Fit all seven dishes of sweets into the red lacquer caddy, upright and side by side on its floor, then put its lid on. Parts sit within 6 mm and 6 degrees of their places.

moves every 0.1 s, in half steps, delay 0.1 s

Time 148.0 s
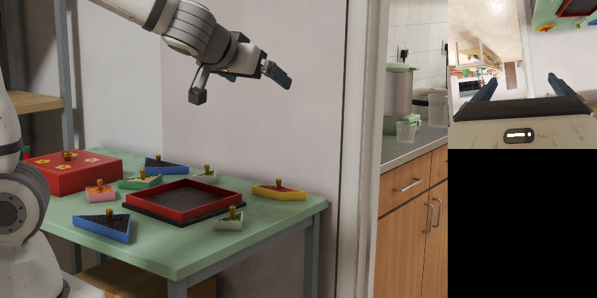C513 R516533537554544572421496561110e399475480

hold
B504500500
B514500500
B525500500
B530500500
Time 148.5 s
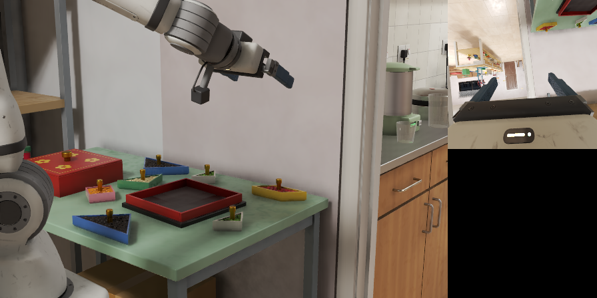C513 R519533539554543572421496561110e401475482

B527500499
B516500499
hold
hold
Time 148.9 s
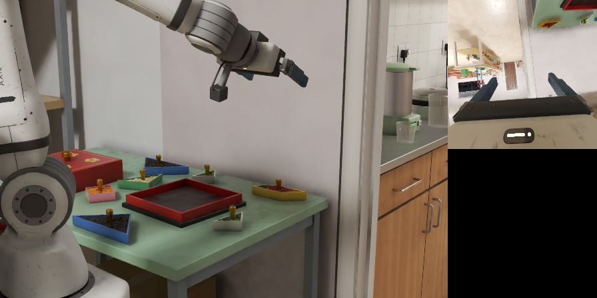C513 R525533546553544572421496561110e408475489

hold
hold
hold
hold
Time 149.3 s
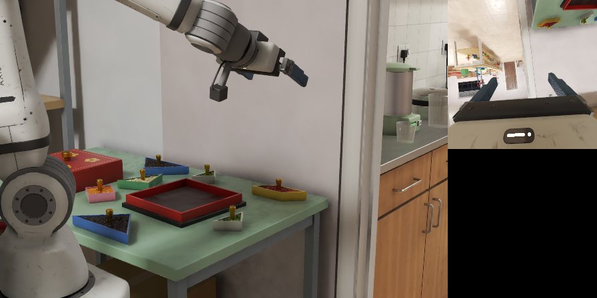C513 R525533546553544572421496561110e408475489

hold
R497504514496496496460 B500500500
R489510529491488489460
R481522559484478479460
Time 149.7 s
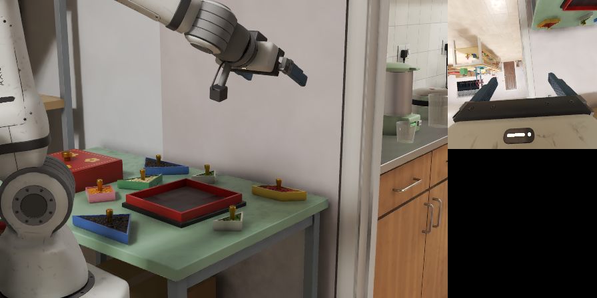C513 R525533547553544573419499559110e408475489

R473530582479468470460
R465538603473462462460
R462542613470458457460
R458546615470456457461
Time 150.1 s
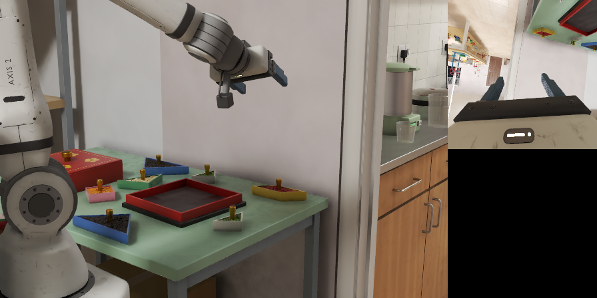C513 R519540565546545576411526538076e413474488

R458546615470456457500
R458546615470456457500
R456546617470456455500
R454548616470456455500
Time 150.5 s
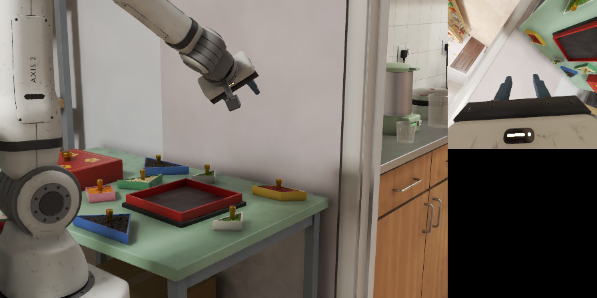C513 R511549589537550578418557502042e424474492

R454548616470456455500
R454550616472456453500
R452550616472456453500
R450552616472458453500
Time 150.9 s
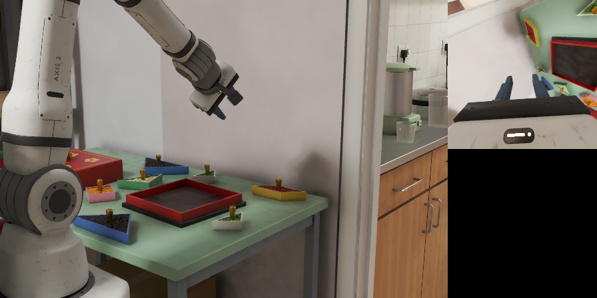C513 R502559612531556577445577467042e434475505

R448552616474458454500
R448554616474456454500
R446554616474456454500
R443554618474458454500
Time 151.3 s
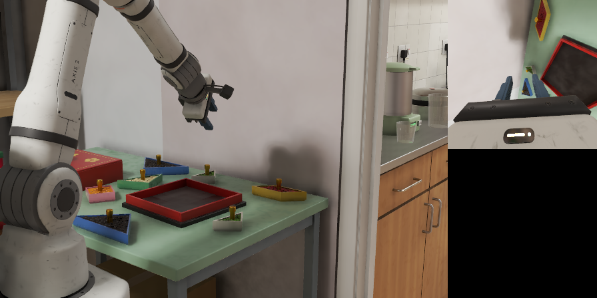C513 R491570636527561574485579440042e440480523

R442554617476458454500
R442554615476458454500
R442554613478458454500
R440554613478458454500
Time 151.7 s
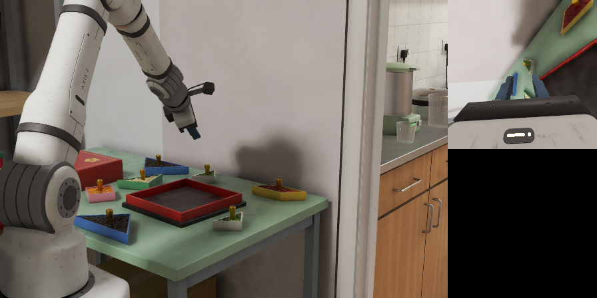C513 R480582660527566570528564429042e440490543

R438556613478458456500
R436556613478458458500
R434556611480458458500
R432556610482458458500
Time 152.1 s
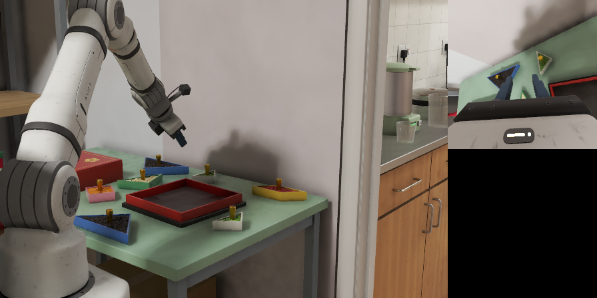C513 R467594683528568568565539434042e437504562

R432558608484458458500
R435556601485462463500
R440550589489466467500
R454534566494474475500
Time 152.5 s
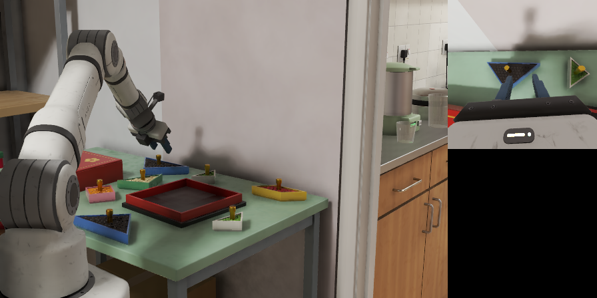C513 R453605704528569567588510453042e431524578

R472522542497482484500
R488508521
hold
R502498502500500500500
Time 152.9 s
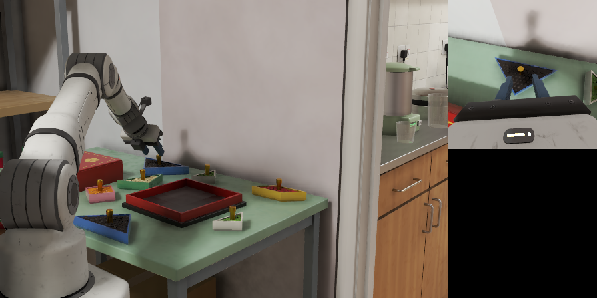C513 R448610711527568568593500462042e427537585

R502498498
hold
hold
R503504510
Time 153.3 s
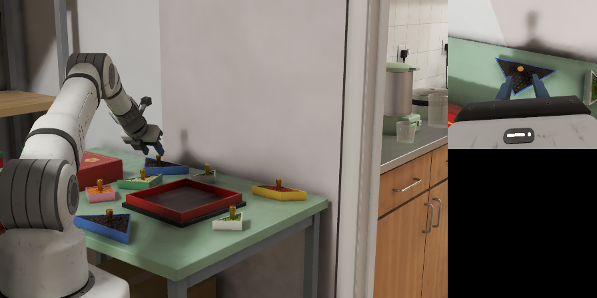C513 R448610711527568568593500463042e427537585

R506510523
R511524535
R512532541502500502482
R513532537
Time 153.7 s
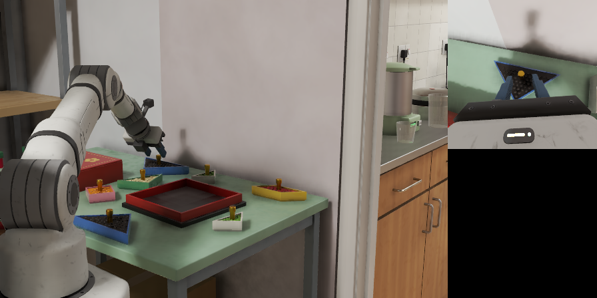C513 R449613716527568568593500462042e428544587

R510522527
R505510512
hold
hold
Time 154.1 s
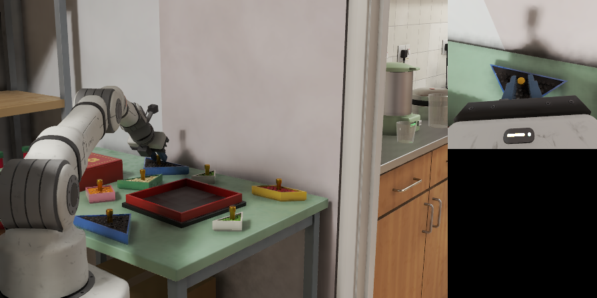C513 R451617721527568568593501462024e429557590

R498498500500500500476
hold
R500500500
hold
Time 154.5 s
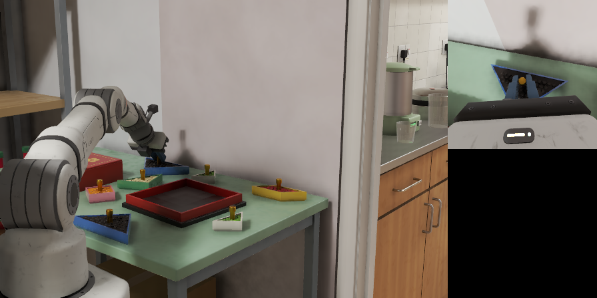C513 R451617721527568568593501462015e429557590

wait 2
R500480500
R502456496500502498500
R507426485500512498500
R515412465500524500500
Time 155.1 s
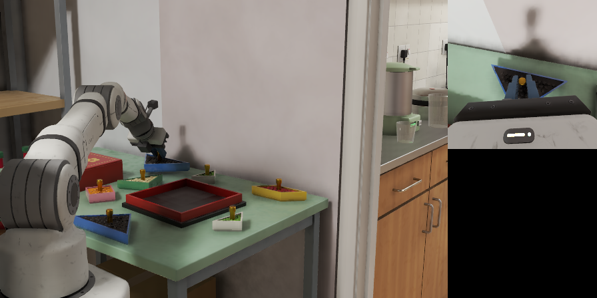C513 R452611721528568568592500461016e429555590

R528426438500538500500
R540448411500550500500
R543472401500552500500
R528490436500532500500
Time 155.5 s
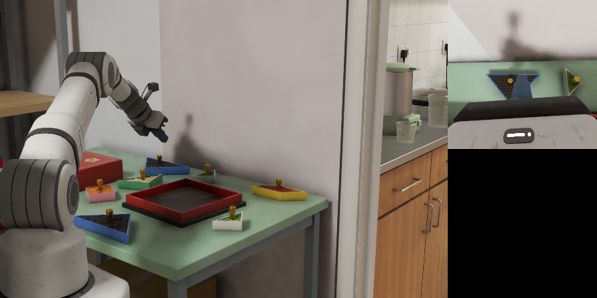C513 R457598707545568558578501437000e427536584

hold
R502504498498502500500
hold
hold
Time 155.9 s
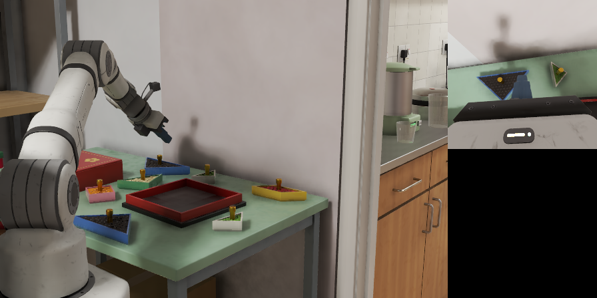C513 R460598701550568553572501430000e426530582

R493506505500496500540
R485514515500488500540
R474524524500476500540
R467530531500464500539
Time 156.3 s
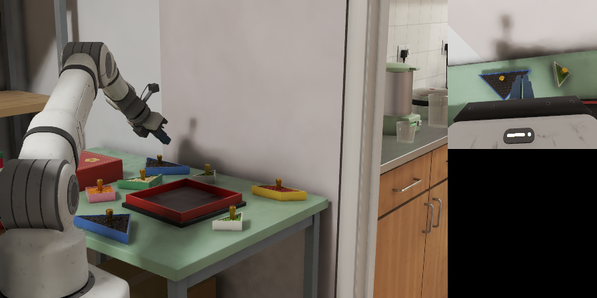C513 R458600703548568556575501434007e426531582

R463534535500458500500
R463532535500460500500
R469528527500470500500
R478518520502482500500
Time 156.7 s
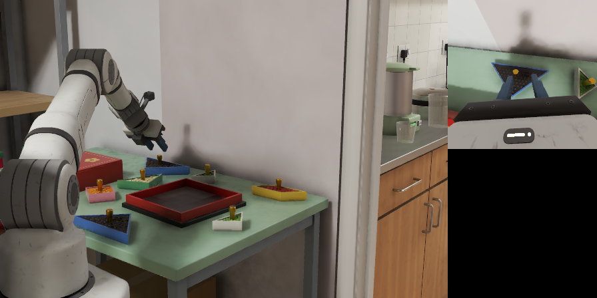C513 R450606710531568566590500457042e427535584

R489510509502492500500
hold
hold
hold
hold
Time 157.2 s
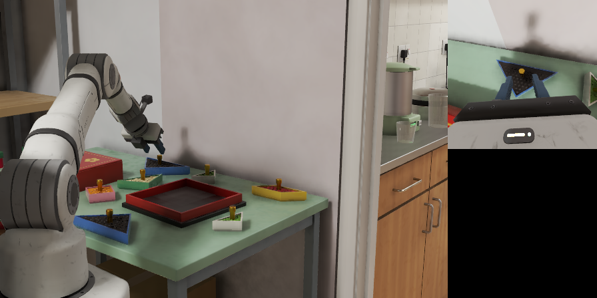C513 R448608712528568568592501462042e427537585

R503506508
R507516517
R511530529
R513538537500498502482
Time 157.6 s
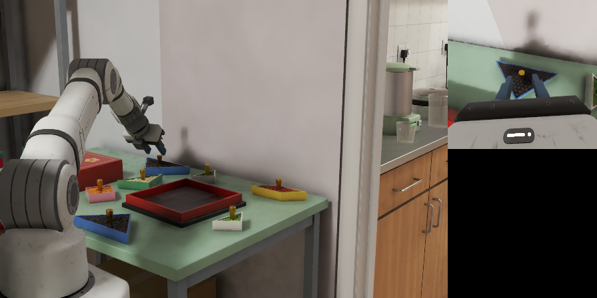C513 R449610714528568568592501462042e428540586

R513534535
R510524525
R503510512
hold
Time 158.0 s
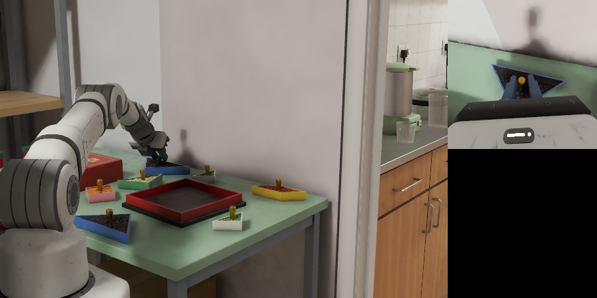C513 R452617721527568568593501463024e430556590

hold
R500500500500500500476
hold
hold
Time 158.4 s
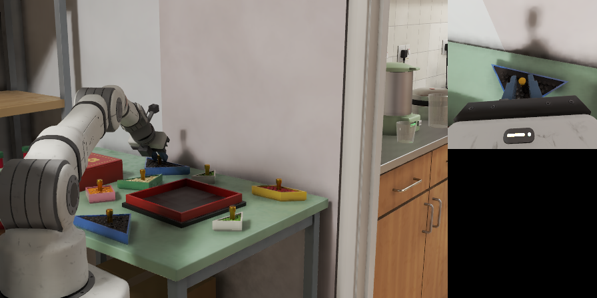C513 R452617721527568568593501463024e430556590

hold
hold
hold
hold
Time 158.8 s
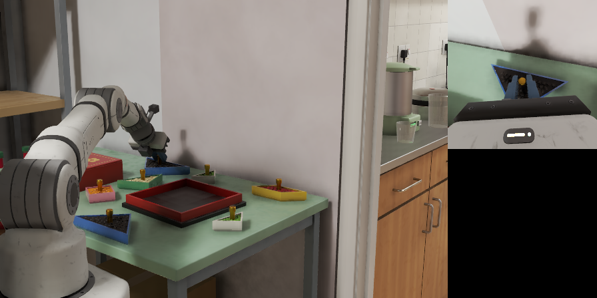C513 R452617721527568568593501463016e430557590

hold
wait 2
R500480498
R502456496500502500500
R507424485500512498500
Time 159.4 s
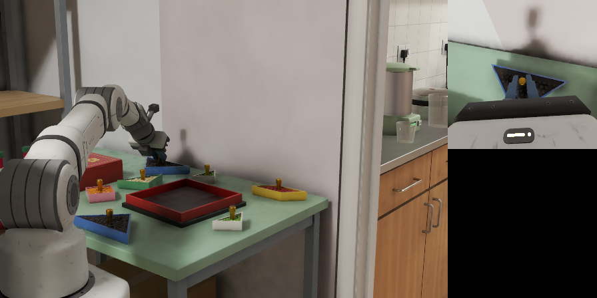C513 R452615721527568568593501462015e430556590

R515410467500524498500
R526420438500538500500
R538442413500548500500
R545468394500556500500
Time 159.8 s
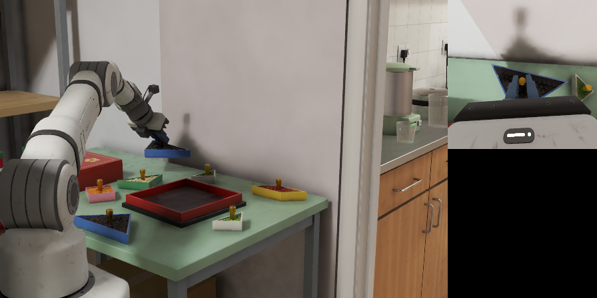C513 R457599709542568560581501441015e427536584

R548486384500558500500
R549496378500560500500
R549498378500560498500
R547498378498560498500
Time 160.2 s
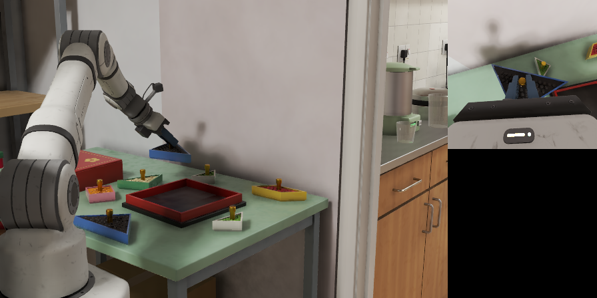C513 R465597689560568541556502417015e426524579

R547498378498560500500
R545496375500560500500
R545498375500560500500
R543498375500560500500
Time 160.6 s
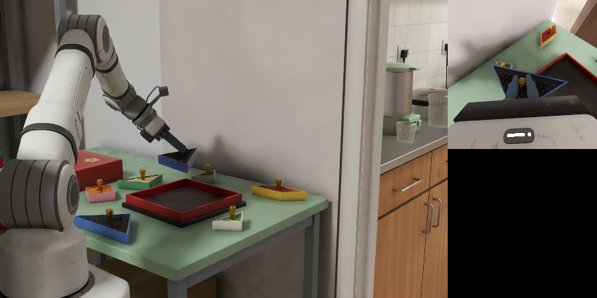C513 R474597664571569514518502402015e427516574

R543500375498560500500
R541500375498558498500
R539502377500556498500
R536510383500548500500
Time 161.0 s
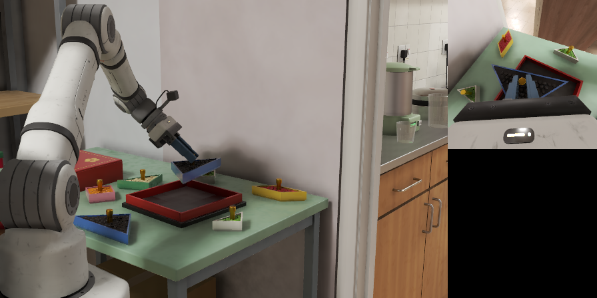C513 R483598636570568481473501404015e432510568

R533520397500536500500
R524528428498520500500
R511528463
R503518486
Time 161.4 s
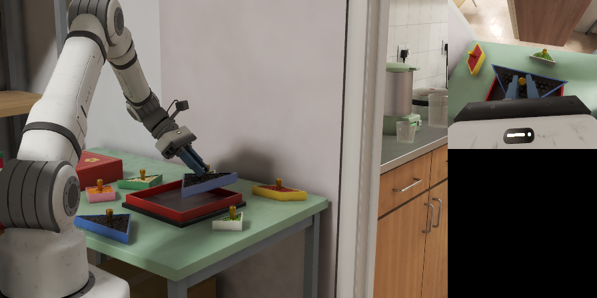C513 R488602621566569470457501410015e436507565

hold
hold
hold
R500502500
R498508500
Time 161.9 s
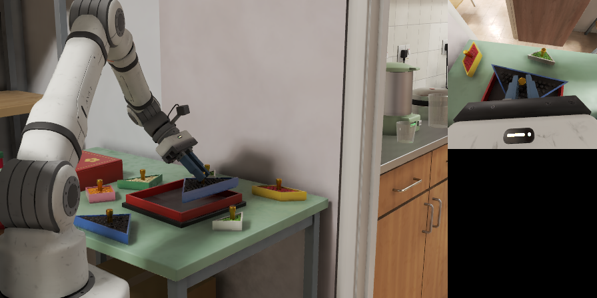C513 R488604620566569469457501410015e436508566

R498518500
R498526502
R500528500
R500526500
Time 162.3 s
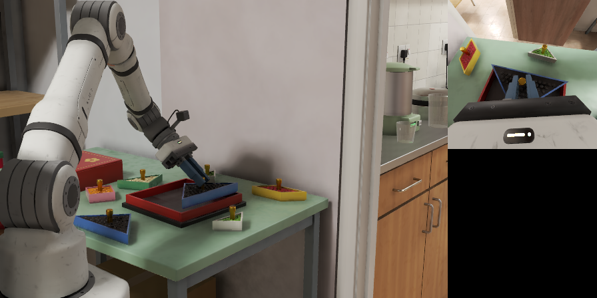C513 R488609621566569469457501410015e436510567

R500522500
R500520500
R500516500
R500508498
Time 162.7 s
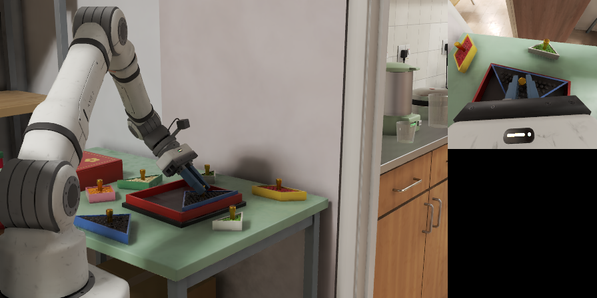C513 R488614621566569469457501410015e437512569

R498502500
hold
hold
R500500500500500500516
hold
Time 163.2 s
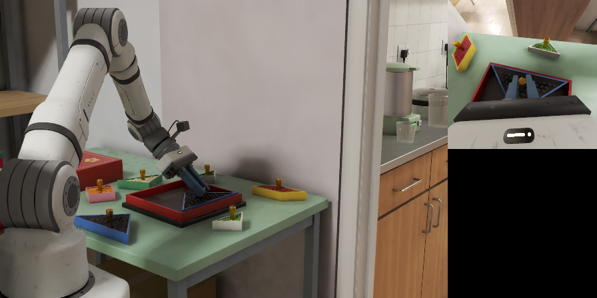C513 R488614621566568469457501410015e437513570

hold
hold
hold
hold
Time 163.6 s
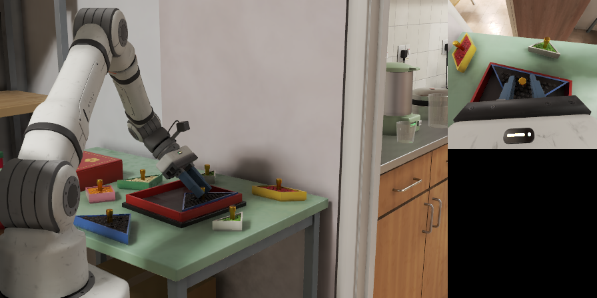C513 R488614621566568469457501410031e437513570

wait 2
R492474503
R482450504
R464440495502494500500
R448452479500484502511
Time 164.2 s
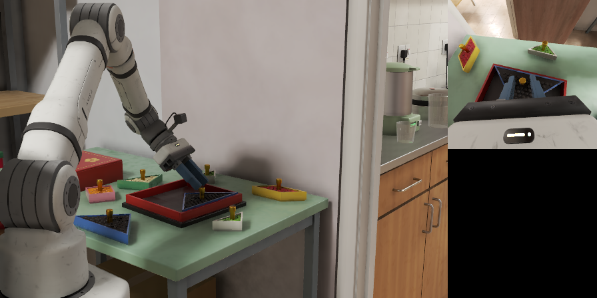C513 R486608621566569470457501410031e436511568

R427470461500466504500
R412488446502452504500
R405502437502446504500
R403510435499444506500
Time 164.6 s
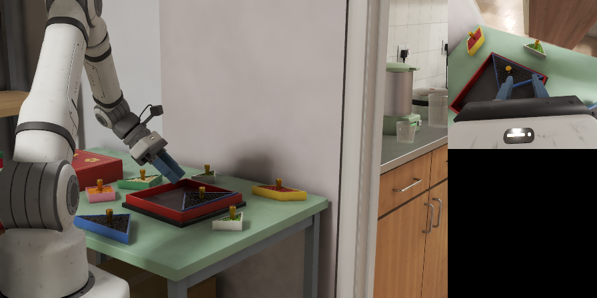C513 R470603613570570488482502402042e427498557

R403512435499444506500
R403512435499444506500
R401512435497444506500
R401512435497446506500
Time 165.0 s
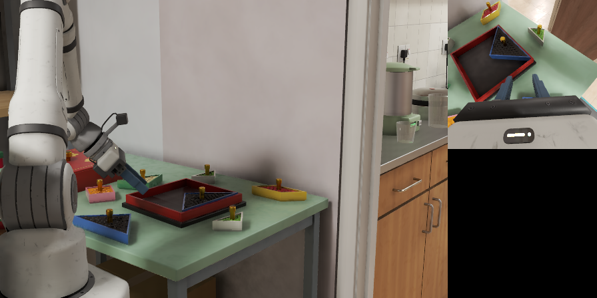C513 R450606600567572517522501403042e418487541

R407512438497452506500
R417510444497460506500
R439508459498474504500
R460504474498488502500
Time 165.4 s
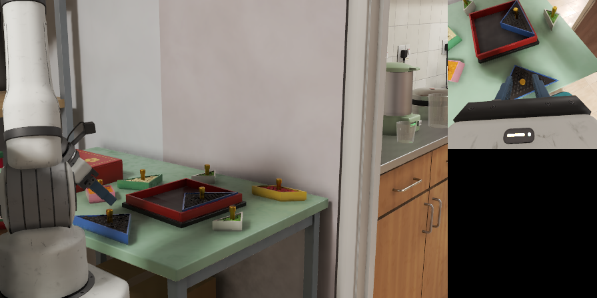C513 R432608588556575536552501415042e412481528

R483502488
R494502497
hold
hold
hold
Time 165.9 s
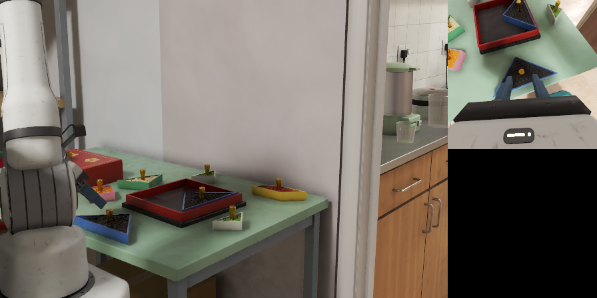C513 R428608585555575537555501416042e410481526

R506508505
R513518511
R523532518
R528542523500498502482
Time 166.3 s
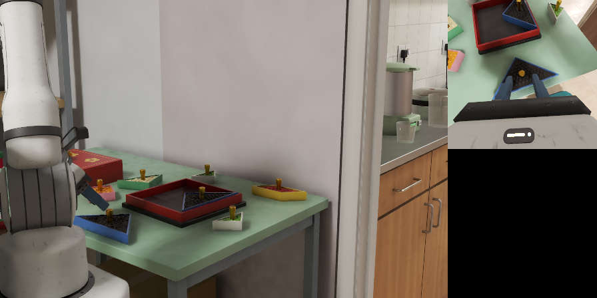C513 R430611587555575536554501416042e410482528

R526538520
R519526514
R509512507
hold
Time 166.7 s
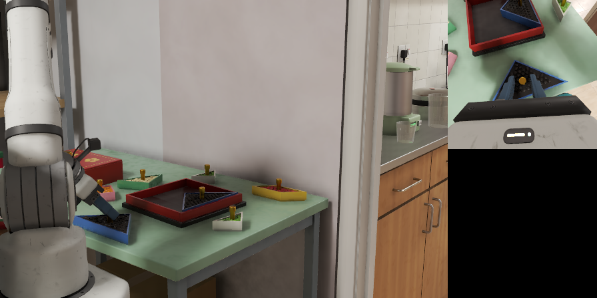C513 R435618590554575537555501417028e411486538

R500500500
R498500498500500500476
hold
hold
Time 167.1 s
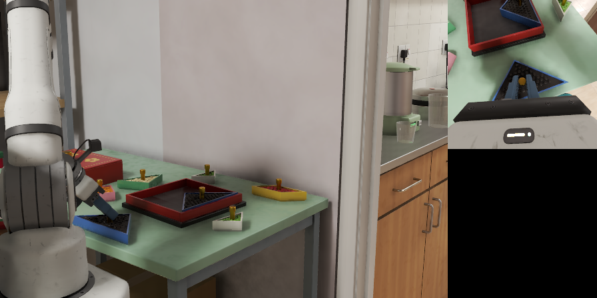C513 R435618590554575537555501417016e411486538

hold
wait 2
R500482502
R504462504
R515440517502502500500
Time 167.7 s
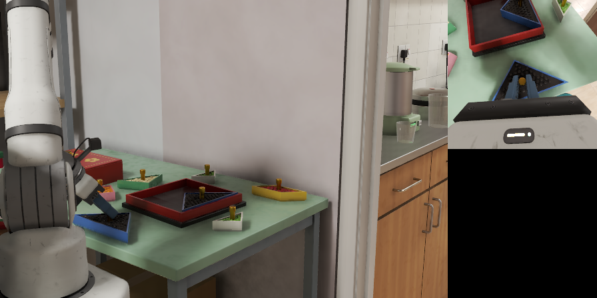C513 R435615591554576537555501417015e412484535

R531432533502504500500
R553442559500506500500
R569460578500506498500
R580478589500506498500
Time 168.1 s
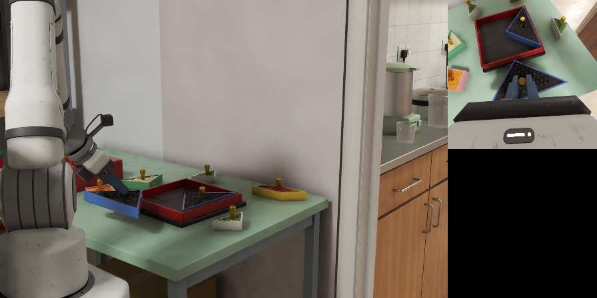C513 R445603601555576535552501415015e418482530

R580488591500506498500
R577496585
R566504574500504500500
R546512552
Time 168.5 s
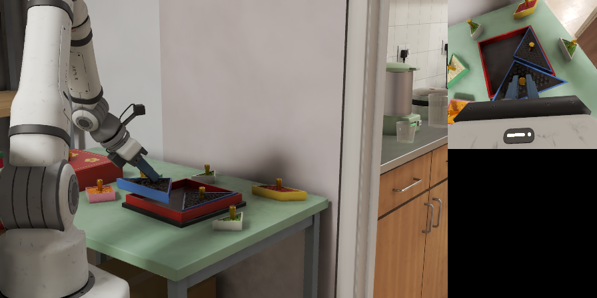C513 R459602617557576533550501413015e423485538

R525514530
R509510513
hold
hold
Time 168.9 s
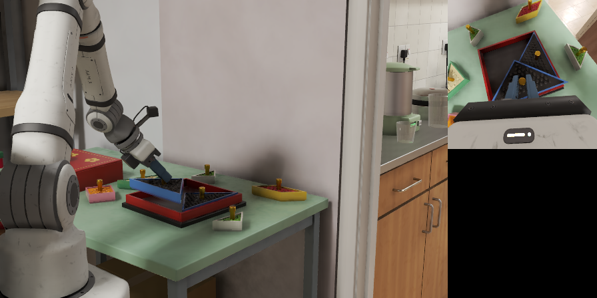C513 R464605622557576532549501413015e427489544

hold
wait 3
R500504498502500498500
R498508498
R498516500
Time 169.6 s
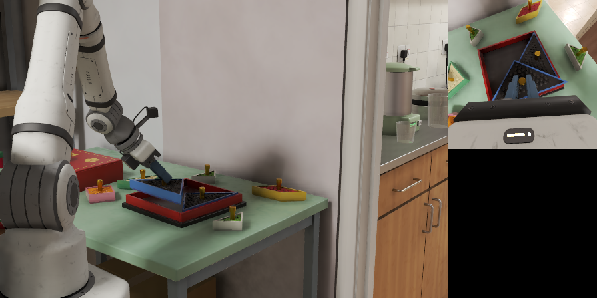C513 R464606622557575533549501413015e426489545

R498522500
R500526500
R500524498
R500522498
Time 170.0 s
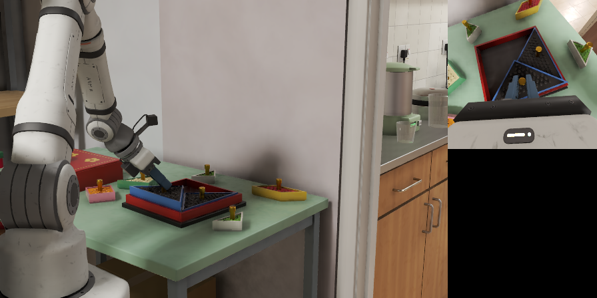C513 R464610622557575533549501413015e427491548

R500520498
R500514500
R498508500
hold
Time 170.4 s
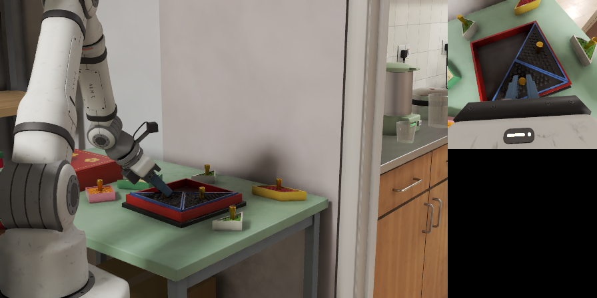C513 R464614622557575533549501413015e427493551

hold
R500498500
hold
R500500500500500500516
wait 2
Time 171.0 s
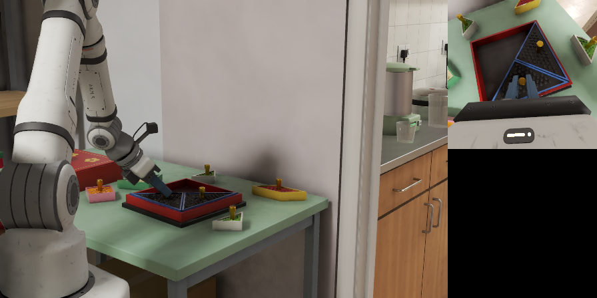C513 R464615622557575533549501413021e427494551

hold
hold
hold
R494472495
R486448497500502500500
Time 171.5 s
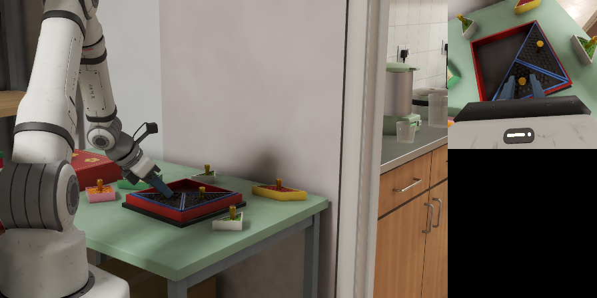C513 R464615622557575533549501413031e427494551

R475438512500510500500
R469452535500520498511
R462474567500536498500
R454492588500548498500
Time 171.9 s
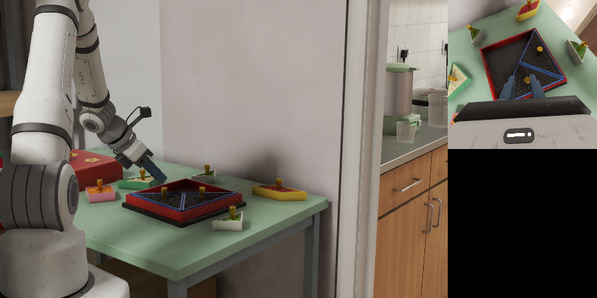C513 R460604625560575529543501410032e424491547

R451506600500552498500
R453512598500548498500
R453512596500538498500
R453512602502526500500
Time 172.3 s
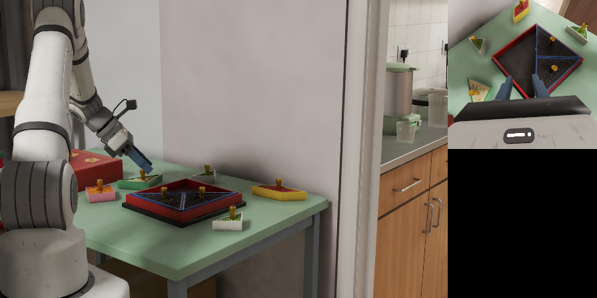C513 R449604646567574505506501400042e416511569

R453512606502512500500
R455512604
R462510591
R469508574
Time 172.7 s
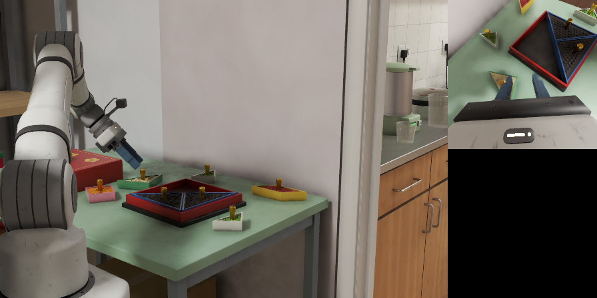C513 R441607664567574499497500400042e412528580

R482502551
R489500529
R497498514
hold
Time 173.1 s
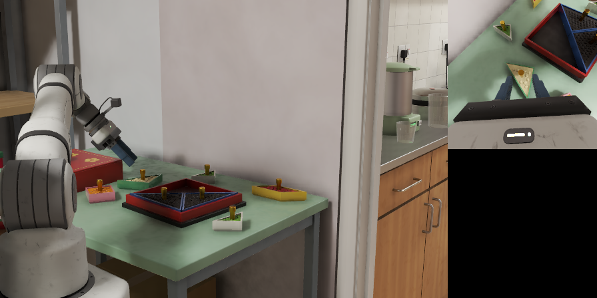C513 R436608676567574499498501400042e409544587

R500500500
hold
hold
hold
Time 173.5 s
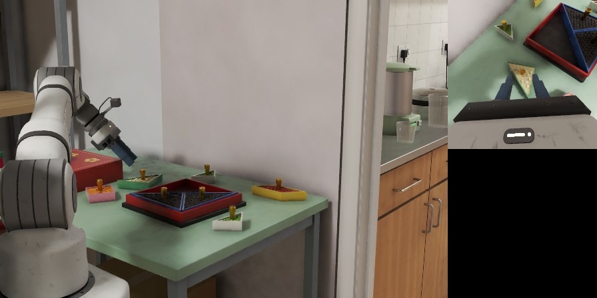C513 R436608676567574500498501400042e409544587

R508508499
R516518497
R530534499
R536542499500502498482
R534538499
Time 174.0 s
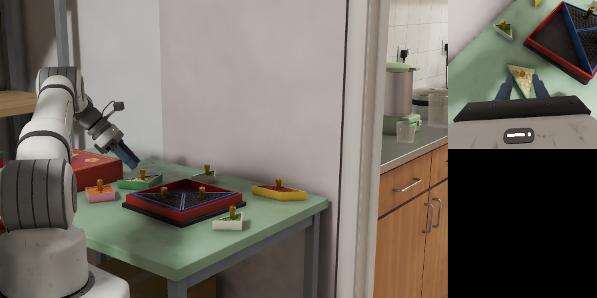C513 R439611676567574500498501400042e411545587

R524526500
R512510499
hold
hold
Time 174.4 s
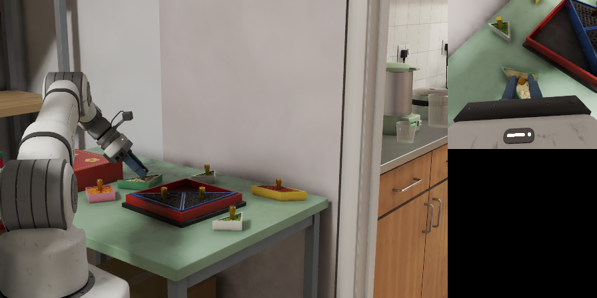C513 R445618676568573499497501400024e413547588

R500500500500498500476
R500500500
R500500500500500500500
hold
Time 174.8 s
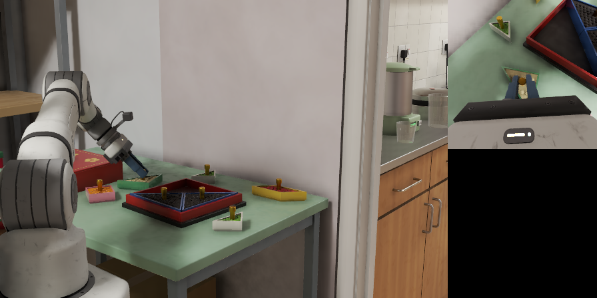C513 R445618676568573500498501400015e413547588

hold
hold
R500484498
R500464498500498500500
R501436494500490500500
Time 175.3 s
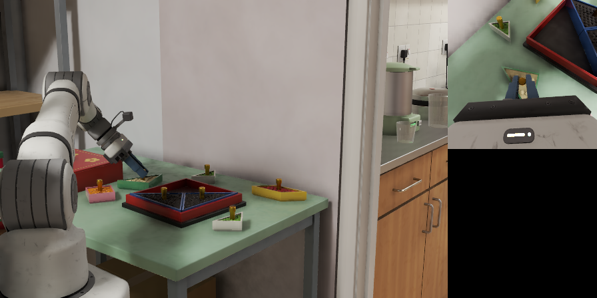C513 R445616676568573499498501400015e413545587

R499420488500480500500
R498422474500468500500
R500438460500458500500
R499462446500452500500
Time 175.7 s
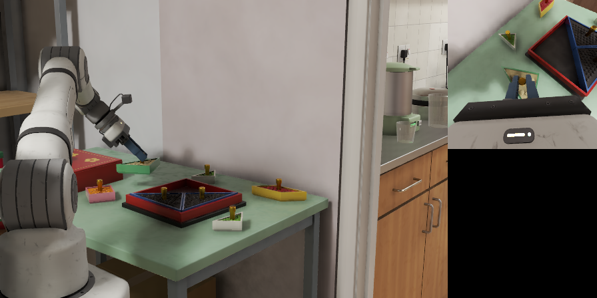C513 R445602672567573511515501401015e414523577

R497478438500448500500
R496492429498446500500
R496496427498446500500
R497498425498444500500
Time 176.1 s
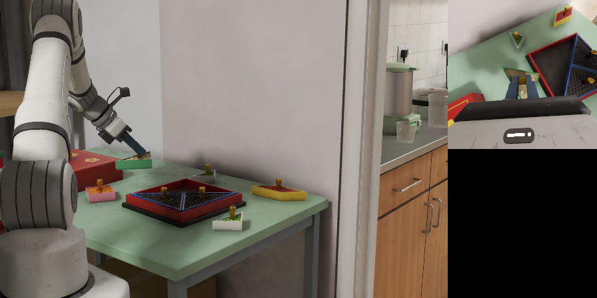C513 R444598660559573535550501414015e417501560

R497498425500444500500
R497498423500446500500
R497498425498448500500
R500498436498452500500
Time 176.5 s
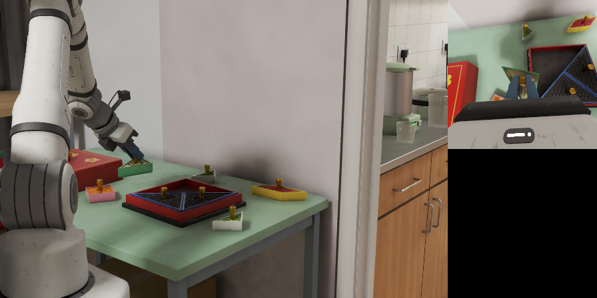C513 R443597647544572554577501436015e420491548

R501498446500458500500
R502500456500466500500
R503498462500472500500
R505496470500478500500
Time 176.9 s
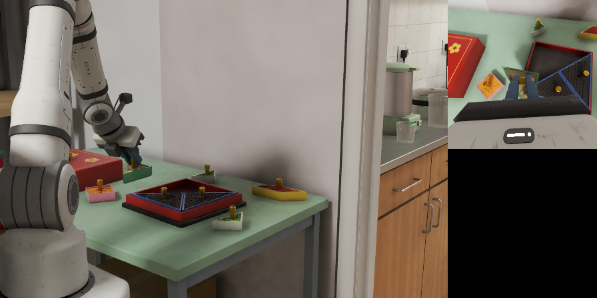C513 R443597634524572565593501464015e426484535

R504498472500480500500
R506498476500482500500
R506498478500482500500
R508498481500484500500
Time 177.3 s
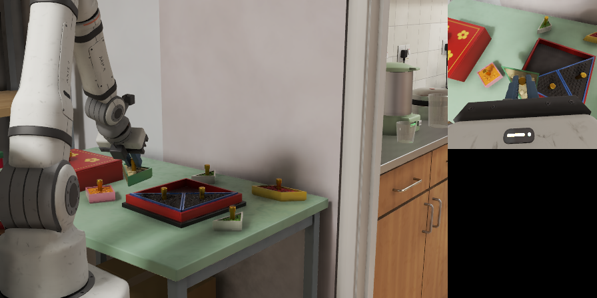C513 R444597629516573567597501476015e427482532

R508498481500484500500
R510498481500484500500
R512498481500482500500
R514498481500480500500
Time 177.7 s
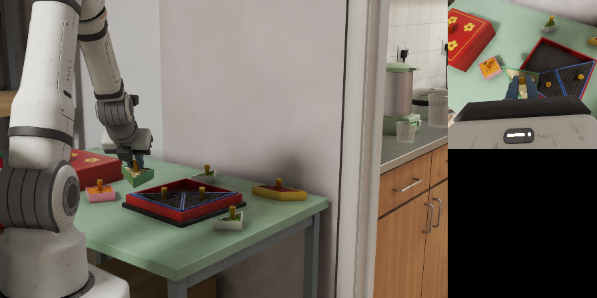C513 R446597625508573568599501487015e430481529

R518496483500480500500
R525494488500478500500
R528494496500474500500
R533496511500468500500
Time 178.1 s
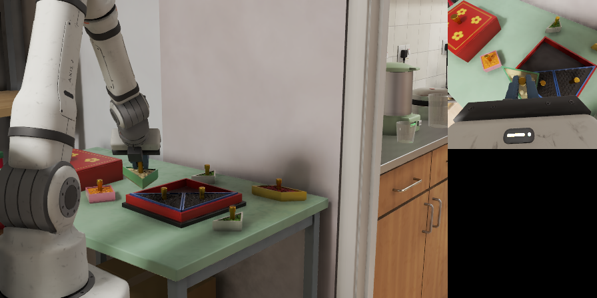C513 R449596622499572569600501501015e433481526

R536498523500462500500
R539498540500456498500
R540496552500448498500
R535496561500444500500
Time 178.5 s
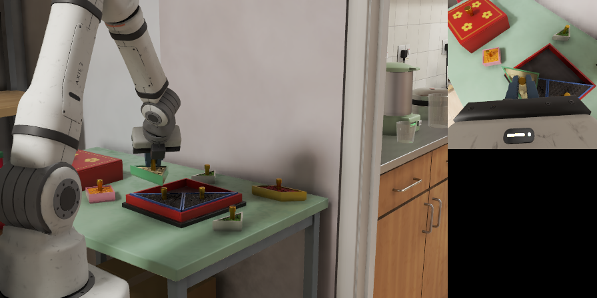C513 R458596627479573565595500531015e444486534

R532498565500444500500
R530498567502444500500
R528498567502444500500
R530500567502446500500
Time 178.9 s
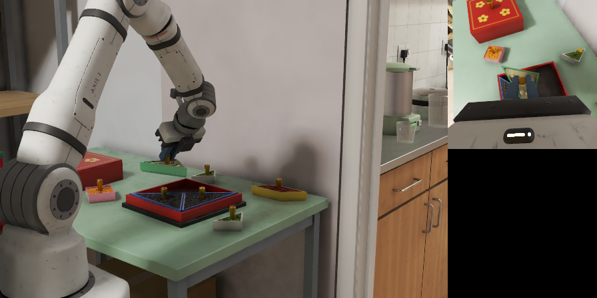C513 R464595641455573551575500566015e456498548

R530504569502450498500
R530522567502460498500
R527542561500474500500
R519546540500488500500
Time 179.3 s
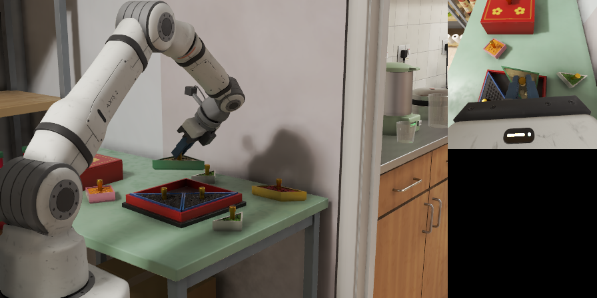C513 R470597652442573536552500586015e462512560

R506536519502496500500
R500516504
hold
hold
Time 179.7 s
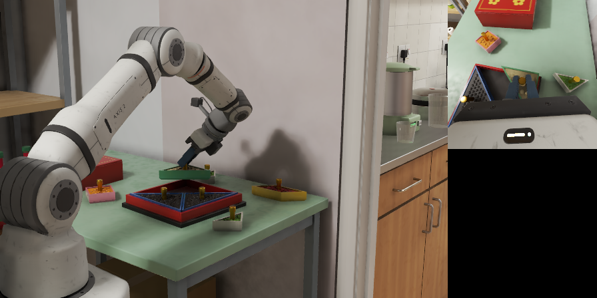C513 R472605658440573532547499588015e466523566

hold
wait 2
R500504498
R500510498
R500518498
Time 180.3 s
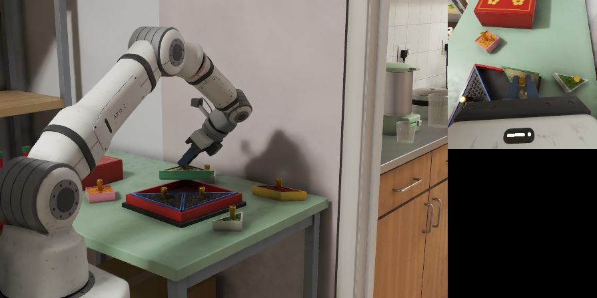C513 R472605658440573532547499588015e466522566

R500522498
R500524498
R500524498
R500522500
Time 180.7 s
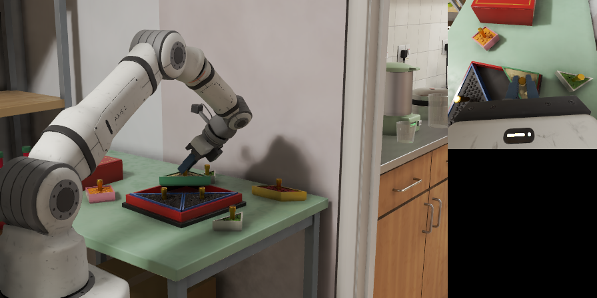C513 R472609658440573533547499588015e466524567

R500520500
R500514500
R500508500
hold
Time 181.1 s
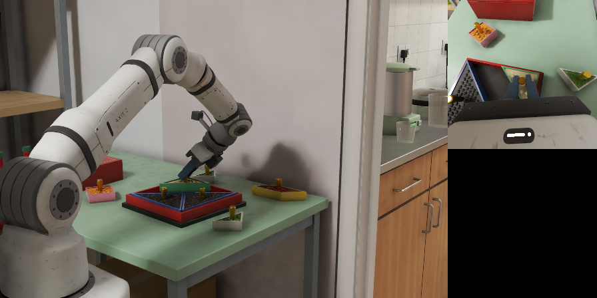C513 R472614658440573532547499588015e467527568

R500500500
hold
hold
R500500498500500500516
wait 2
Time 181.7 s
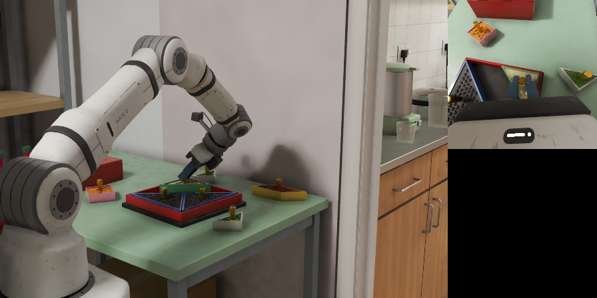C513 R472615658440573532547499588015e467527568

hold
hold
hold
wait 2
R506472497
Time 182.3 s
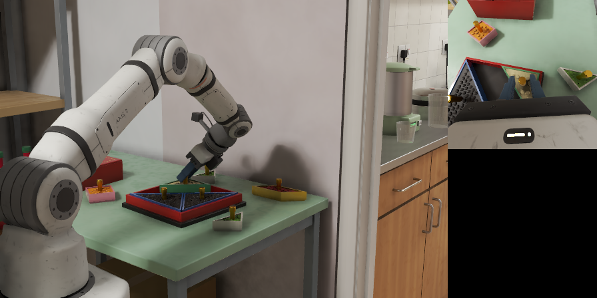C513 R472614658440573532547499588031e467527568

R517446491500502500500
R539438487500512500500
R560454483500524500511
R582474483502538502500
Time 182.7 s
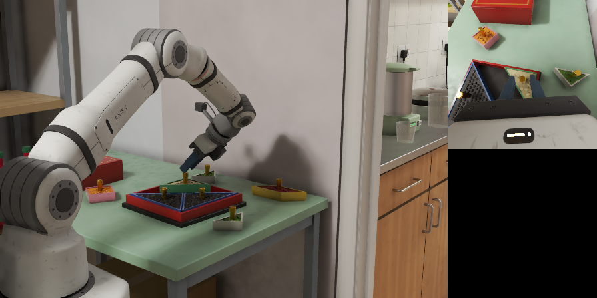C513 R478605656442573536552499586031e468521563

R596490482502550502500
R602502481502556502500
R604508481502558502500
R604512479504558502500
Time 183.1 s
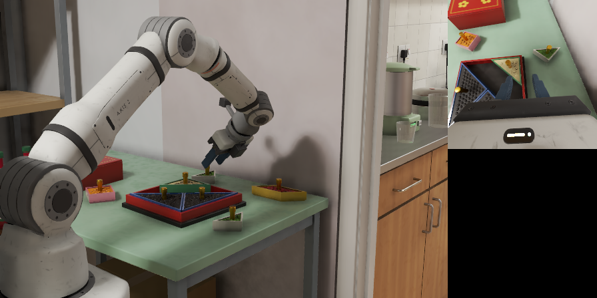C513 R495603652454572552575500567042e472517557

R604512479504558500500
R604512479502558500500
R604510477502556500500
R602512477502552500500
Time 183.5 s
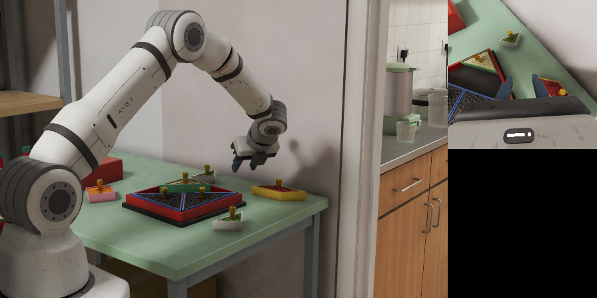C513 R516606648478570568595500531042e477514551

R594512478502546500500
R572510482502532500500
R547506488500516498500
R523502494
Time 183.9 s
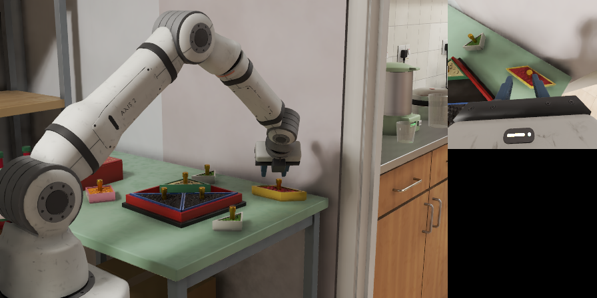C513 R535608643499569573600501500042e481515548

hold
R500498502500500500500
R500498502
hold
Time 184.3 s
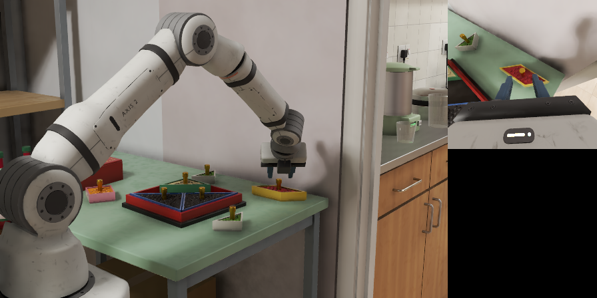C513 R538608643502569573600500498042e482515548

hold
R499506508
R500516518
R501530534
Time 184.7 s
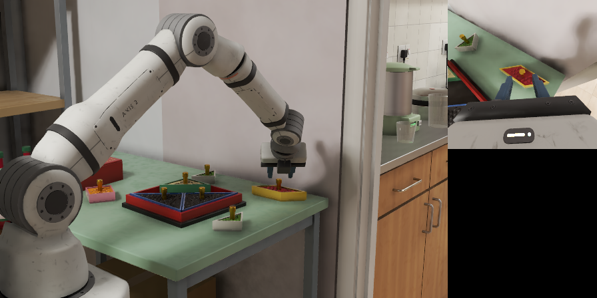C513 R538609644501569573600500498042e482516548

R500538540500500500482
R499534538
R500524526
R499510512
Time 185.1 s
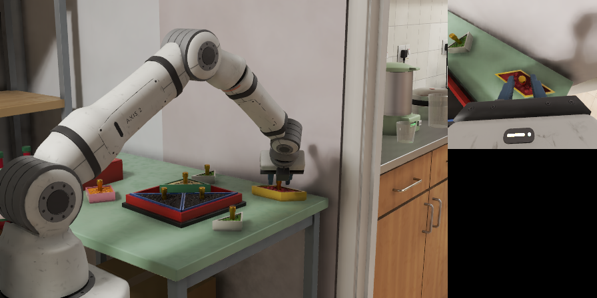C513 R538616651501569572600500498030e483523553

hold
R500500500
R500500500500500500476
hold
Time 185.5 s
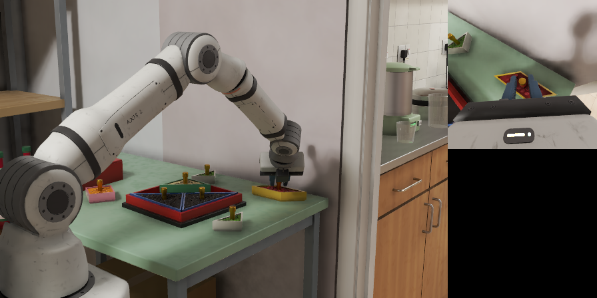C513 R538617652501569573600500498020e483525554

hold
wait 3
R500482500
R496462500
R478440496500502500500
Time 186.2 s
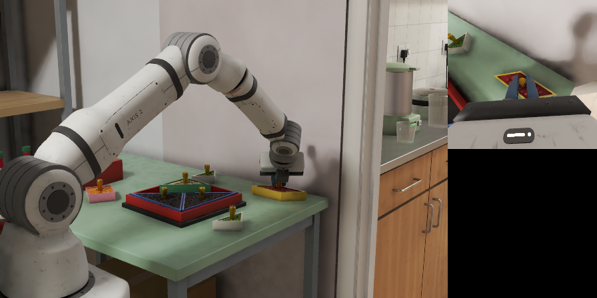C513 R538616652501569572600500498015e483524554

R453430490
R417440485500504500500
R389458480500506500500
R374480477500506500500
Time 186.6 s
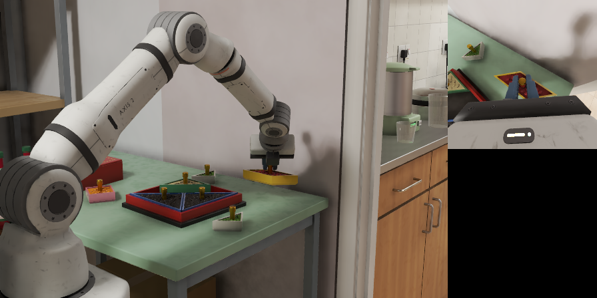C513 R529604651503569573600500497015e476513551

R372490477500504500500
R380500477500504500500
R391506480500504500500
R423514485
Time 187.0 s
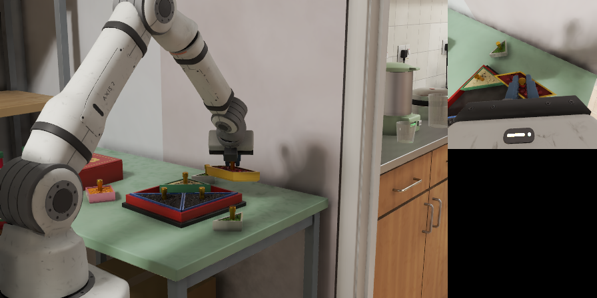C513 R503602647506568573600500492015e461500547

R459516490
R484512497
hold
hold
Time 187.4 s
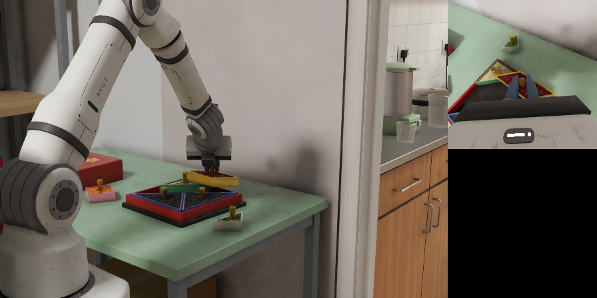C513 R492605645507569573600500491015e456497547

hold
R500504500
R498510500
R498518500
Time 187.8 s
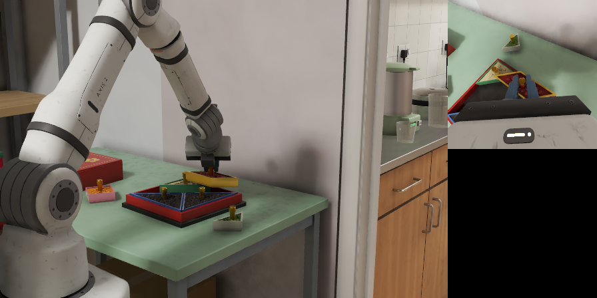C513 R492605645506569573600500491015e456497547

R498524500
R498526500
R500524500
R500522498
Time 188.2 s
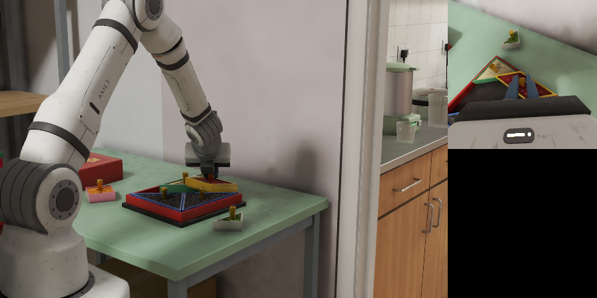C513 R492609645506569573600500491015e457500549

R500520498
R500514500
R500508500
R498504500
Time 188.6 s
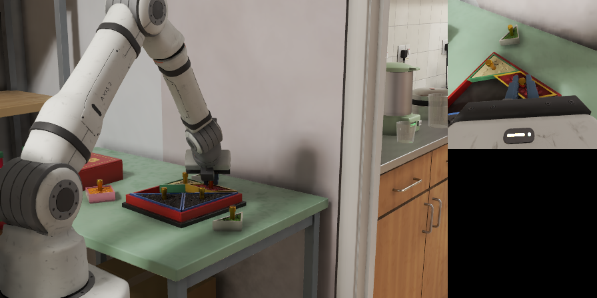C513 R492614645506569572600500491015e458502551

hold
hold
R500500500500500502500
hold
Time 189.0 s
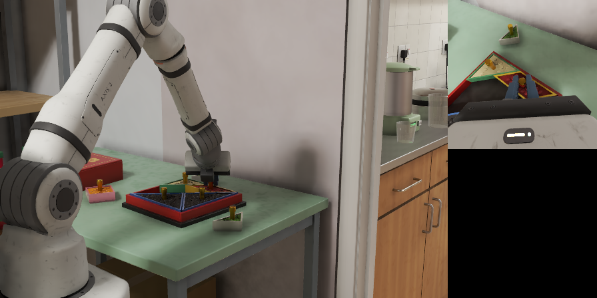C513 R492614645507568573600500491015e458502552

hold
R500500500500500500516
hold
hold
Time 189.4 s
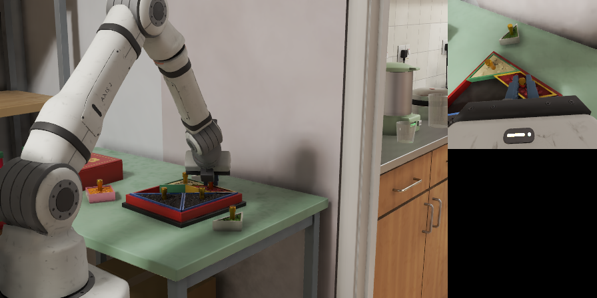C513 R492614645506569572600500491015e458502552

hold
hold
hold
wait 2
R499474492
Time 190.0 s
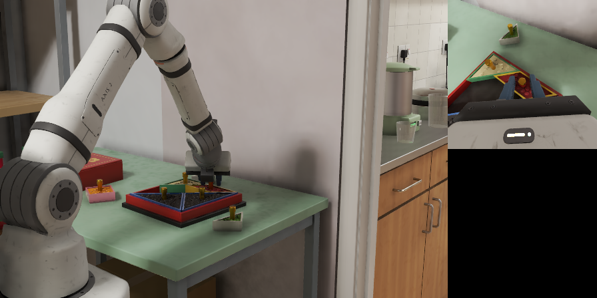C513 R492614645506569572600500491031e458502552

R495450484
R476440480502496500500
R451452484500492500511
R416472493498486500500
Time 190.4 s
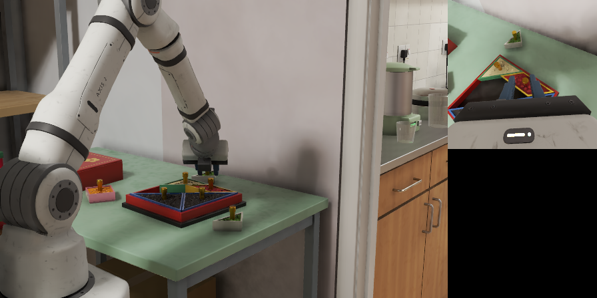C513 R489605642505568573600500493031e456497547

R390488500498478500500
R373504505498474500500
R371510505498472500500
R369512505498474500500
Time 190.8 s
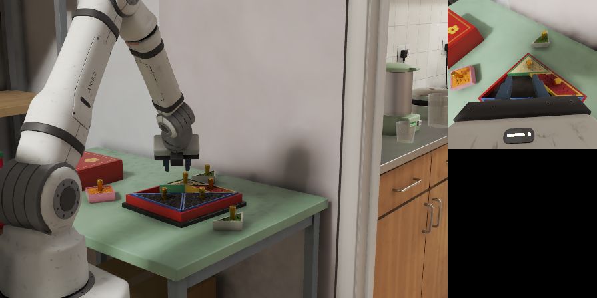C513 R466604642494569572600500508042e447492545

R371512505498474500500
R371514505498472502500
R373512505498472502500
R381512504498476500500
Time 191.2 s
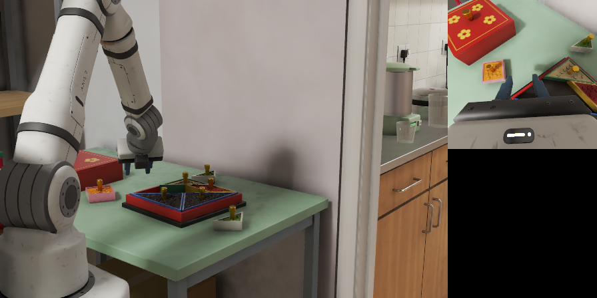C513 R440606643481570569596500527042e438492547

R395510505498480500500
R423506503500488500500
R454504502
R478502500
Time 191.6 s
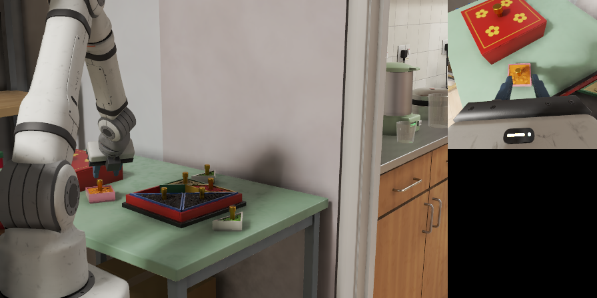C513 R420608645474571566593500537042e429493550

hold
hold
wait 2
R497506506
R495516516
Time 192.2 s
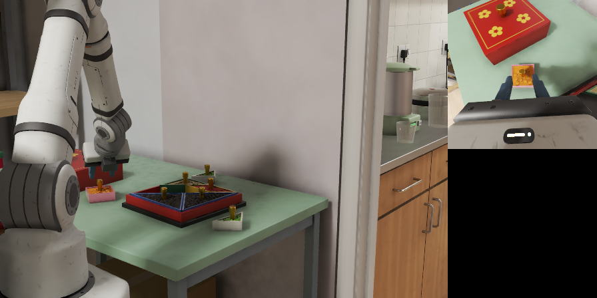C513 R419608645474571566593500537042e429493550

R489532529500498500500
R485540535500498500482
R487536531
R490524521
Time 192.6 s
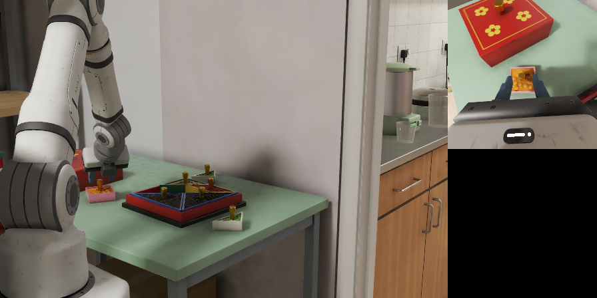C513 R417614650473571565592500538042e428498556

R495510512
R498504504
hold
R502500498500500500476
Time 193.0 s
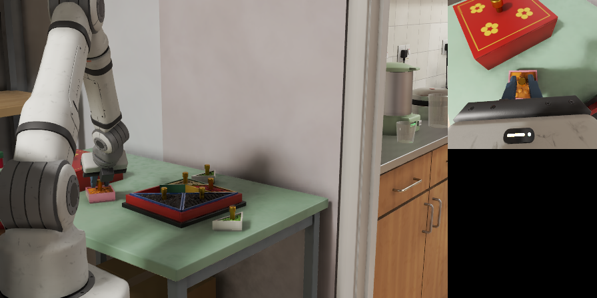C513 R416617653473571565592500538024e428501560

hold
R500498500
hold
hold
hold
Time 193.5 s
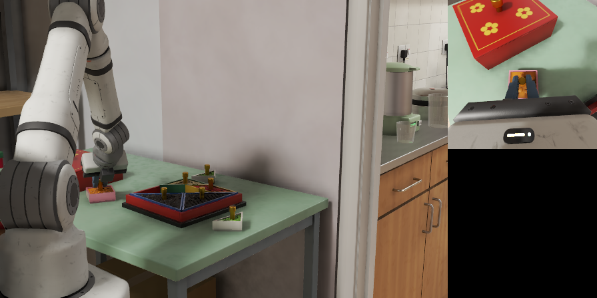C513 R416617653473571565592500538015e428501560

hold
hold
hold
R500496500
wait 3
R500486500
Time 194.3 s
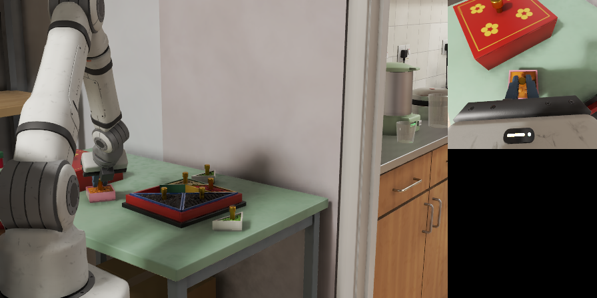C513 R416617653473571565592500538015e428501560

R504472498
R514450497500504500500
R531440495500508500500
R561440491500514500500
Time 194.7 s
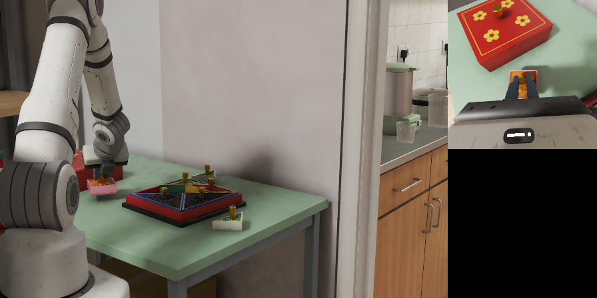C513 R418610653474571566593500537015e428498556

R590454486500520500500
R610472484500522502500
R616484480500522500500
R618492480500522500500
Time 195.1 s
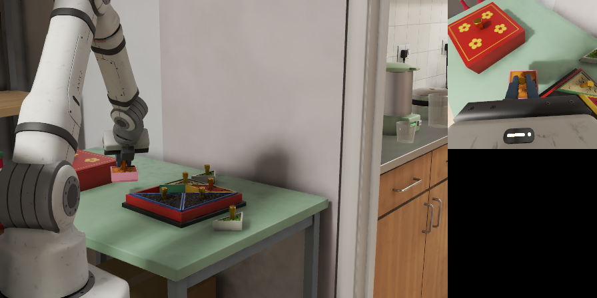C513 R439602649484571569597501522015e435492547

R614496480500522500500
R604502483500518500500
R590508486500514498500
R561512491
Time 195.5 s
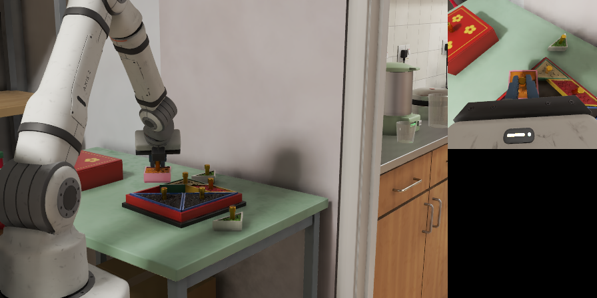C513 R461602645493571570600501510015e443492545

R533514495502504500500
R512510497
hold
hold
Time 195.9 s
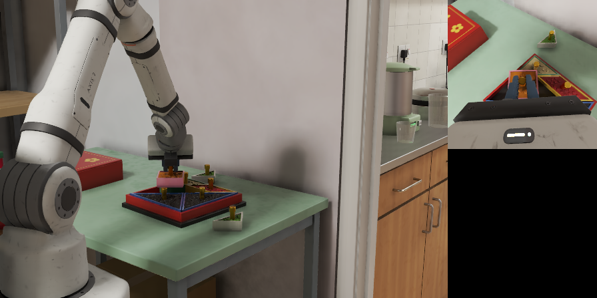C513 R465604644494570571600501508015e445493546

hold
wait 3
R500504500
R500510500498500498500
R500518500
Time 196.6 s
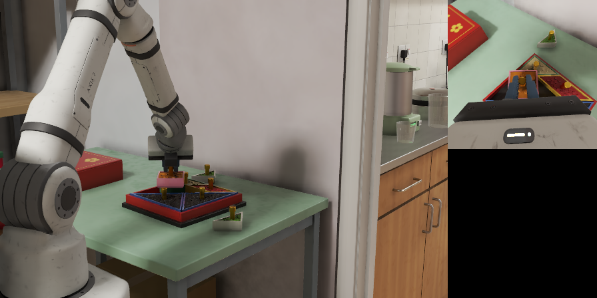C513 R465605644494571571600500508015e446494547

R498522498
R498526498
R500526500
R500522500
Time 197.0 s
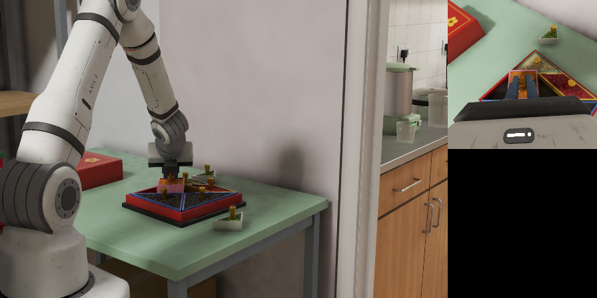C513 R465610644495571570600500508015e446495549

R500520498
R500514498
R500510500
hold
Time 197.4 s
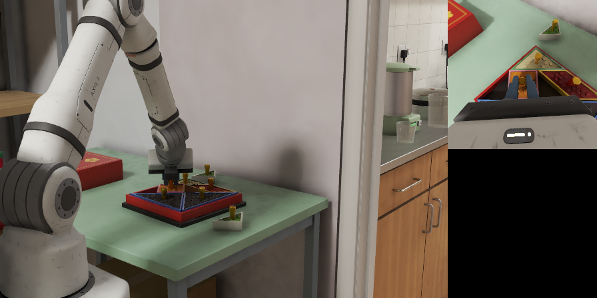C513 R465614644495571570600500508015e447498552

hold
hold
hold
R500498500500500500516
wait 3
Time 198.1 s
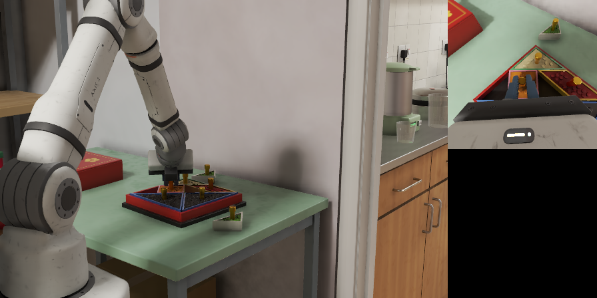C513 R465614644495571570600500508017e447498552

hold
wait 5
R500502498
hold
hold
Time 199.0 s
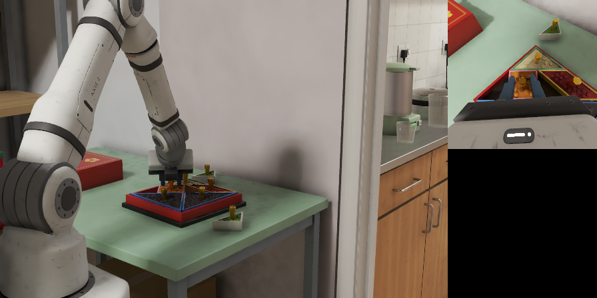C513 R465614644495571570600500508031e448498552

hold
R501472494
R501446490
R508428497502496500500
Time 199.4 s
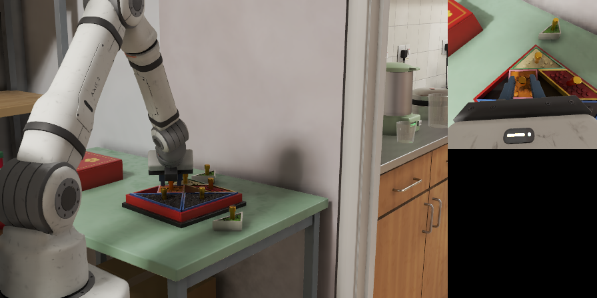C513 R465613644495571570600500508031e447497551

R517434512502490500511
R538454548502480500500
R553476579502472502500
R564502598502466502500
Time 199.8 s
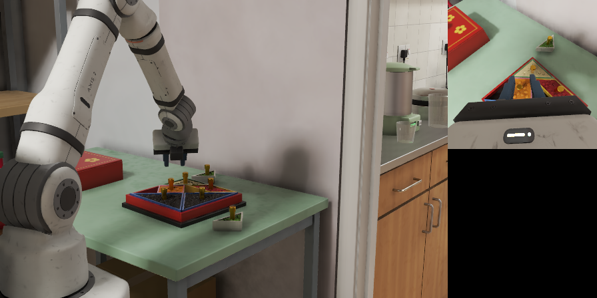C513 R471599649488570571598499518036e450496548

R565516602502464500500
R562520600502464500500
R560522596504468502500
R551526583504474502500
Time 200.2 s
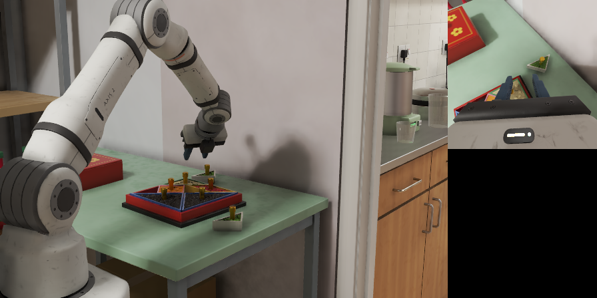C513 R482601667472569566592500539042e460511560

R542526568504480500500
R528524547502488500500
R516522527
R507514513
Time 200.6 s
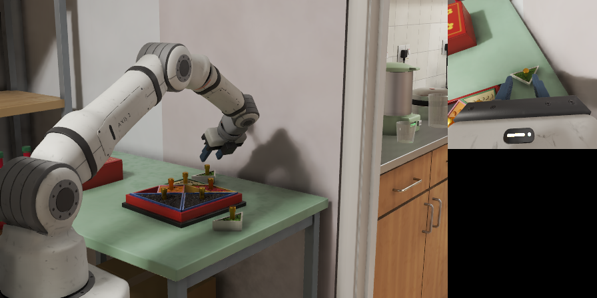C513 R491607681462569562585500552042e469532570

hold
hold
hold
R495506508
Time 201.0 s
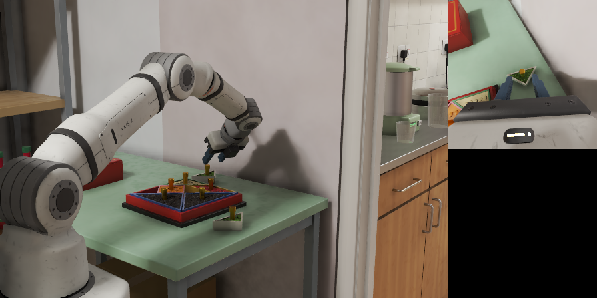C513 R492609682462568562585500552042e470536571

R489516515
R481530528
R479536534502500498482
R481534532
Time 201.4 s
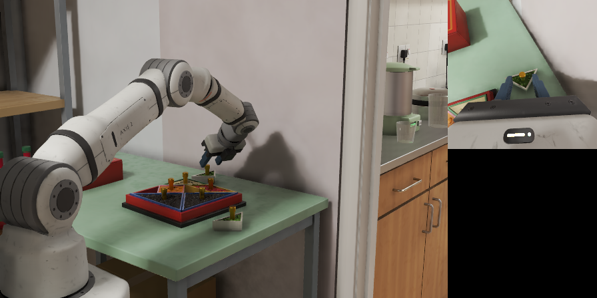C513 R490613686462568562585500552042e469539573

R486524523
R493510511500500500500
hold
R500498500
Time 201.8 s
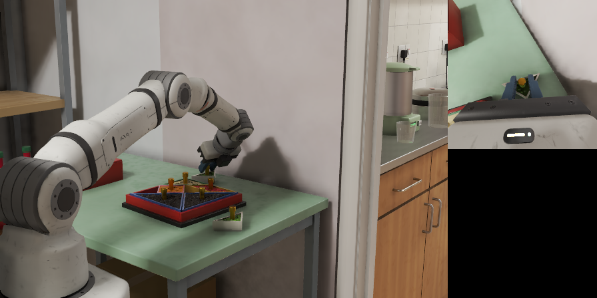C513 R487617691462568563585499552024e468546577

R500498498500500500476
hold
hold
hold
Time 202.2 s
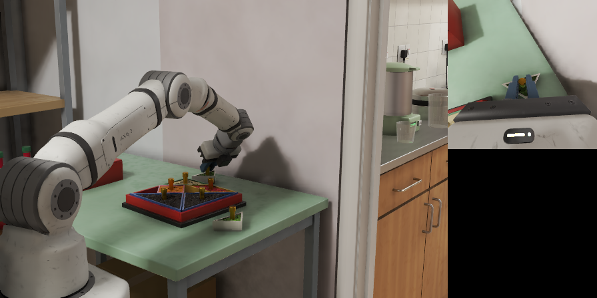C513 R488617690462568563585499552015e468546577

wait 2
R500482500
R498460500
R498430496
R495412486
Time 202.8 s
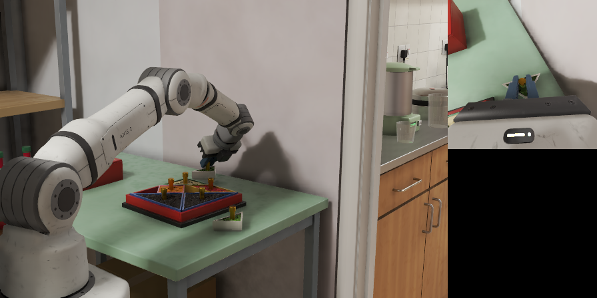C513 R487612690462568563585499552015e468544576

R489400463
R480406436
R470438407
R465478391500504500500
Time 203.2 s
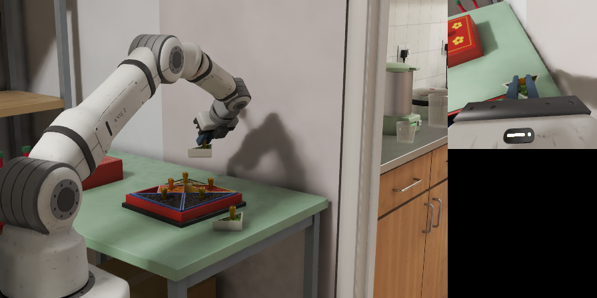C513 R485593681463568563585499552015e465526569

R469500399500520502500
R477504418500540502500
R484504432498552500500
R489506439498558500500
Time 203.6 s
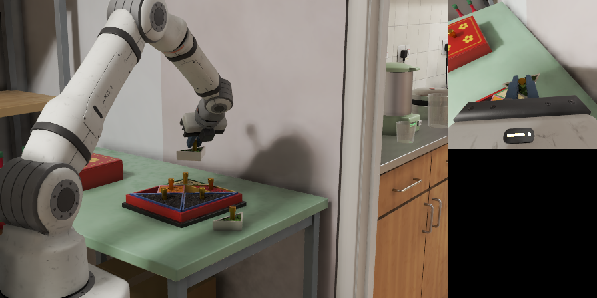C513 R479593661478567571595500530015e455501552

R493504443498556500500
R495504445500554500500
R496504453500544500500
R495504461498536500500
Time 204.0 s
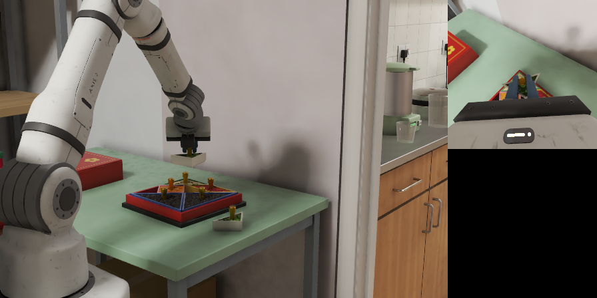C513 R477594650505567574600500494015e446492544

R499504470498528500500
R496502476500524500500
R498502480500520500500
R499500484500518500500
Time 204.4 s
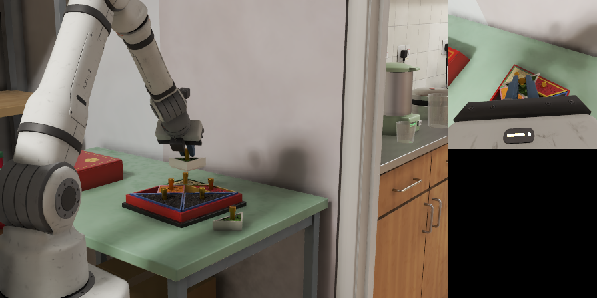C513 R477594645517568572597500477015e443490542

R499500484500516500500
R499500484500516500500
R498502482500516500500
R498502482500518500500
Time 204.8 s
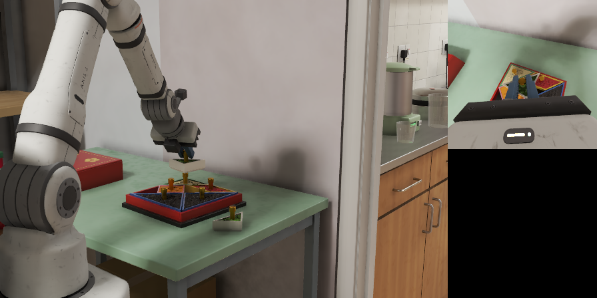C513 R476595641525568569594500465015e440488540

R498502478500520500500
R500502472500524500500
R499504464500532500500
R501508462500540500500
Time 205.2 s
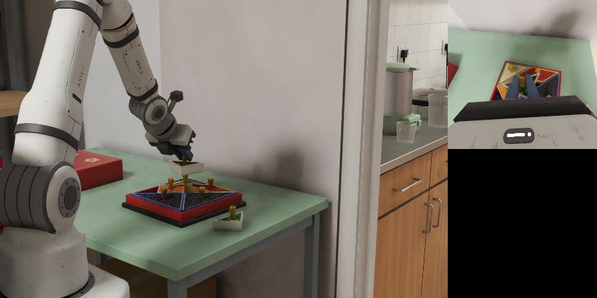C513 R476595637535568565588500453015e438487539

R512512483500546500500
R523516510500548500500
R529522533500550500500
R527528538500546500500
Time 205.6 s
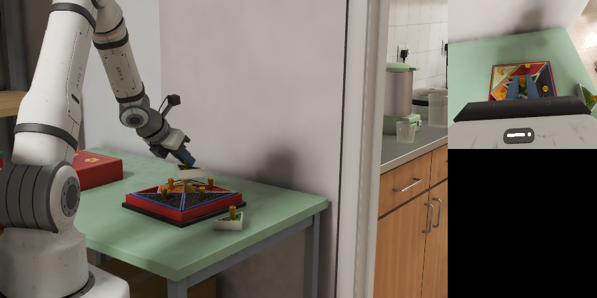C513 R479598635553568551569501428015e434489543

R517534530500530500500
R509534517500514500500
R504520504
hold
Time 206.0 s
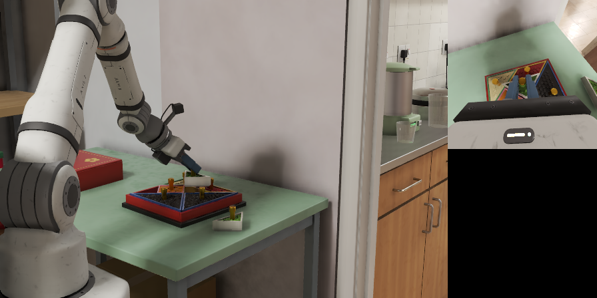C513 R482605641561568540554500416015e434497554

hold
R500498500
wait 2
R498504500
R498512500
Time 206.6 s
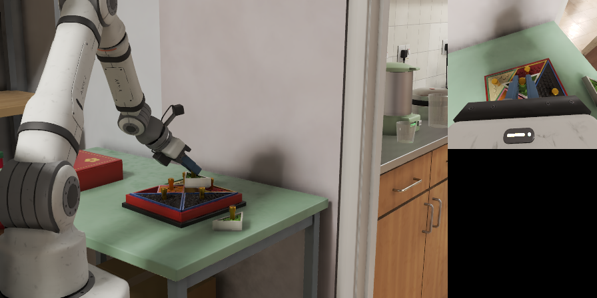C513 R482605641561568540554501416015e435497555

R498520500
R500524498
R500524498
R500522500
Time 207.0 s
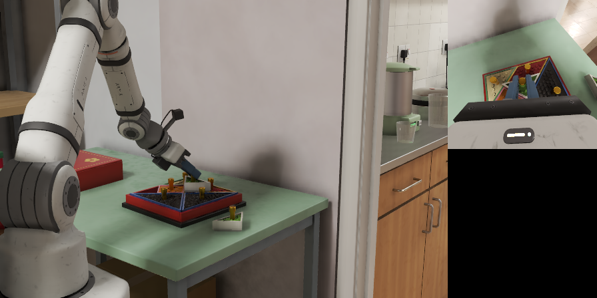C513 R482609641561568540554501416015e435499557

R500522500
R500520500
R500514500
R500508500
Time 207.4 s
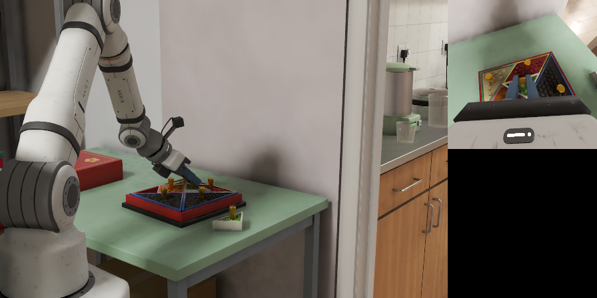C513 R482614641561568540554501416015e435502560

hold
hold
hold
R500500500500498500516
hold
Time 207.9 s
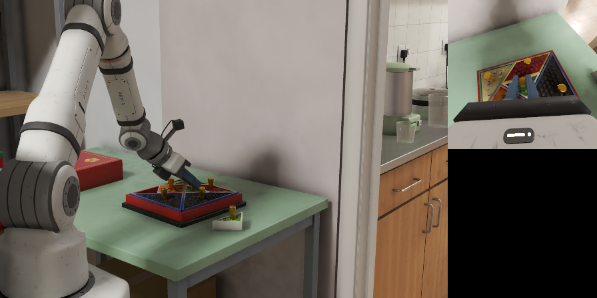C513 R482614641561568540554501416015e436502560

hold
hold
hold
hold
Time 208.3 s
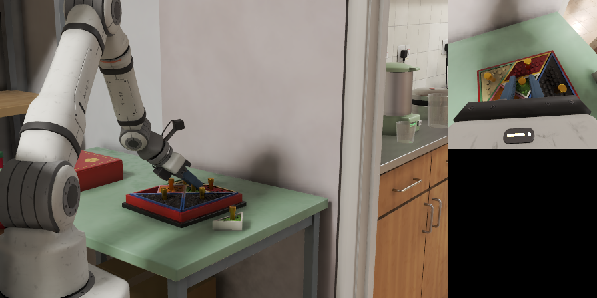C513 R482614641561568541555501416031e436502560

hold
hold
R492476495
R487452489
R490440471500500502500
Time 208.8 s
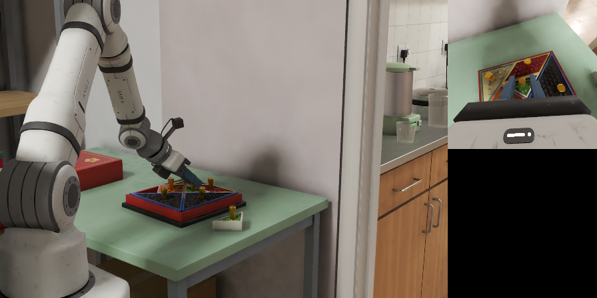C513 R481612640561568541555501416031e435501559

R502452450498498502511
R523472426498496502500
R534492405498492502500
R545506394498492504500
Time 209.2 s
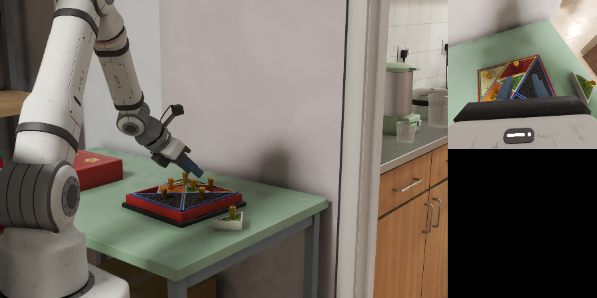C513 R483603629559569541557501418042e435492548

R548512390498490504500
R548514390498490504500
R548516390498492504500
R545516400498494504500
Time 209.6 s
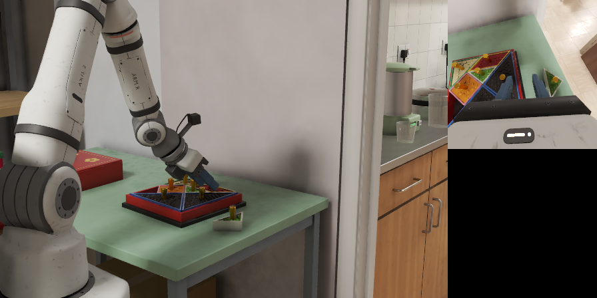C513 R493606606555571545563501422042e440486536

R538514413498494504500
R528508436498496502500
R518506459498498500500
R508502483
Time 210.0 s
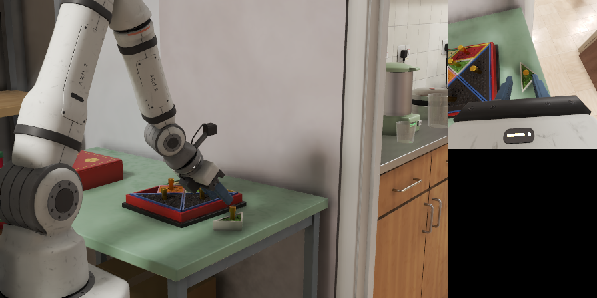C513 R500608590552573546565501424042e446483528

hold
hold
R500500500
hold
hold
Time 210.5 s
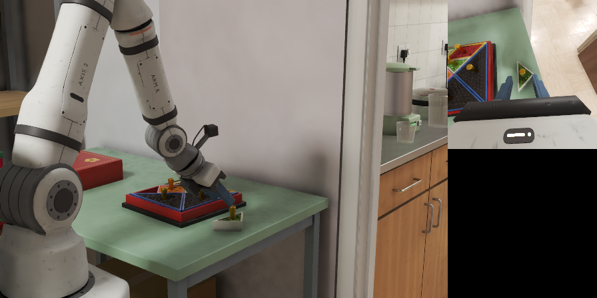C513 R500609589552573545565501424042e446483527

R505508507
R513518513
R522532520
R528538525500500500482
R526534522
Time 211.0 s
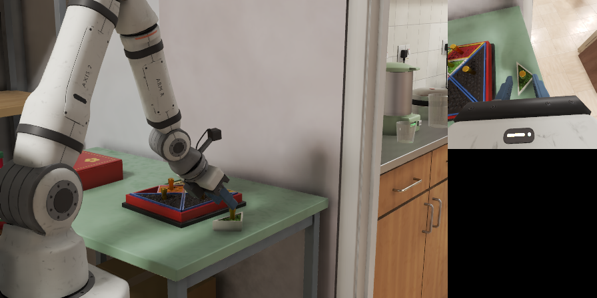C513 R502612591552573545565501424042e449486531

R519526516
R507512507
hold
R500500500
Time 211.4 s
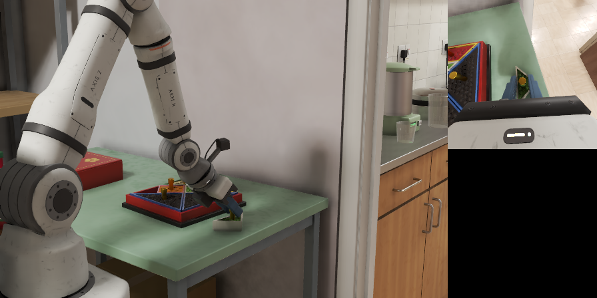C513 R507618594552573545565501424024e454490537

R500500500500500500476
hold
hold
hold
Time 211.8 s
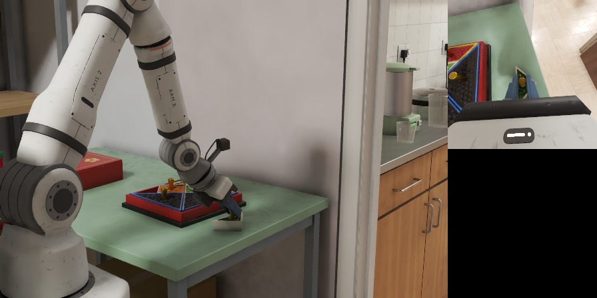C513 R507618594552573545565501424015e454490537

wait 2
R500484500
R500466500
R498440500
R494422503500498500500
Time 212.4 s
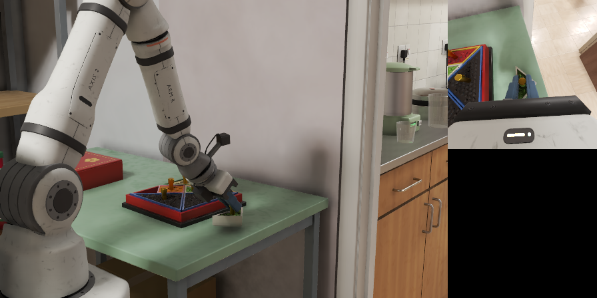C513 R507613594552573545565501424015e453489535

R487408513
R474410522500498500500
R454432538500496500500
R437460553
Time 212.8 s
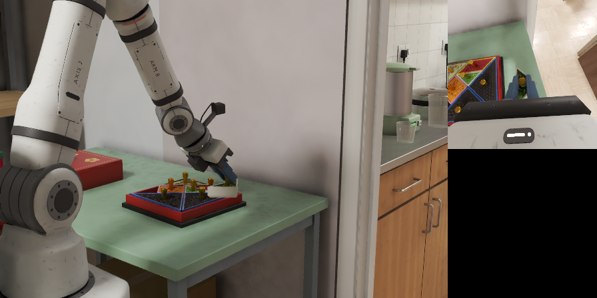C513 R503596597551573546566501425015e443481523

R420484567500496500500
R409496576
R405502580502496500500
R405504580
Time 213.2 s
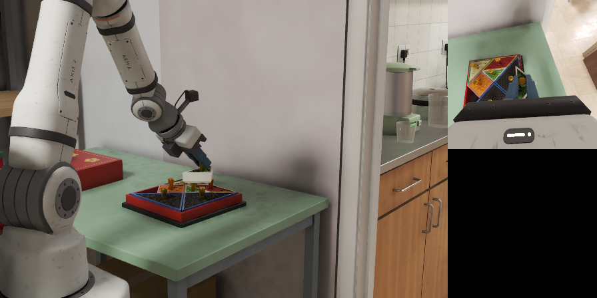C513 R484593614550572547568501427015e435481527

R405502580500496502500
R403502580500496502500
R405504580500494500500
R409512576502496500500
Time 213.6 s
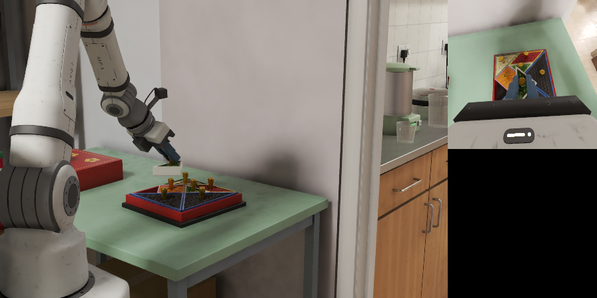C513 R464594630548573549570501429015e428485537

R424534562
R446554543502498500500
R472554524
R489540509
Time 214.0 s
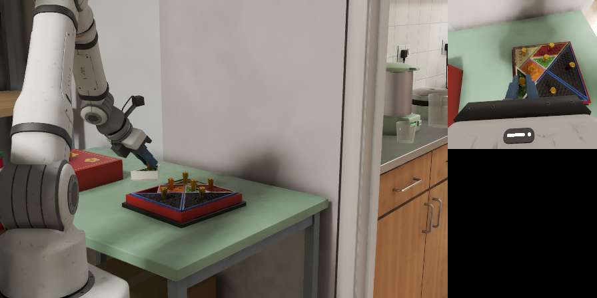C513 R453601640548572550571502429015e424490546

R498518502
hold
hold
hold
R500500498
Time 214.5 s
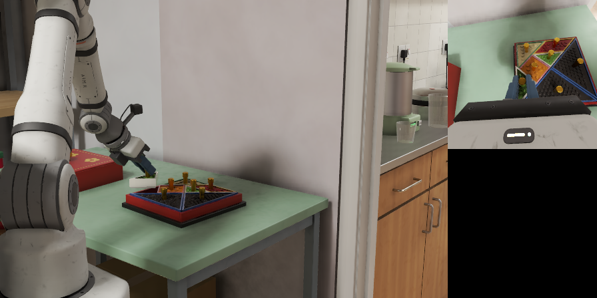C513 R452605641547572550571502430015e423493550

hold
R500504500500500502500
R502510500
R502518500
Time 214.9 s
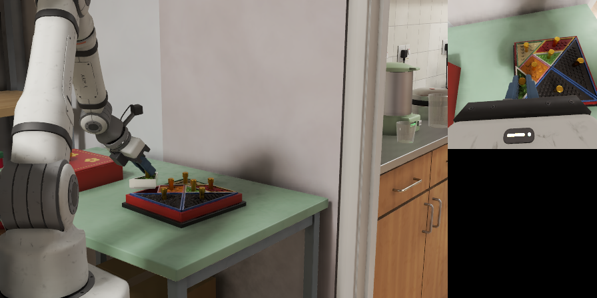C513 R452606640547573550571502430015e423493550

R500522500
R498524500
R498526500
R500524500
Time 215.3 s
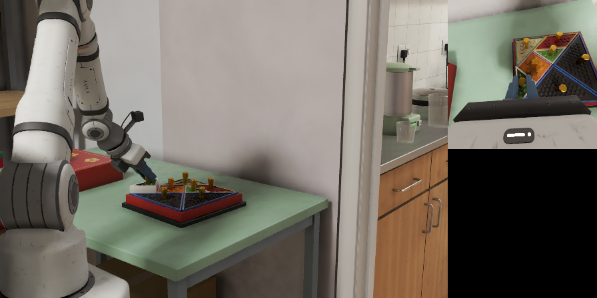C513 R452610641547573550571502430015e424495553

R500520500
R500514498
R500508498
hold
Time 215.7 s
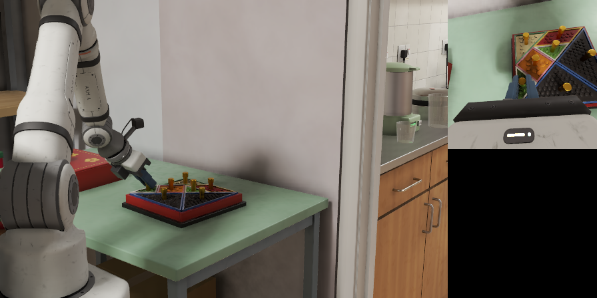C513 R452614641547573550571503430015e424497556

R500500500
hold
hold
R500500500500498500516
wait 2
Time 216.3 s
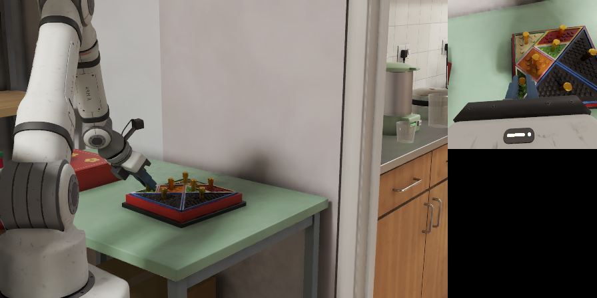C513 R452615641547573550571503430015e424497556

hold
hold
hold
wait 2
R495474493
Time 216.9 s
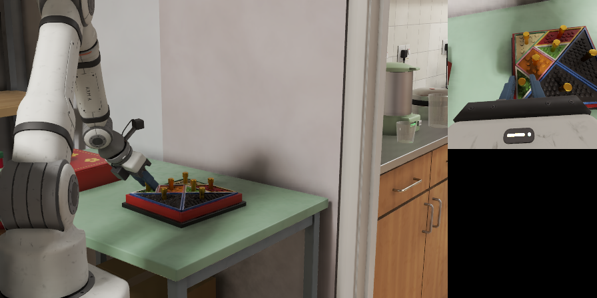C513 R452615641546573550572503430031e424497556

R487448491
R470436499
R450446516500498500525
R426464540500496498500
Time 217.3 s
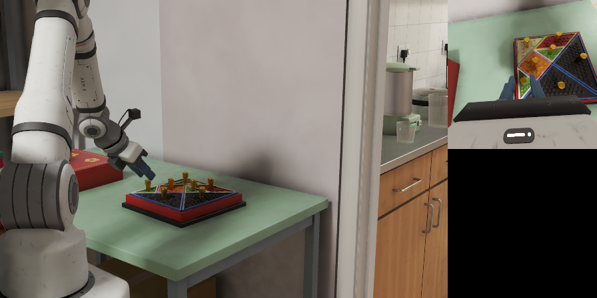C513 R449606640546573551572503430031e422493550

R411478558502494498500
R400490569502492498500
R397494575502492498500
R395496575502492498500
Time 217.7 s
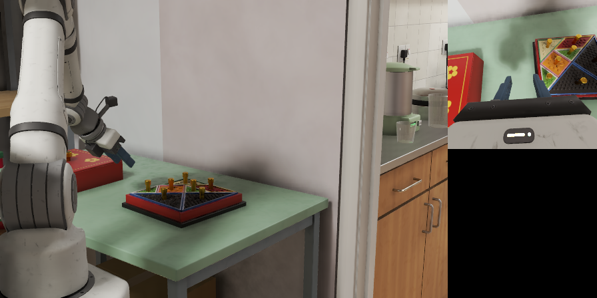C513 R432601650545572553574503433050e415495553

R395498575502490498500
R395498575502490498500
R397498573502492498500
R395498575502492496500
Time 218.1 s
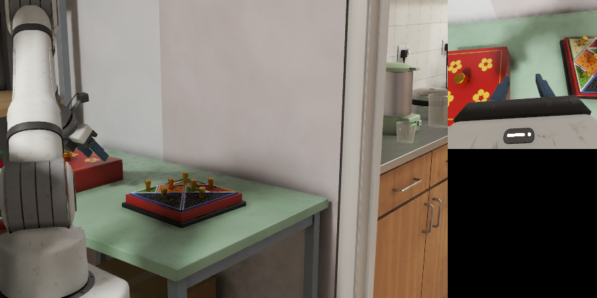C513 R408600668543571556579502438056e402507563

R397498575502490496500
R404498570502492498500
R416498561502494500500
R438498543
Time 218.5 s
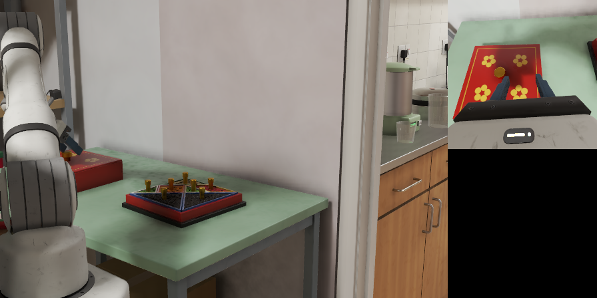C513 R388600682541569559582501442056e392520570

R462498527
R483498513502498500500
hold
hold
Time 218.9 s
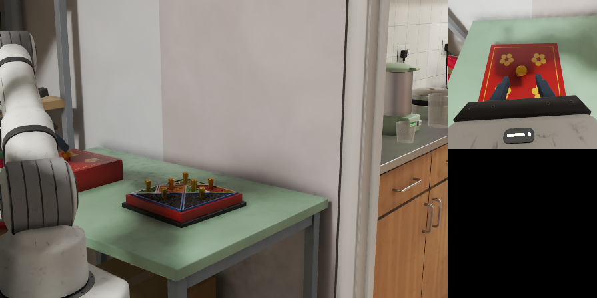C513 R381600687540569560582501443056e390525572

hold
R500500500
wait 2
R505508507
R511516515
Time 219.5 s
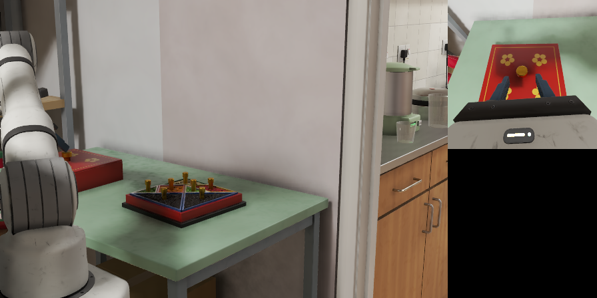C513 R381600688540569560583501444056e390525572

R518530528
R521536534500500500482
R521536530
R516524521
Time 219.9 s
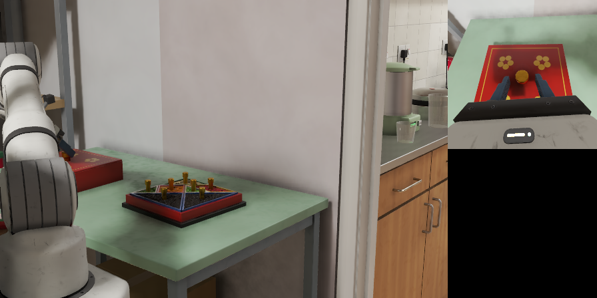C513 R385607694540569560582501443046e391533577

R507510511
hold
hold
R500500498500500500462
hold
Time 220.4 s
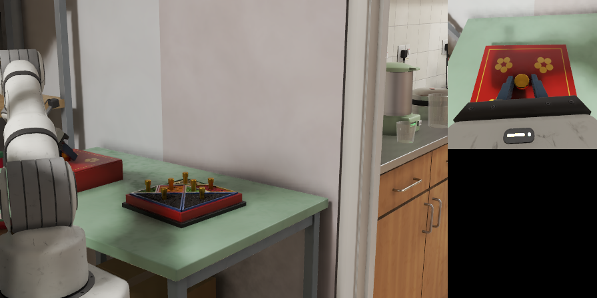C513 R386608695540569560582501443038e392534578

hold
hold
R500498500
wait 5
R500496500
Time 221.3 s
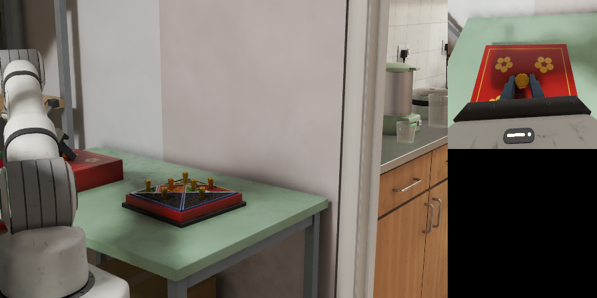C513 R386609695540569560583501444029e392534578

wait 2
R500480500
R500460498
R509432493
R523418484
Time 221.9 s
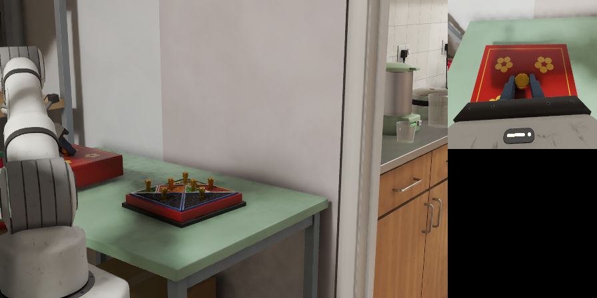C513 R386604695540569560583501444029e392533578

R553416467500502500500
R579430447
R600454433500504500500
R609476427
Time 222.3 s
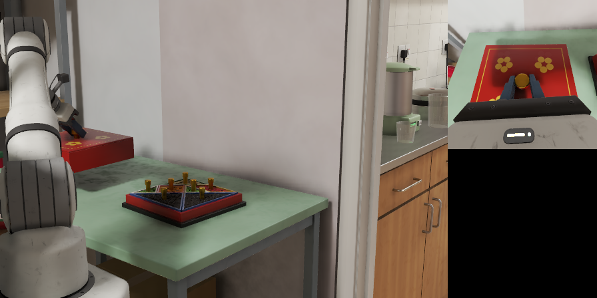C513 R398589687540569560582501443029e398517571

R611490425500504500500
R611490425
R611488425500504498500
R611490425498504498500
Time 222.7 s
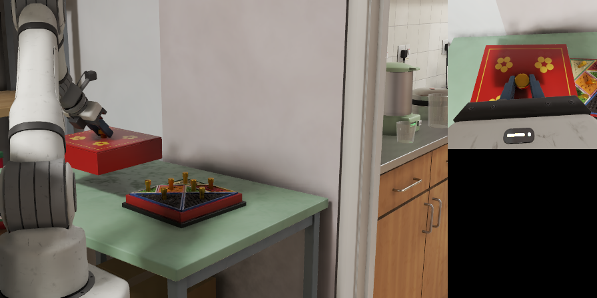C513 R421587672541569560581502442029e409501559

R611490425498506500500
R611490425
R611490425500504500500
R611490425500504500500
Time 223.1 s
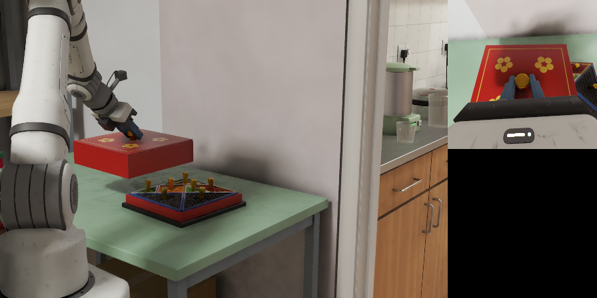C513 R443585657543569558580501440029e420492549

R611490425
R609494427500504498500
R600506433500504498500
R585518441
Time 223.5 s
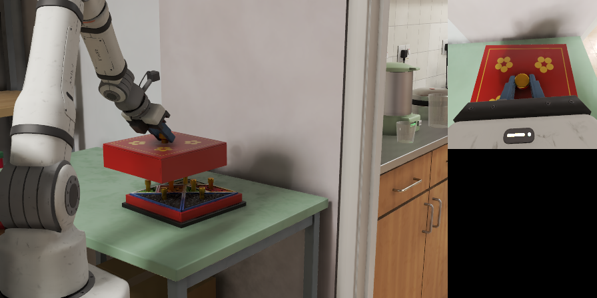C513 R466584642544569558579501438029e428485538

R556522461
R526522480
R505514494
hold
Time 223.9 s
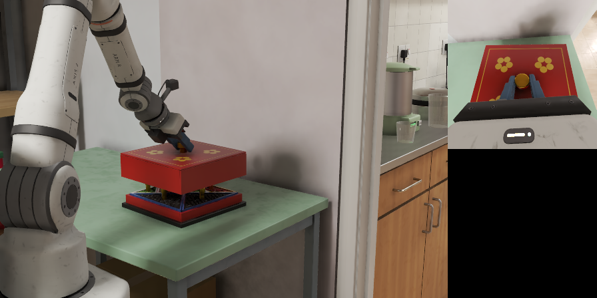C513 R476589635545569557578501438029e433485536

hold
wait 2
R500498500
hold
R500504500
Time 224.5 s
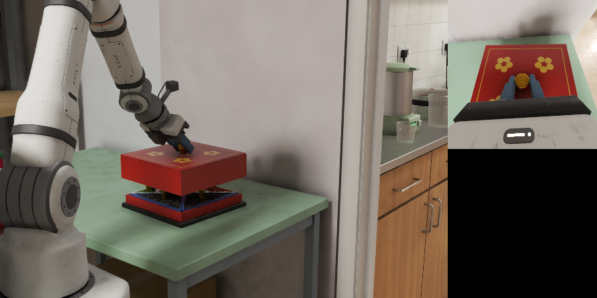C513 R476589635545569557578501438029e433485536

R498510500
R498524500
R498536500
R498542498
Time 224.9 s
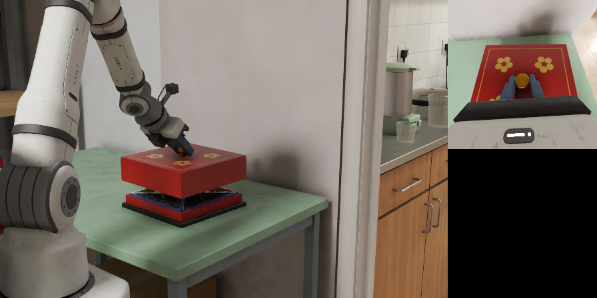C513 R476593635545569557578501438029e434487539

R498540498
R498536498
R500530500
R500526498
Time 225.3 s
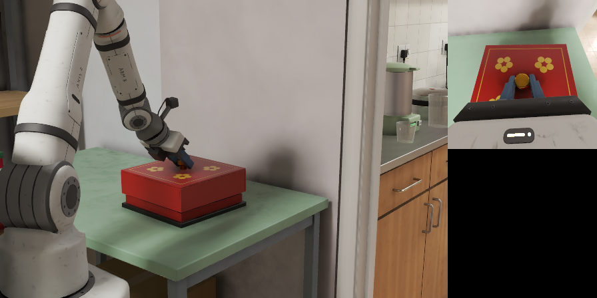C513 R476600635545569557578501438029e435489543

R500520498
R498516498
R500508500
R500502498
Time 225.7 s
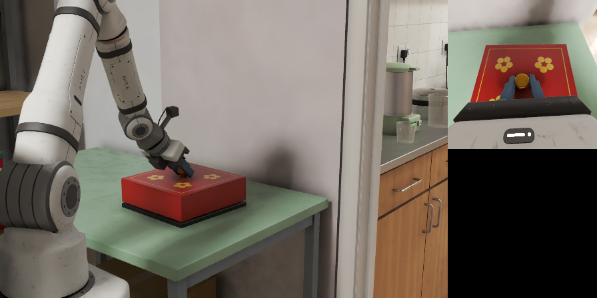C513 R476605635545569557578501438029e436491547

hold
hold
hold
R500498500500500500516
hold
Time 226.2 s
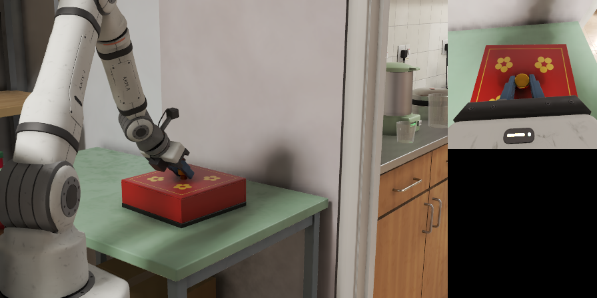C513 R476606635545569557578501438029e436492547

hold
hold
hold
hold
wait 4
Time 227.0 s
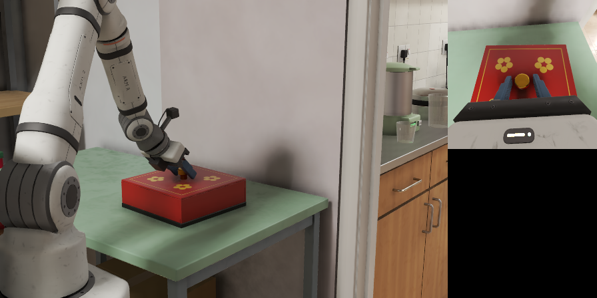C513 R476606635545569557578501438045e436492547

R500502500
hold
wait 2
R497488494500500500540
R491472489500500500540
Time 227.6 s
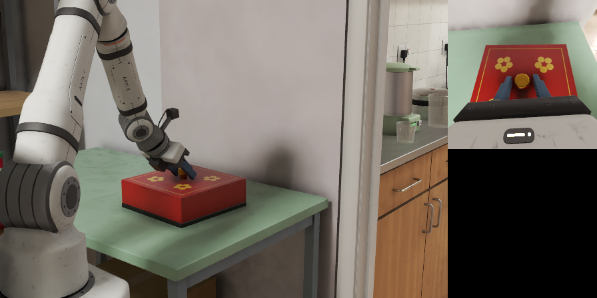C513 R476606635545569557578501438045e436492547

R482444478500500500540
R477424468500500500540
R471406461500500500540
R467400459500500500538
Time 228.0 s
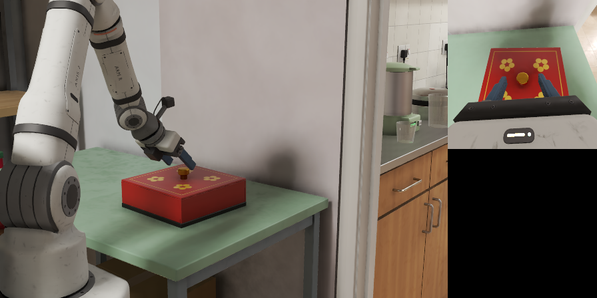C513 R473596631545569557578501437072e433486538

R467404459
R473414464
R480436474
R487458485
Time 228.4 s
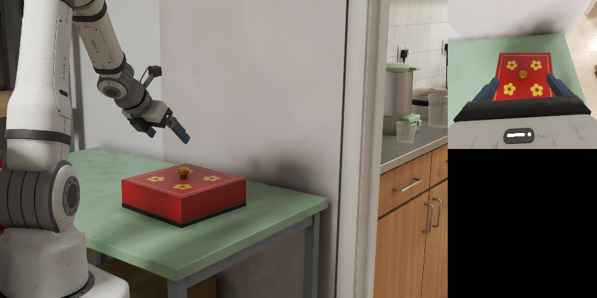C513 R466577623545569557578501438108e427478519

R495480493
hold
R500500500
hold
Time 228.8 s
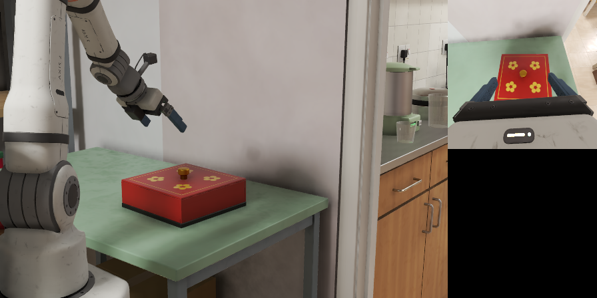C513 R464571621545569557578501438110e426476513

hold
hold
hold
hold
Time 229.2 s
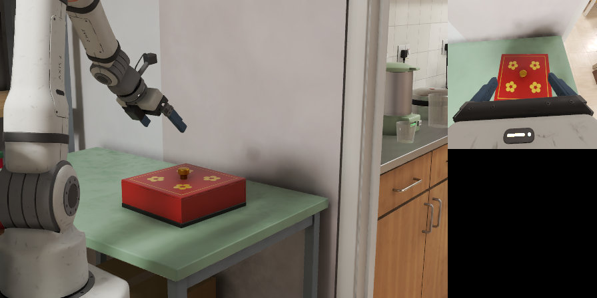C513 R464571621545569557578501438110e426476513

hold
hold
hold
hold
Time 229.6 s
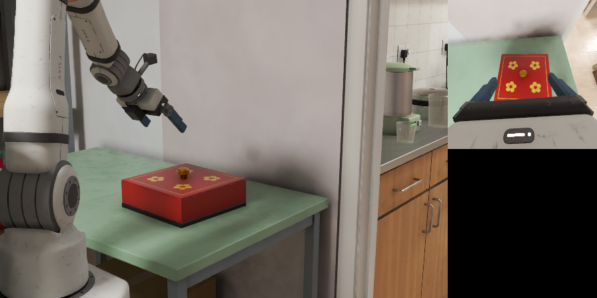C513 R464571621545569557578501438110e426476513

done
